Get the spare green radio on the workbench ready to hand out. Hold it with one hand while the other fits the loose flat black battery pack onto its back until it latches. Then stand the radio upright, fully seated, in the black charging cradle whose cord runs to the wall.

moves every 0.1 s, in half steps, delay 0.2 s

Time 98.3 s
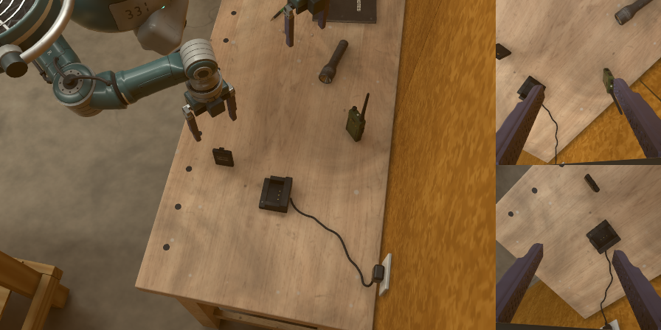C564 R466738388500600500584500555080e412686379 L518733445500600500584500555080e517681500

hold
E490505
E465515
E436529
E416537
E418537
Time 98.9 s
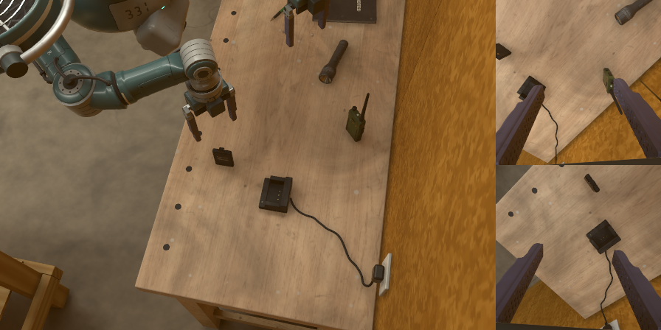C564 R466738388500600500584500555080e412686379 L518733445500600500584500555080e517681500

E442526
hold
hold
hold
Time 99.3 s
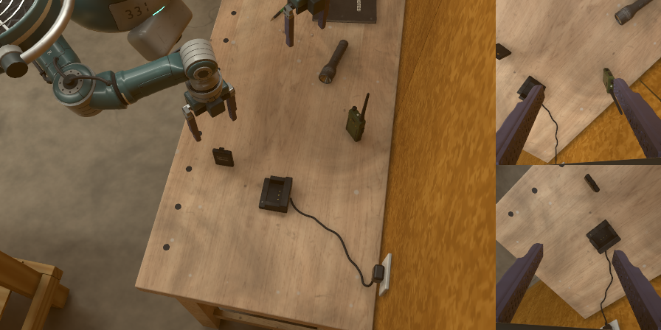C564 R466738388500600500584500555080e412686379 L518733445500600500583500555080e517681500

hold
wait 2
R497510504507508501500 L520510496494502497500
R494522510515514503500 L541522492486502491500
R491532514523522506500 L557530492481504490500
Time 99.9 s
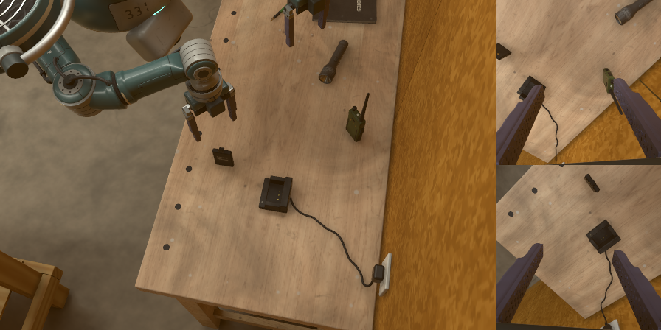C564 R466738388500600500584500555080e412686379 L518733445500600500583500555080e517681500

R491536516528526505500 L559530491480504488500
R491538516530528505500 L561528490480504488500
R490540519530528505500 L560530488479504486500
R490538519528526505500 L561530490479504486500
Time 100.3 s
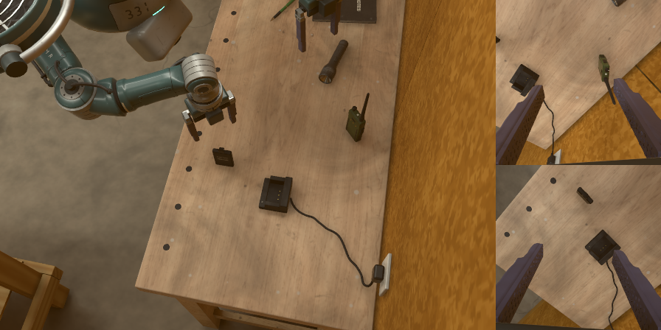C564 R465743390498599513590496544080e411690379 L527738444505599490585501553080e516681505

R492538518528526505500 L561530490479506486500
R491538516530528505500 L561528490480506488500
R492538515531528506500 L559528491480504488500
R492538515531528506500 L556526490480504488500
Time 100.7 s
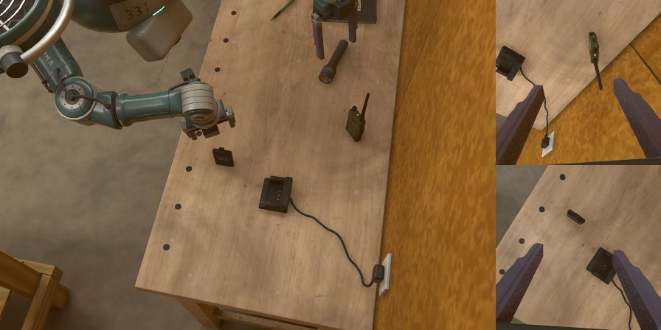C564 R463751393499595532596493527080e409696379 L538743442513596477586501551080e514680509

R493536517528528505500 L550524491483502489500
R492536515528528505500 L533514494489502492500
R493536517528528505500
R494536514530526505500
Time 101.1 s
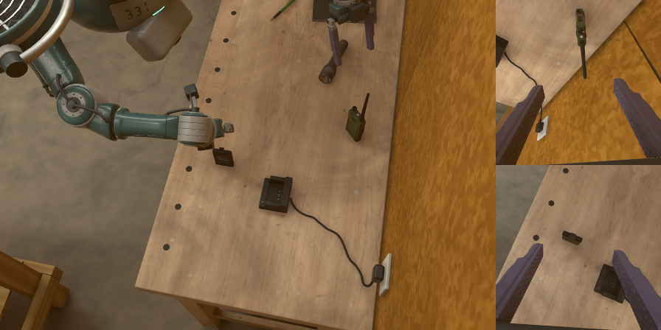C564 R462758396503587550600493507080e406702380 L549748440519592465588501548080e513681510

R494534514528526505500
R495530512524522503500 L500500500
R497522511518518504500
R498514505510510502500
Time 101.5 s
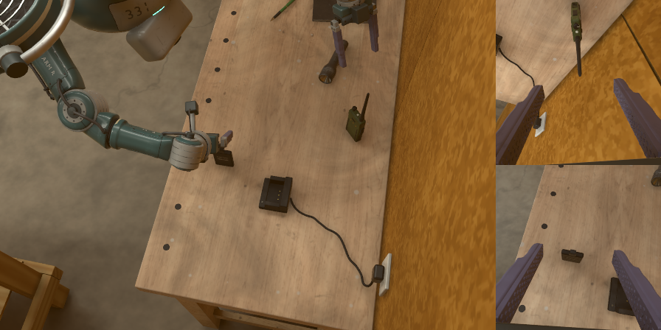C564 R460764399510576564599497488080e405708382 L551749440520591463588500548080e513681510

hold
hold
R500500500500500500500
hold
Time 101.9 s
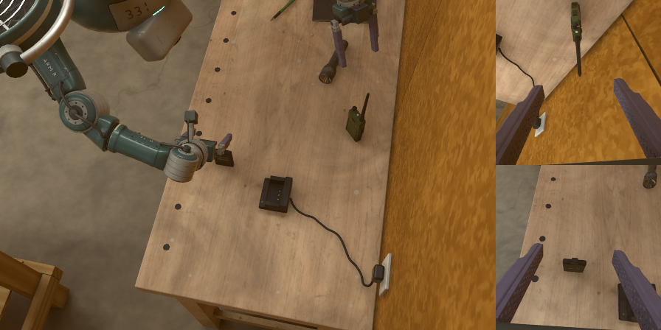C564 R460768401514571569598500480080e404710383 L551749440520591463588500548080e513681510

R500502500 L500504500
R500510500e498512501 L500512500e500510500
R500524500e498526501 L500524500e500524500
R500538500e497542499 L500538500e498540501
R500550500e500548500 L500550500e500548500
R500560500e505552504 L500560500e500552500
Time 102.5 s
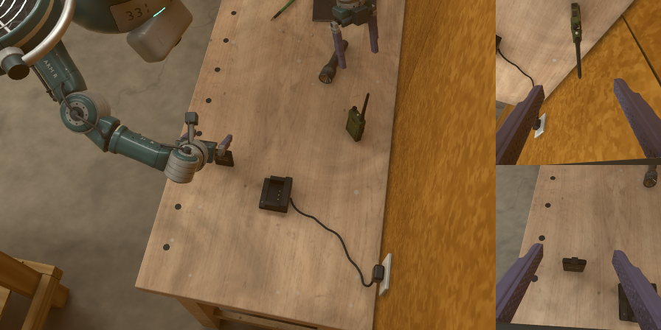C564 R460769401514571569598500480080e404712383 L551751440520591463588500548080e513683510

R500560500e505550504 L500560500e502550499
R500556500e504550503 L500556500e500550500
R500548500e500548500 L500548500e500548500
R500548500e500548500 L500548500e500548500
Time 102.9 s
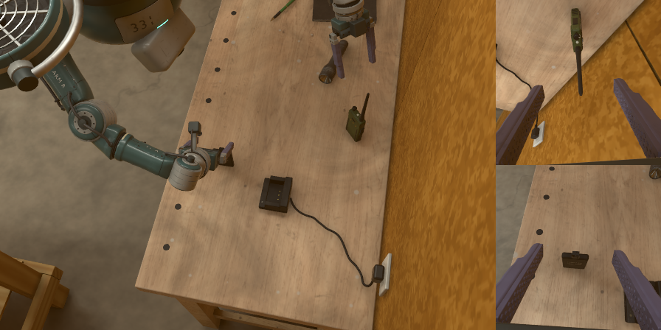C564 R460780401514571569598500480080e405721384 L551762440520591463588500548080e513692509

R500544500e497548499 L498544501e498546501
R500548500e497548499 L500546500e498548501
R500546500e499548498 L500546500e498548501
R500550500e500548500 L500550500e500548500
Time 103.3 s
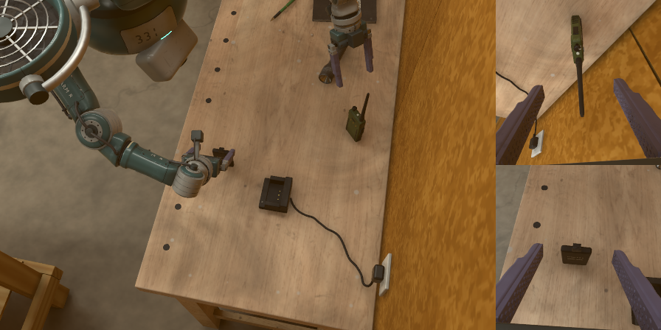C564 R460789401514571569598500480080e405730384 L551771440520591463588500548080e514701509

R500548500e500548500 L500550500e500548500
R500548500e500548500 L500548500e500548500
R500546500e500548500 L500546500e500548500
R500548500e500548500 L500546500e498546501
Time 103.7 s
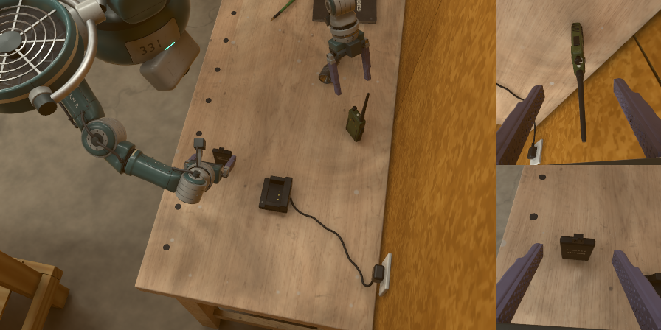C564 R460798401514571569598500480080e405739384 L551780440520591463588500548080e513710509

R500546500e499548498 L500546500e498546501
R500540500e495546496 L500540500e499546503
R500526500e493538495 L500528500e499538503
hold
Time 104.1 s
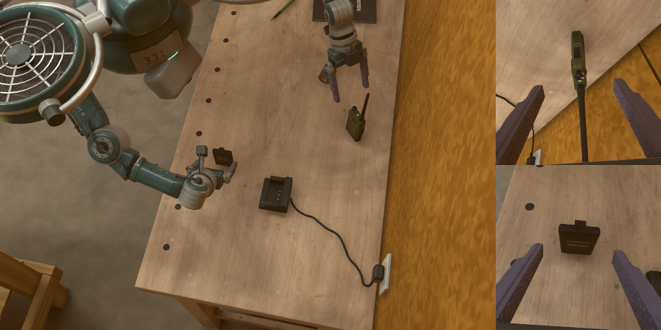C564 R460807401514571569598500480080e405748384 L551789440520591463588500548080e513719509

R502504499
hold
R500502500
hold
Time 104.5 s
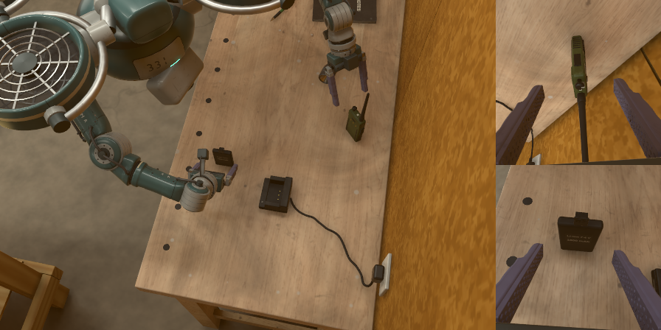C564 R460810401514571569598500480080e404753383 L551792440520591463588500548080e513724510

hold
R502514512 L503522494500500500468
R504526525500502500500 L507540487
R506534536 L509552484
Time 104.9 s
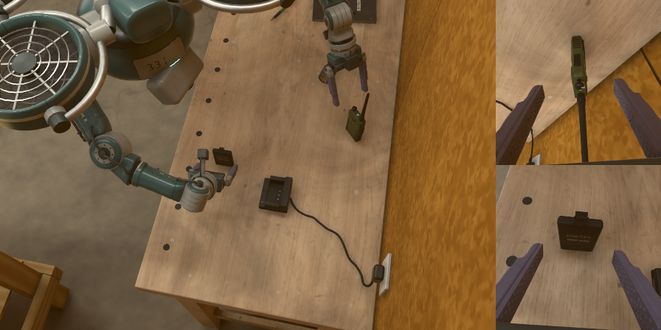C564 R460810401514571569598500480080e404753383 L551792440520591463588500548080e513724510

R505530531 L511548483
R506528528 L509544484
R505524522 L509536486
R501516515 L505522493
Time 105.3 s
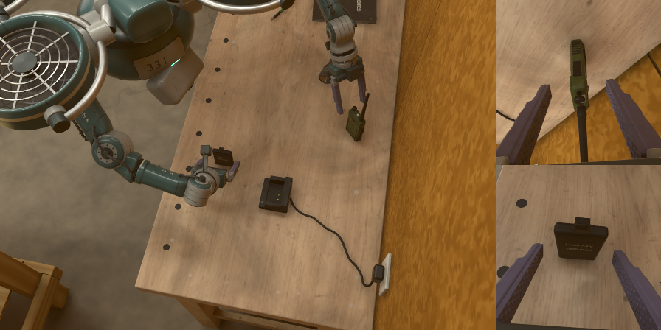C564 R461816407514571569598500480080e404756386 L553801437520591463588500548059e515727505

R501506506
hold
hold
hold
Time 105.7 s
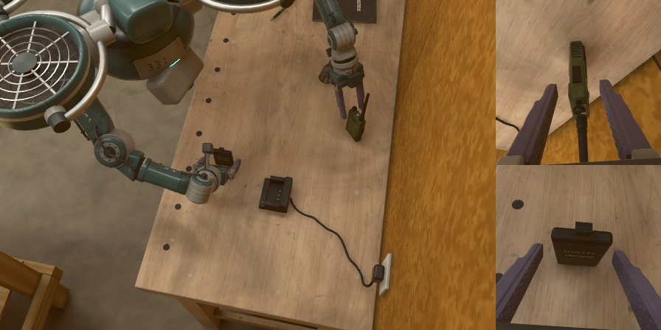C564 R461819409514571569598500479080e404758387 L553805436520591463588500548048e516730503

R500500500502500499460 L500500500500500500460
R500500500502500499460 L500500500500500500460
R500500500500500500460 L500500500500500500460
L500500500500500500460
L500500500500500500462
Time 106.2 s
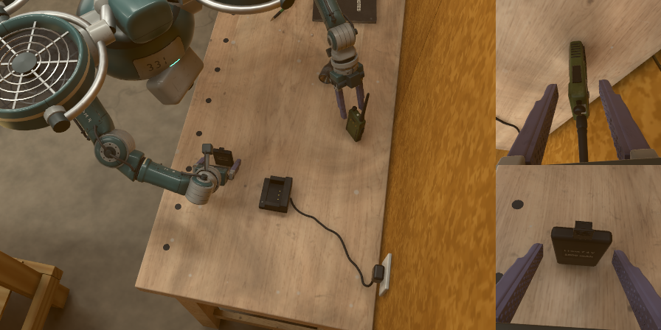C564 R461819409515570570598500479080e404758387 L553805436520591463588500548042e516730503

R500500500500500500460
R500500500500500500460
R500500500500500500460
R500496500500500500490 L500494500
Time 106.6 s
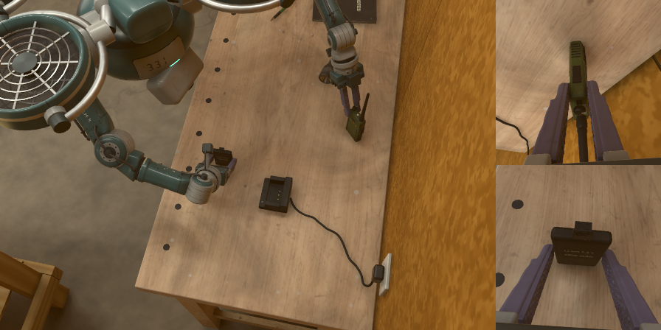C564 R461819409515571569598500479054e404758387 L553805436520591463588500548019e516730503

R500472500500500500490 L500472500
R501444497500500500490 L498442496
R503424489500506500500 L488422486
R505422479502516499500 L471420475500502500500
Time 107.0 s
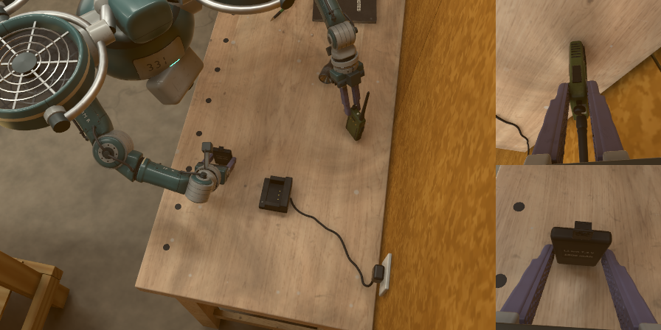C564 R461816409515571569598500479054e403758387 L553802436520591463588500548019e516729503

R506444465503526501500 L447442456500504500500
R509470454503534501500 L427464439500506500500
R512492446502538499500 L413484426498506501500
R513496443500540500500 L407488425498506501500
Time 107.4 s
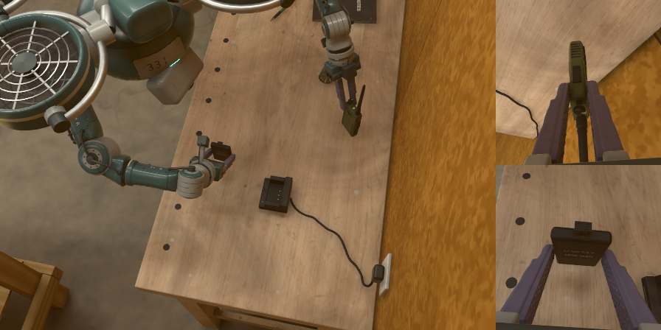C564 R463803403524571567594500466054e396754380 L545789429520591463589500546019e516727503

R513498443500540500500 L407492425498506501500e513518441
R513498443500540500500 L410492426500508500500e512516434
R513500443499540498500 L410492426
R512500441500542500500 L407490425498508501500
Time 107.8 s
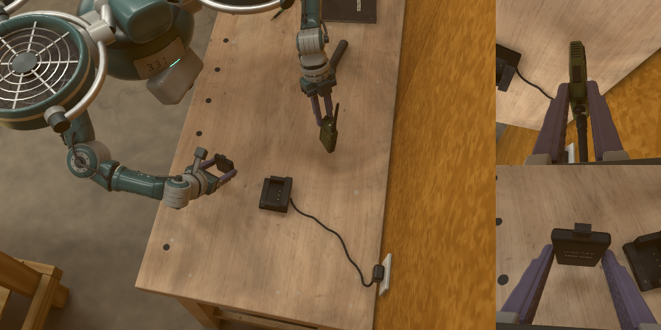C564 R465802394538570560584501445054e391754378 L530787416518591462590500543019e518730496

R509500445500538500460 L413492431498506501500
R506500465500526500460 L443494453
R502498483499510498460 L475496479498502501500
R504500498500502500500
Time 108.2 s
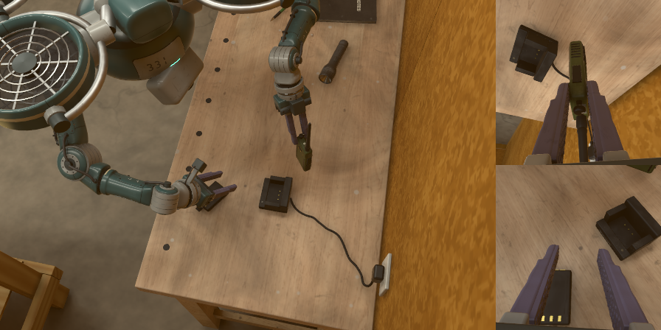C564 R467802384552570548567501426044e386755377 L513786403517591461592500539019e519733481

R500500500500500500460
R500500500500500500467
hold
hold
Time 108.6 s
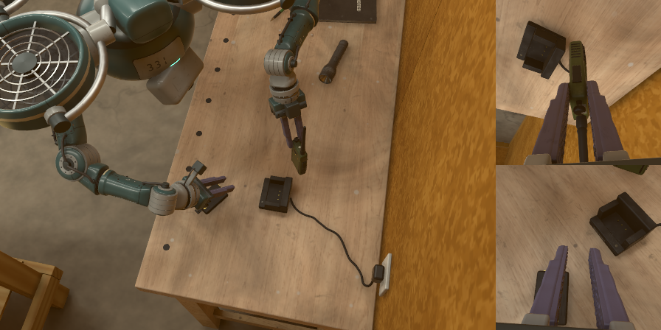C564 R467802383554570547566500424019e385755377 L512785401516591461592500539019e519734478

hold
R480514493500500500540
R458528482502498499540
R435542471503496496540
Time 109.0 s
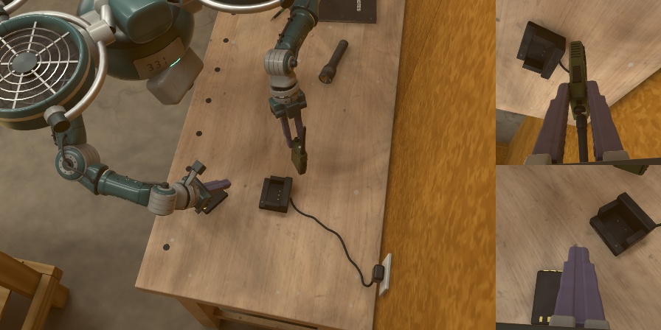C564 R467802383554570547566500425000e384755377 L512785402516591461592500539019e519734478

R425548470503496496540
R421552467503496496540
R422552469504496498540
R436542473504496498540
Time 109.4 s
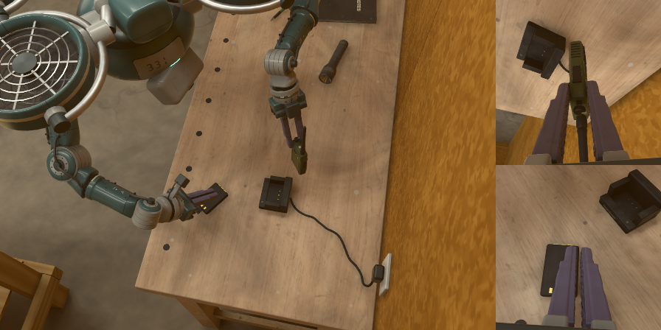C564 R455810377554569549567500426009e378757378 L512785402516591461592501539019e519734478

R450532479502496499540
R471520488499498498540
R488510495500500500539
hold
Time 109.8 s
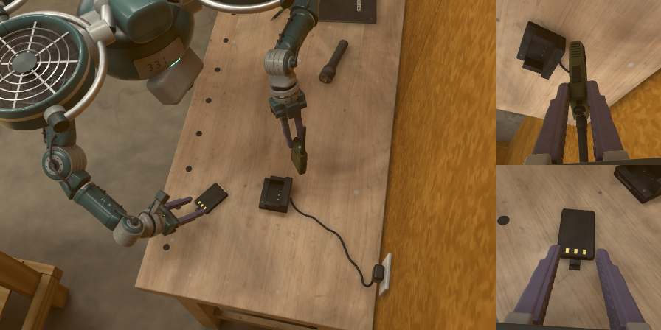C564 R443817373554567551569500428045e375758379 L512785402516591461592500539019e519734478

hold
R500498500
hold
hold
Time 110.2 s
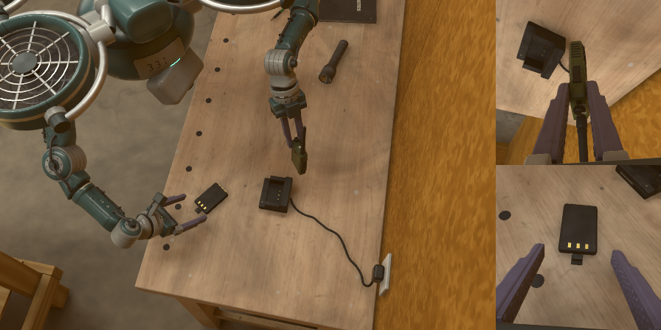C564 R443818372554567551569500427079e375758379 L512785402516591461592500539019e519734478

hold
R515520510
R527536524
R535544531
R529536528
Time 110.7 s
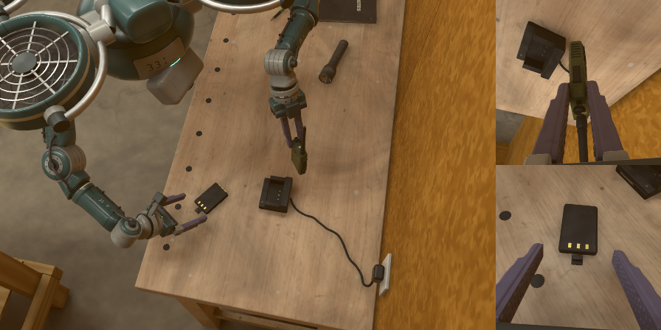C564 R443819373554567551569500427079e375759379 L512785402516591461592501539019e519734478

R517524516
hold
hold
hold
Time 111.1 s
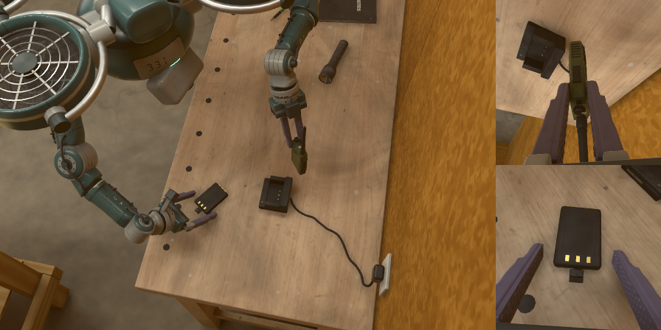C564 R449826378554567551569500427079e380762382 L512785402516591461592500539019e519734478

R500500500498500501460
R500500500498500501460
R500500500500500500460
hold
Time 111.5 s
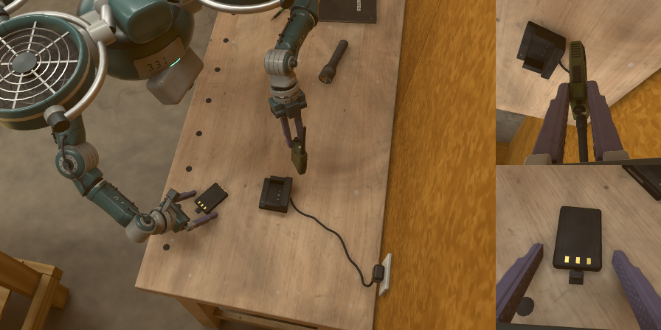C564 R449826378554567551569500427079e380762382 L512785402516591461592500539019e519734478

hold
R500498500500500500460
R500498500500500500460
R500500500500500500460
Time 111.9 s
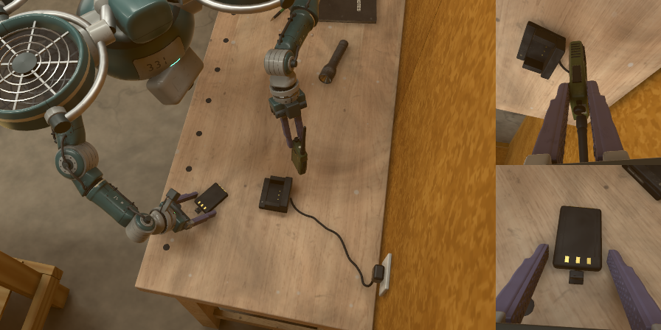C564 R449826378554567551569500427063e380762382 L512785402516591461592500539019e519734478

R500496500500500500490
R502470499500500500490
R499440498498500501490
R498426496492498506500
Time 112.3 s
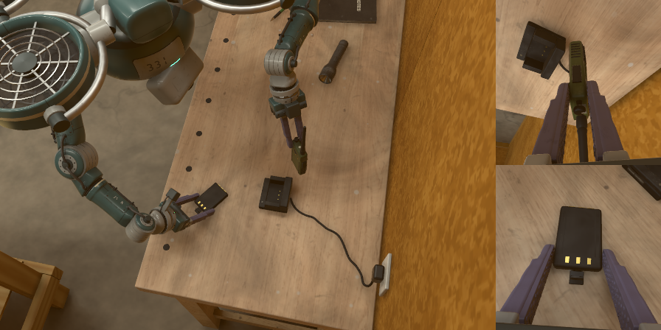C564 R449826378554567551569500427054e379762382 L512785402516591461592500539019e519734478

R494436497485498515500
R494460497478498523500
R493482495473498526500
R492496493472498529500
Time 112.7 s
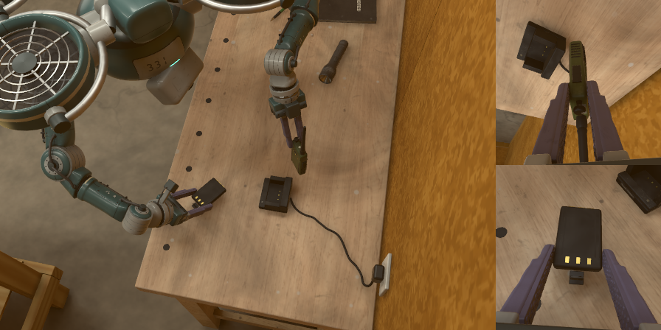C564 R448815378551572548569499428054e373758379 L512785402516591461592501539019e519734478

R491500491470498529500
R491500491470498529500
R491498491470498529500
R488498491470498529500
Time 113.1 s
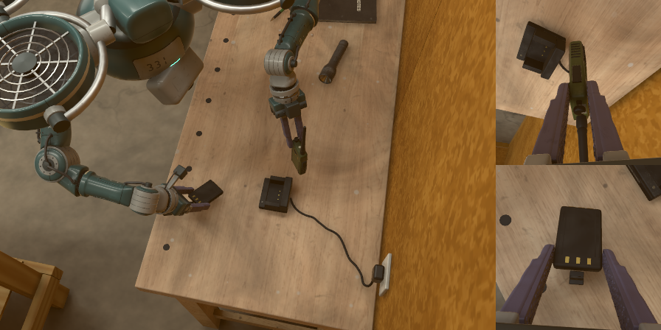C564 R447813376535587534570499429054e374753375 L512786402516591461592500539019e519734478

R488496491470498529500
R490496490470498529500
R490496490470498529500
R490496490470498529500
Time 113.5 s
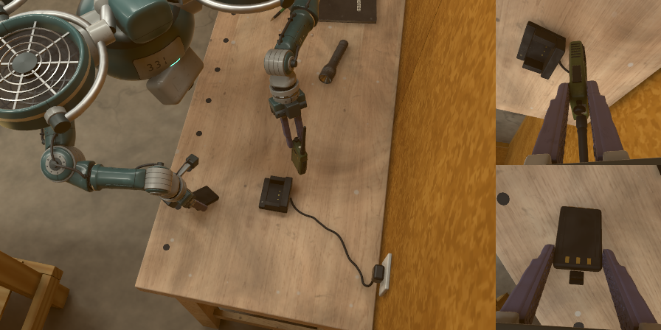C564 R444812375517597516571499430054e379749374 L512785402516591461592500539019e519734478

R488494491469498530500
R488492491469498530500
R490492490469498530500
R490492490470498529500
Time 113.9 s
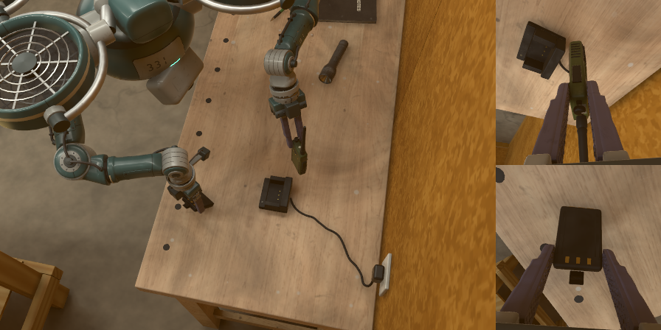C564 R442812373498600496572499431054e388747374 L512786402516591461592500539019e519734478

R491492491470498529500
R489490492469498530500
R489490492469498530500e558486523
R491488491469498528500e559482525
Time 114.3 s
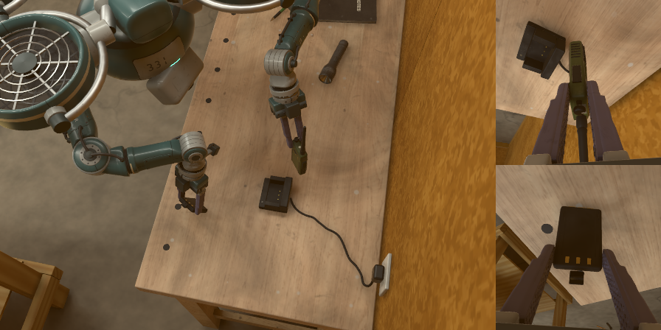C564 R440810371479595476573499432054e399746376 L512785402516591461592500539019e519734478

R491488491469498528500e558480528
R492488493475498525500e552484529
R494490494479498520500e541488526
R497494495488500511500e525492516
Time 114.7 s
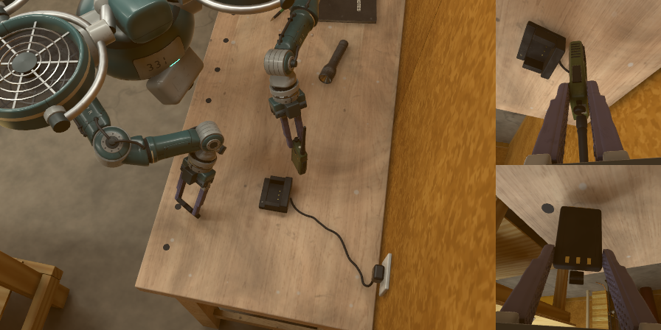C564 R439808369463583458574499433054e409743381 L512785402516591461592500539019e519734478

R499498498
hold
hold
hold
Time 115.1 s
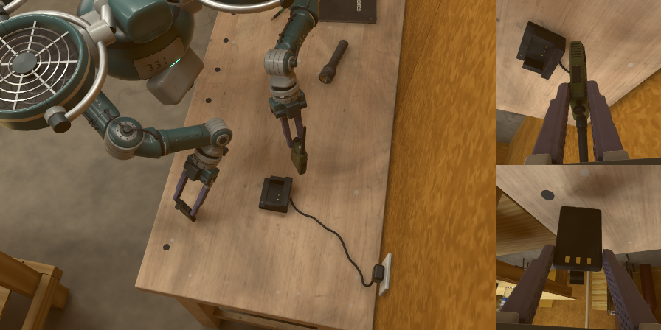C564 R438807368456574450575500433054e415742385 L512785402516591461592500539019e519734478

R500510500
R500520500
R501526502e510504510
R501524502e512498509
R500514500e507498505
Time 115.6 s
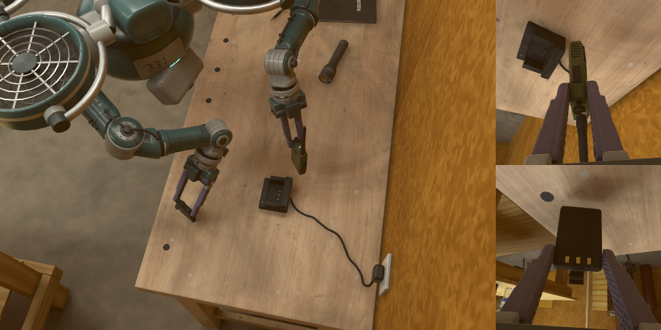C564 R438809368456574450575500433054e415742385 L512785402516591461592500539019e519734478

hold
hold
hold
R500502500500500500526
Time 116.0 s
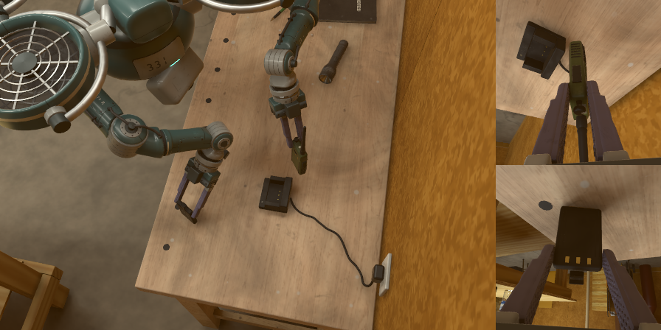C564 R438812369456574450575500433054e416742386 L512785402516591461592500539019e519734478

hold
hold
hold
hold
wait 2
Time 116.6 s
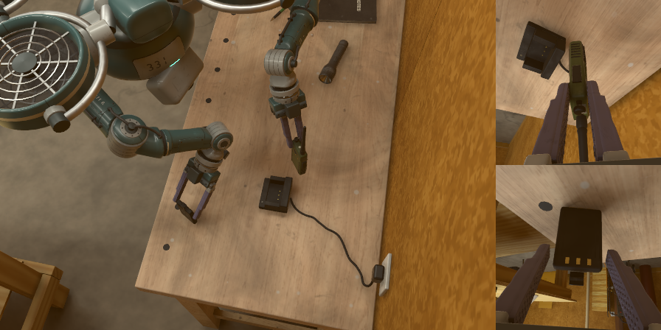C564 R438812369456574450575500433069e416742386 L512786402516591461592500539019e519734478

hold
R508486507
R521466523e521478509
R530452531505500497500e523460506
R527456529512500489500e513448491
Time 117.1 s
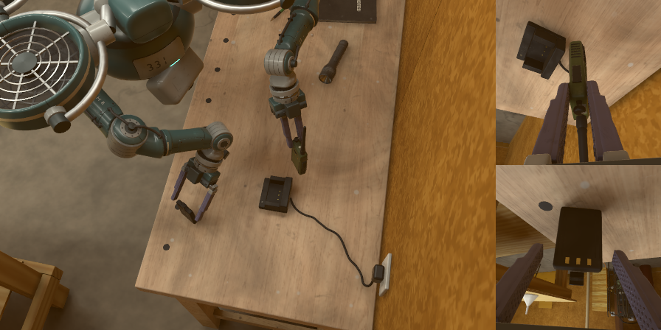C564 R438811369456574450575500433080e416742386 L512785402516591461592500539019e519734478

R515472515520500482500e483452468
R501492502526500477500
R492508493530500475500
R489514488531500474500
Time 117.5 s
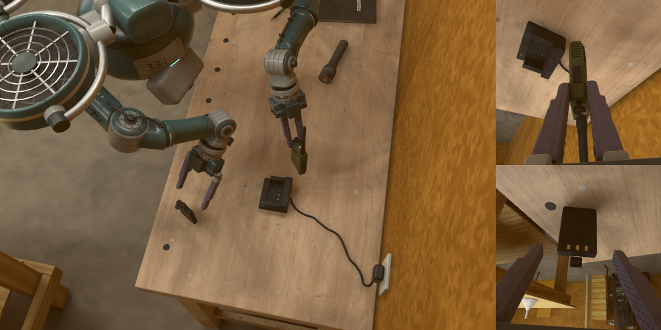C564 R443804374460580455575500434080e418734385 L512785402516591461592501539019e519734478

R489514488532500471500
R489512488532500471500e419508459
R489510488531500472500
R489512488531500472500
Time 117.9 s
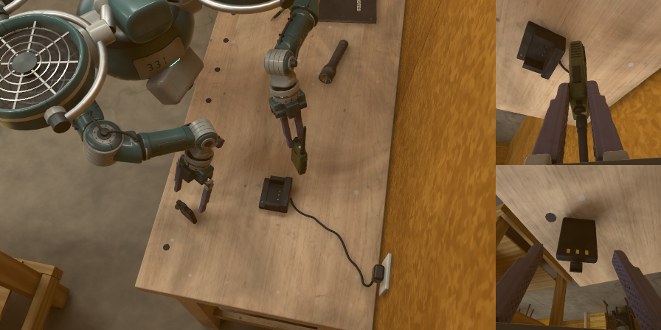C564 R441806372475593472575500434080e406731375 L512785402516591461592501539019e519734478

R490510490531500472500
R489510488531500474500
R490508490531500474500
R492508489531500472500
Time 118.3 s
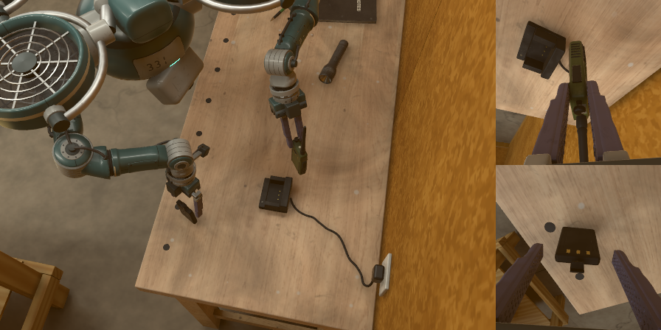C564 R439808370493599491575500434080e390733370 L512785402516591461592501539019e519734478

R491508487531502472500
R489508488531500472500
R489506488531500472500
R489506488531500472500
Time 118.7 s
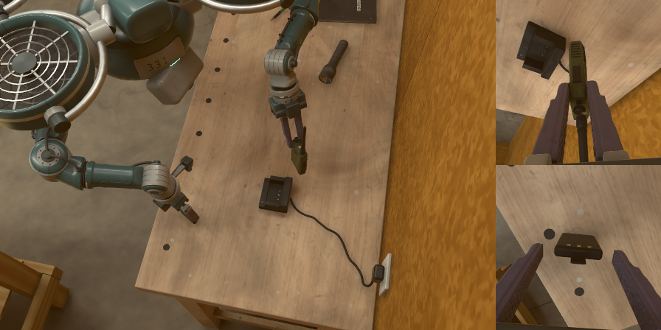C564 R437809368510599512575500434080e378735369 L512786402516591461592501539019e519734478

R489504488531500472500
R489504488531500472500
R489504488531500472500
R491504487531500472500
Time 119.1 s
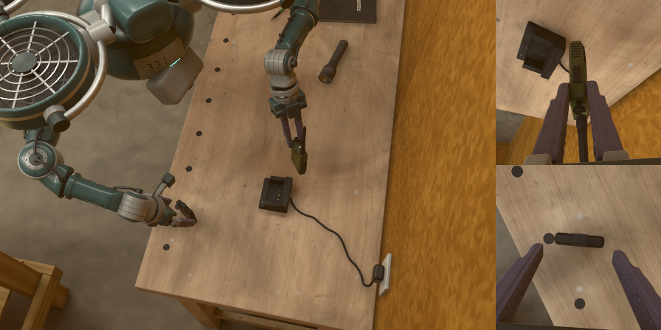C564 R435810366527591531575500434080e371739370 L512785402516591461592500539019e519734478

R492502489527500474500
R493500490523500479500
R494500494515500485500
hold
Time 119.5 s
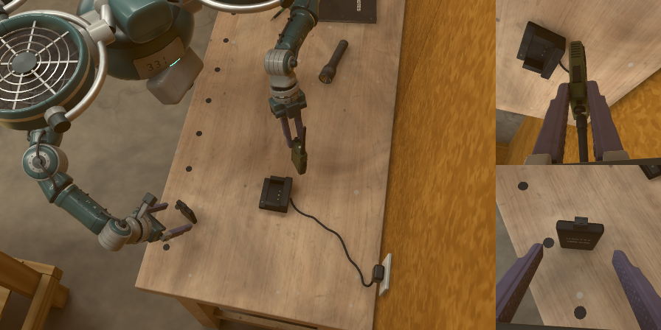C564 R433811363544575549575500433080e373746372 L512785402516591461592500539019e519734478

hold
hold
R509520513501500502500
R520536525
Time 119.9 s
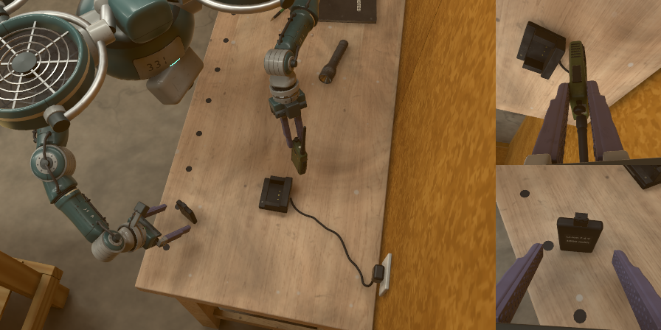C564 R432811362547571553575500434080e374747372 L512785402516591461592500539019e519734478

R527546533
R526538527
R516524517
hold
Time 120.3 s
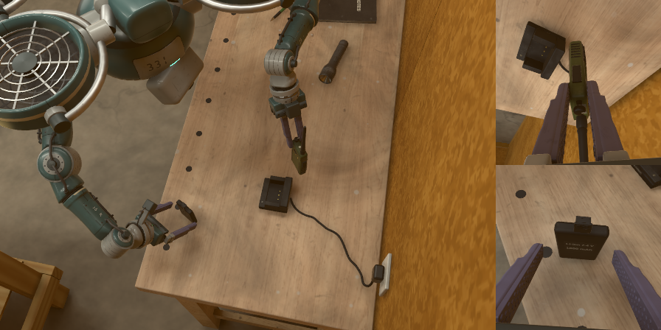C564 R436817367547571553575501434080e376749374 L512785402516591461592500539019e519734478

hold
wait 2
R502500499500500500460
R502500499500500500460
R500500500500500500460
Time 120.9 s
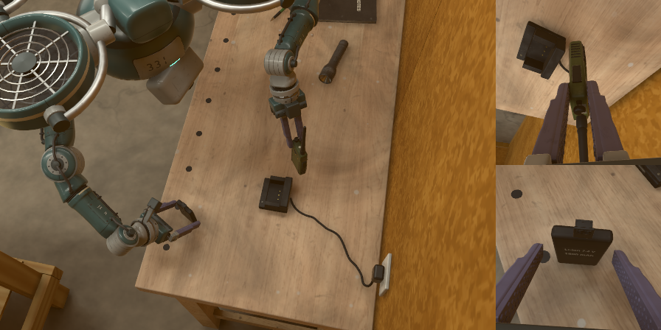C564 R437819368547571553575500433080e378751375 L512785402516591461592500539019e519734478

R500498500
hold
R500500500500500500460
R500500500500500500460
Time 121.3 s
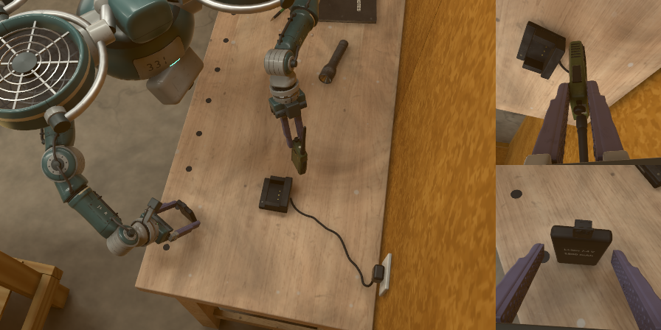C564 R437819368547571553575500433073e378751375 L512785402516591461592500539019e519734478

R500500500500500500460
R500500500500500500490
R500500500500500500490
R500486500500500500490 L488498491
R500458500 L467496472500502500500
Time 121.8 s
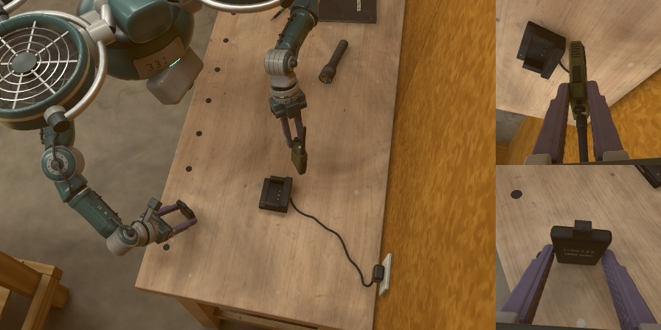C564 R437819368547571553575500433054e378751375 L512785402516591461592500539019e519734478

R508432498500504500500 L442494452500504500500
R521418498500510500500 L426492438500506500500
R544430497502520499500 L416492432500506500500
R566454496502530499500 L414490428497506499500
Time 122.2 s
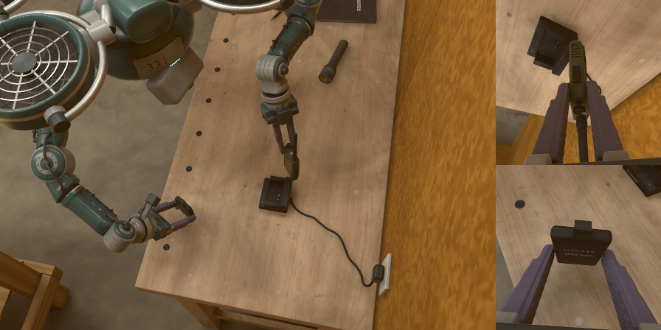C564 R438811368547571552574500432054e373748373 L505785396515591461593500538019e518735472

R581480495501536497500 L412490429497506499500
R588492494499540498500 L415490430497506499500
R587496492499540498500 L421492438500506500500
R586496490499540498500e529494496 L436494448e456490440
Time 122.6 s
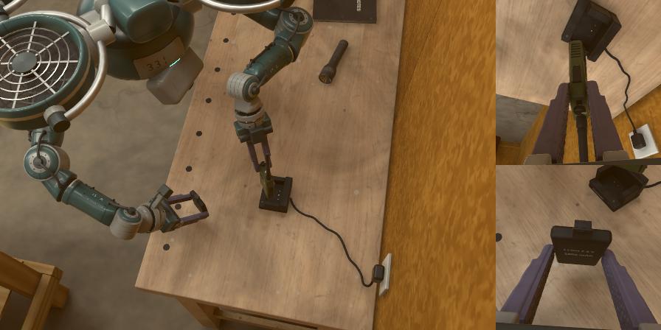C564 R450803367557571542560500420054e372744372 L489783383515591460594500534019e511737455

R578496492499536498500 L457496466498504501500
R564496493499532498500 L479496482
R543498495500522500500
R521500498 L500498500500500500500
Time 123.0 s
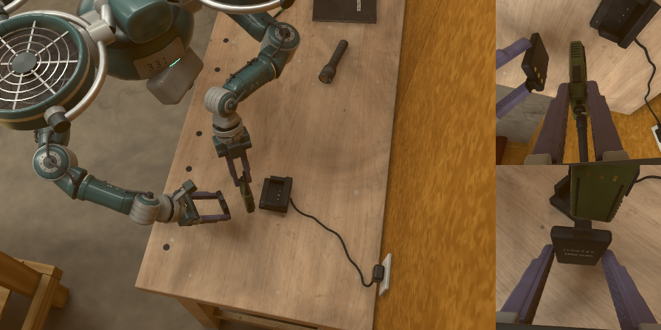C564 R466802366565571527538500408054e377744371 L478783374513591460595500532019e503736442

hold
hold
hold
R516498505
R530496509
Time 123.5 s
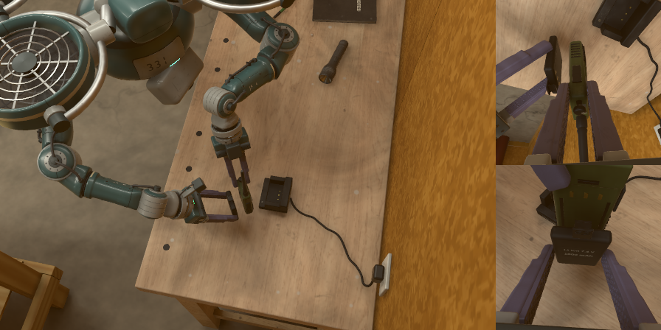C564 R470802366567571522532500405054e380743371 L478782373513591460595500531019e503736442

R532490510500502500500
R521484505
R508478502
R503474501
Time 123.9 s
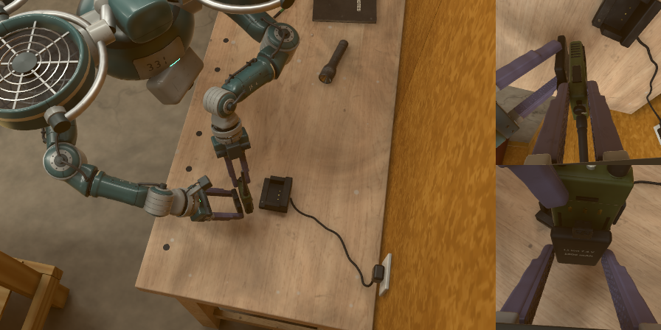C564 R474801367567571522531500405054e383743371 L478782374513591460595500531019e503736442

R500474500
R500476500
R502484499
hold
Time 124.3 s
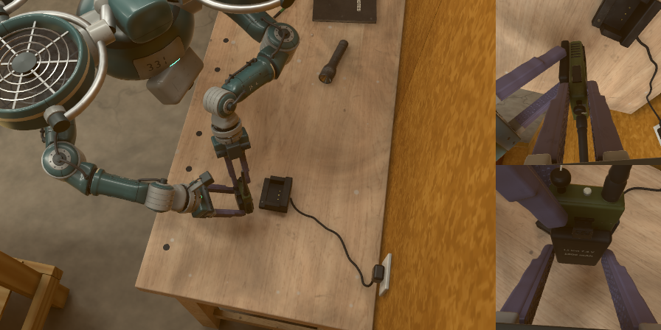C564 R475797367567571522531500405054e383741370 L478782374513591460595500531019e503736442

R500500500
R498506501
R497510499
R497510499
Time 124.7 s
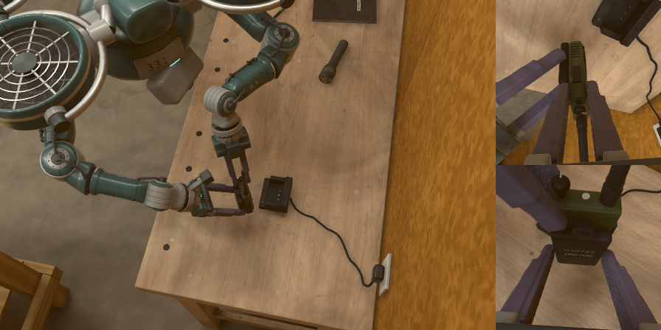C564 R475795367567571522531500405054e383740370 L478782374513590459595500531019e503736442

hold
hold
hold
L502496499498500501529
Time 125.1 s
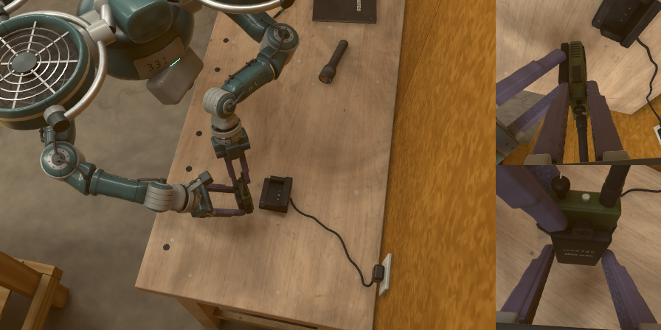C564 R475796367567571522531500405054e383741370 L478783374514591460595500531019e502736442

hold
hold
L500496500
hold
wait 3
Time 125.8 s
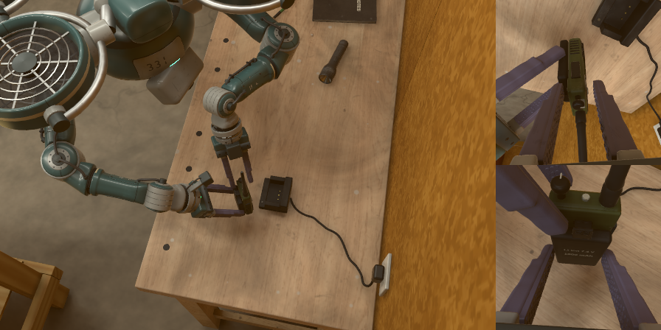C564 R474797367567571522531500405054e383741370 L478782373513590459595500531042e503736442

L498486505
L493460517
L488436529500504500500
L480426535500510500500
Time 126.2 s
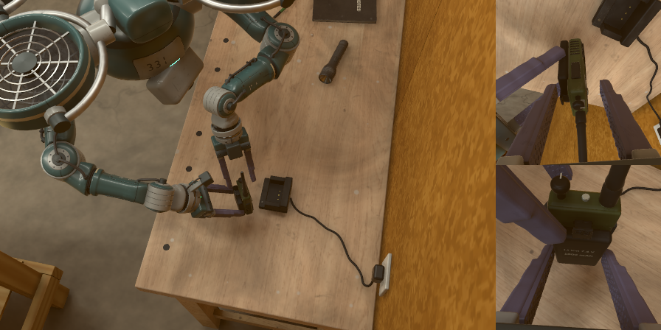C564 R474797367567571522531500405054e383741370 L478782374513590459595500531048e503736442

R495500503500494500500 L474440532497518499500
R485498506500484500500 L468470524494528501500
R472498511500474500500 L464494517492536502500
R464498513500468500500 L462504514492540502500
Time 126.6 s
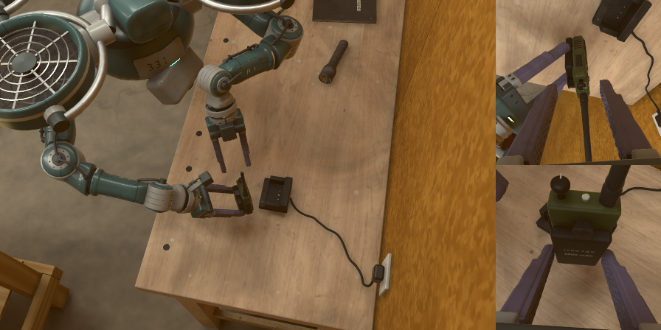C564 R474797367567571522531500405054e383741370 L474770379511590458597500526048e505731443

R458498516500464500500 L461504512491542500500
R458496516500462500500 L461506512491540500500
R457496516502460499500 L461506512491540500500
R457496516502460499500 L461504512491540500500
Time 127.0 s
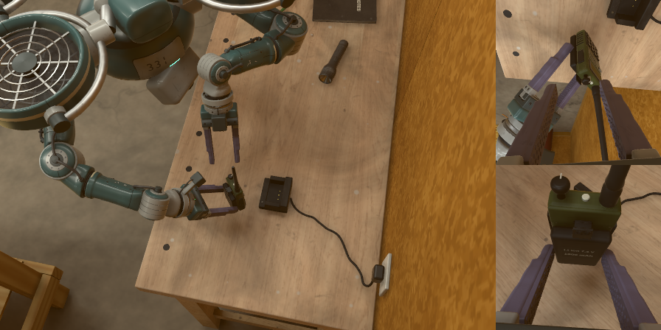C564 R468797370561571534549500413054e382742371 L468769382499587452600502502048e508732447

R457496516502460499500 L462504514492540502500
R457496516500460500500 L462504514492540502500
R457496514500462500500 L466504514492536502500
R455498513500462500500 L472504511494532501500
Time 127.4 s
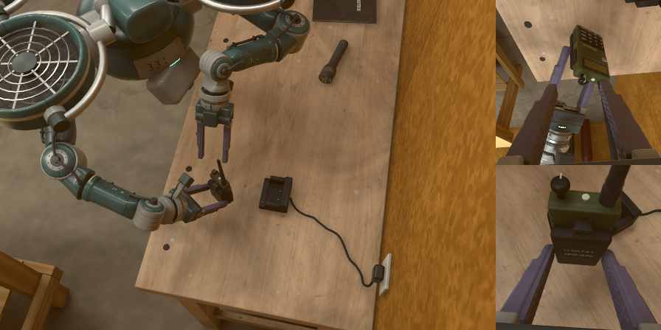C564 R460796373551571549570500428054e383742371 L460770385486584448597501476048e509735450

R459498513500466500500 L481502508496522500500
R467498511500470500500 L488502504
R479498507500480500500
R488498504 L500500500
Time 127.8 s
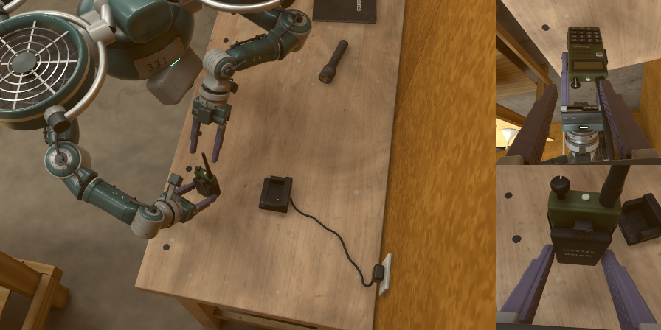C564 R452796375537571560585500447054e385741371 L455771387475582449590500456048e510736452

hold
hold
hold
L500500500500500500532
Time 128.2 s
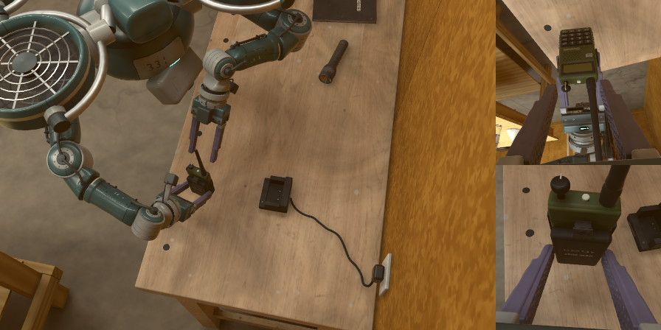C564 R449796376532571563589500455054e386741371 L454771387474582449589500455048e510737452

hold
hold
hold
hold
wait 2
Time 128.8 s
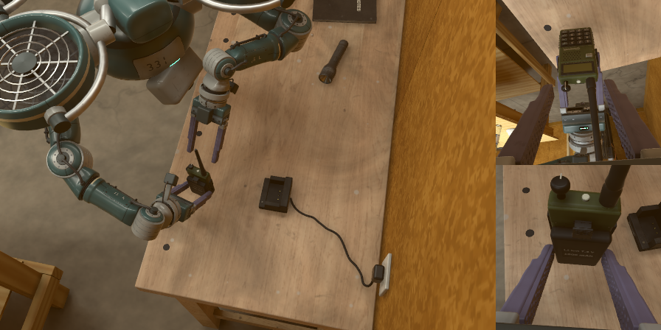C564 R449796376532571563589500455054e386741371 L454771387474582449589500455061e510737452

hold
L499502498
L494518489
L490536481497500499500
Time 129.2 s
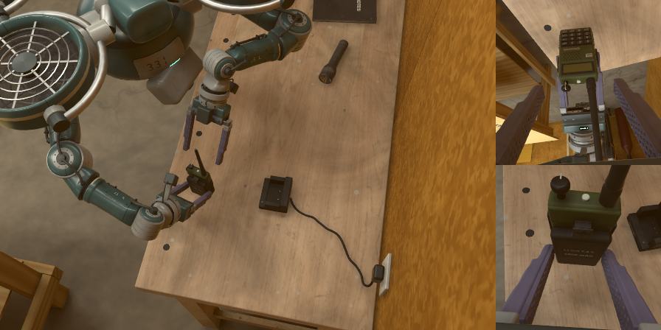C564 R449796376532571563589500455054e386741371 L454771387474582449589500455080e510737452

L486546474
L488544473
L489536476
R500500500502500499500 L491530482
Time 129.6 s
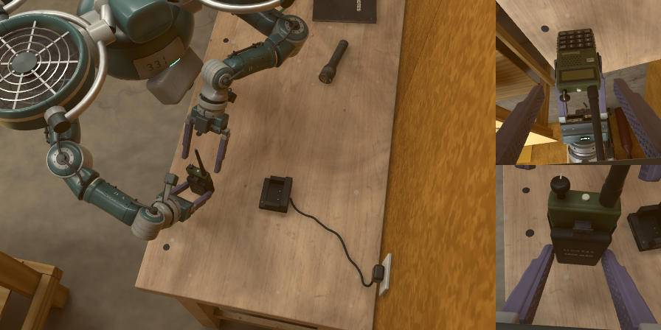C564 R449796376532571563589500455054e386741371 L452777383475582448589499455080e509740451

R500500500 L493518488
hold
hold
hold
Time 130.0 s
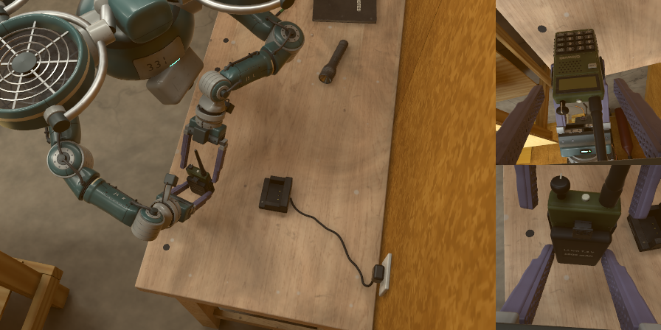C564 R449796376532570563589500455054e387741371 L451782380475582448589499455080e506743449

L500500500500500500460
L500500500500500500460
L500500500500500500460
hold
L500500500500500500460
L500500500500500500460
L500500500500500500460
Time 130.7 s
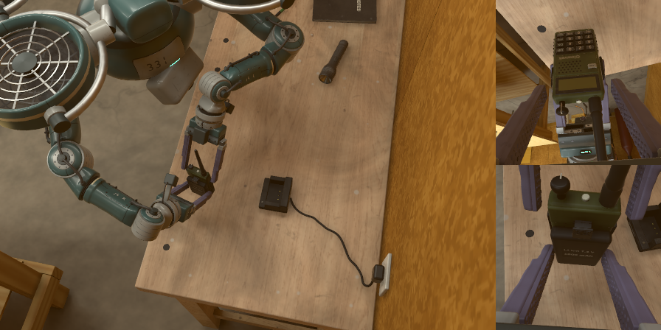C564 R449796376532570563589500455054e387741371 L451782380475582448589499455069e506743449

L500500500500500500490
L500500500500500500490
L500500500500500500490
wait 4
R500498500500500500526
hold
hold
hold
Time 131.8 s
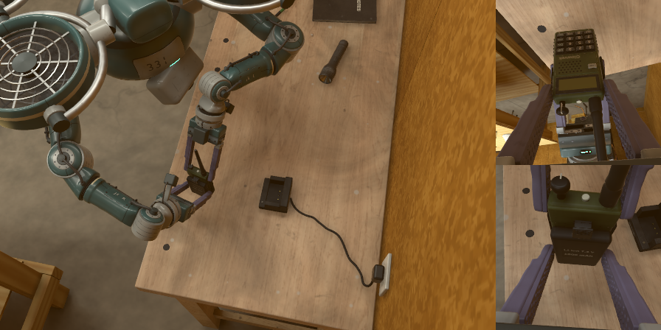C564 R449796376532570563589500455054e387741371 L451782380475581448589499455057e506743449

hold
hold
hold
hold
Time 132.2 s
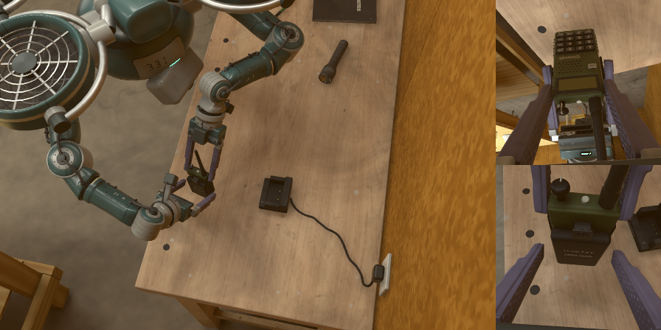C564 R449796376532570563589500455080e386741371 L451782380475582448589499455057e506743449

R496490488
R488472473
R480456459
R476452456
R482462467 L510500502500494500500
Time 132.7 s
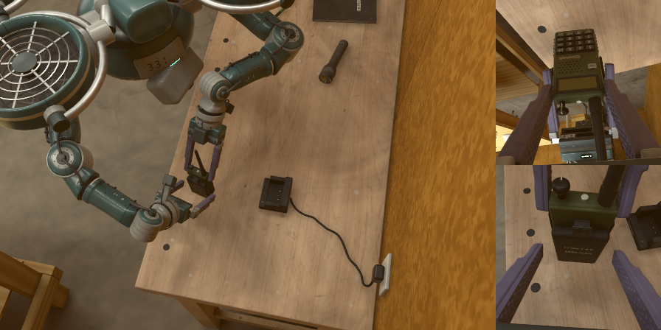C564 R448794374532570563589500455080e387740371 L451782380475582448589499455057e506743449

R491480482 L528500505500484500500
L547500511500472500500e516496521
R500500500 L558500514500462500500
L563500516500458500500
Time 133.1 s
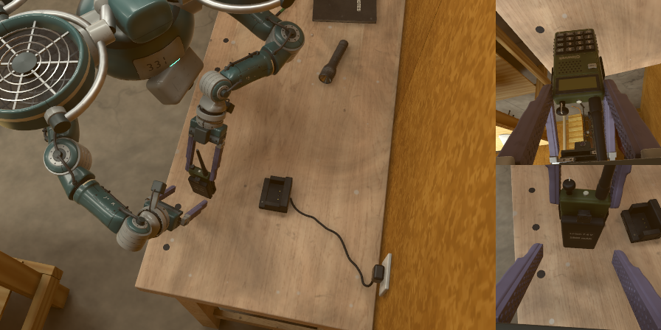C564 R445787368532570563589500455080e387736370 L453782380477582447591499459057e506743450

L565500515500458500500
L568500516500458500500
L566500517500456500500
L563500516500456500500
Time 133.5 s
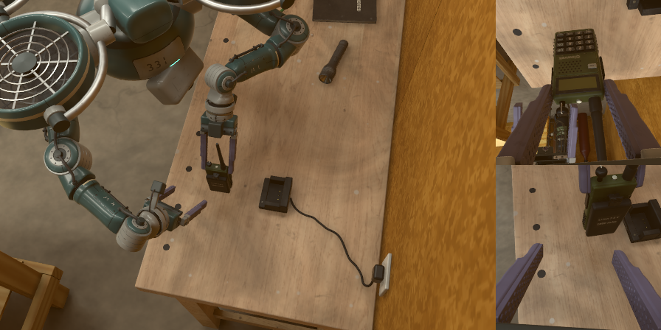C564 R445786368532570563589500455080e388736370 L464782383491582443599499483057e510743455

L562500514500456500500
L559500512500456500500
L554500512500456500500
L548500508500458500500
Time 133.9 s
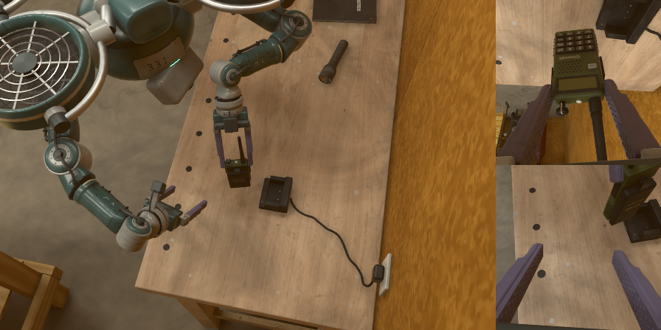C564 R445787368532570563589500455080e388736370 L476783386507582443599499511057e511744459

L546500505500458500500
L540500503500456500500e493498483
L537500501500456500500
L531500499500458500500
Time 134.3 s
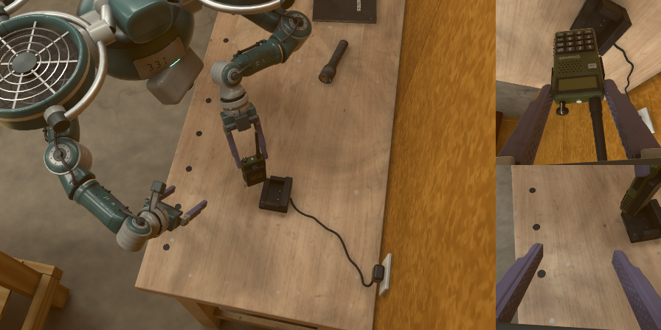C564 R445787368532570563589500455080e388736370 L486783388522582447592499538057e511745459

L528500497500458500500
L521500493500458500500
L518498491498456501500
L514498488498456501500
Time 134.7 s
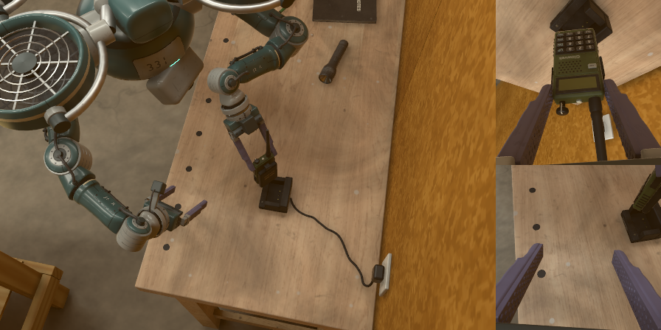C564 R445787368532570563589500455080e388736370 L492783388536582456578499562057e508745454

L510500490500456500500
L508500489499458498500e472484456
L507500487499458498500e476468456
L509500486499458498500e477460458
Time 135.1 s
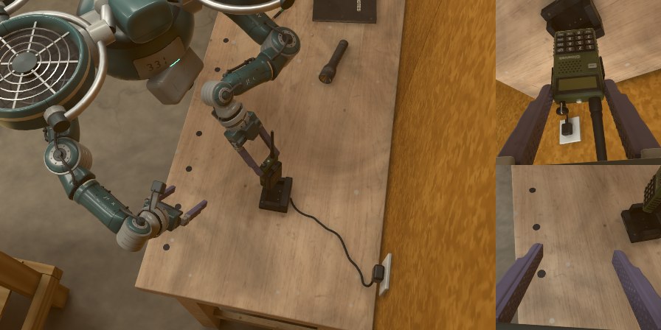C564 R445787368532570563589500455080e388736370 L495783386547582468557500582057e502746447

L507502487500458500500e474464460
L506512490498464501500e477474469
L505530493498474501500e481492481
L503534496498486501500e488500491
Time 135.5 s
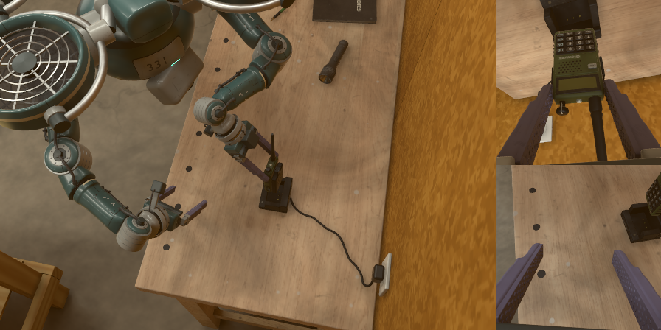C564 R445786368532570563589500455080e388736370 L496784384555582482533499595057e498740438

L499524498500494500500e492508498
L500506500e497502499
hold
hold
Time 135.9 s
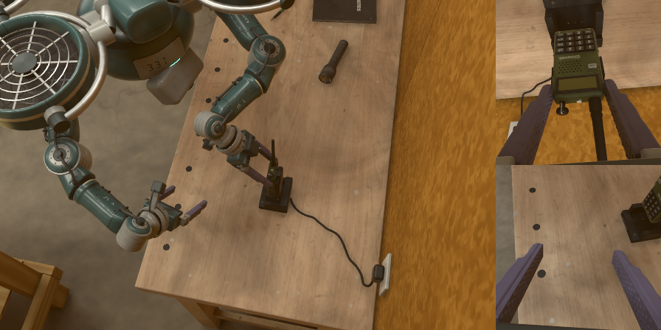C564 R445787368532570563589500455080e388736370 L497789383556582488520500598057e495739436

hold
hold
L500516500
L498534501501500497500
L498550501
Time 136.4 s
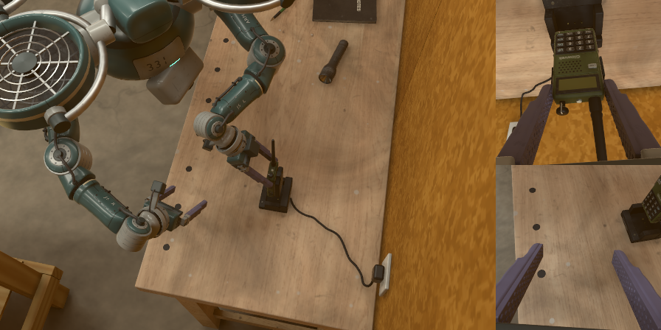C564 R445787368532570563589500455080e388736370 L497789383556582488520500598057e495739436

L497552499
L499546498
L500536500
L500520500
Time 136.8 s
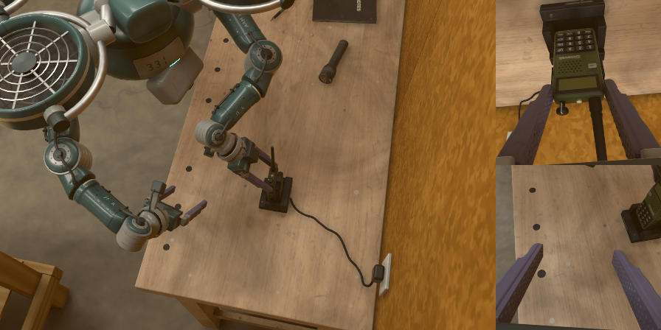C564 R445787368532570563589500455080e388736370 L497798383557581489520499598057e493743436

L500508500
hold
hold
L500502500500502500523
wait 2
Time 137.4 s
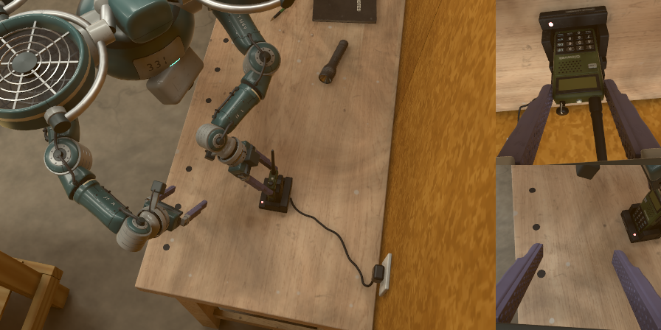C564 R445787368532570563589500455080e388736370 L497802383557581489520499598057e492745436

hold
hold
hold
L496496502
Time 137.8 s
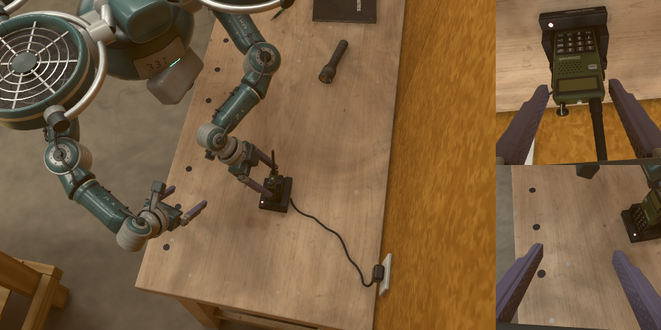C564 R445787368532570563589500455080e388736370 L497802383557581488521499598073e492746437

L484476504
L467452506
L452432508e494468480
L445424511e491454475
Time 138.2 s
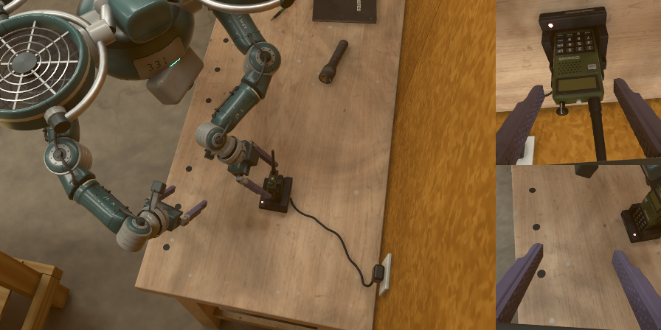C564 R445787368532570563589500455080e388736370 L496801383557581488521499598080e492745436

L451430510e488448473
L460442510e489452479
L476464506e493470488
L488484504e494486492
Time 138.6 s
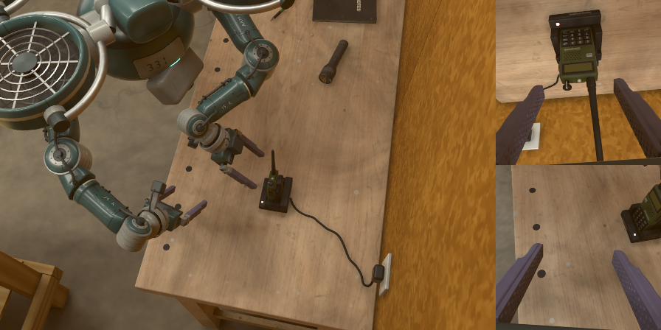C564 R445786368532570563589500455080e388736370 L487788385557581488521500598080e491738433

hold
hold
hold
hold
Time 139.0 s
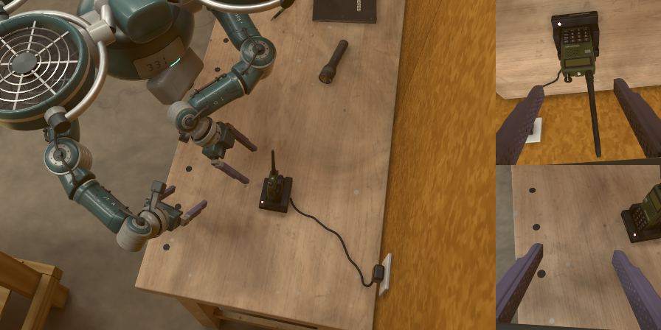C564 R445787368532570563589500455080e388736370 L483783386557581488521500598080e490734431

hold
hold
hold
hold
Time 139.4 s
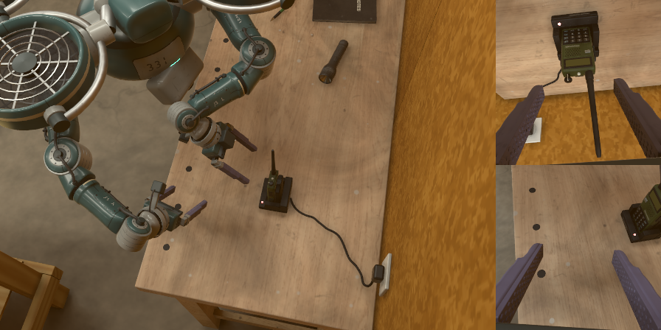C564 R445787368532570563589500455080e388736370 L483783386557581488521499598080e490734431

hold
hold
hold
hold
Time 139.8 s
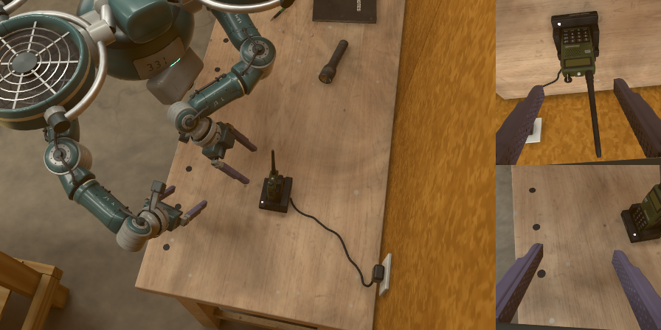C564 R445787368532570563589500455080e388736370 L483783386557581488521499598080e490734431

done
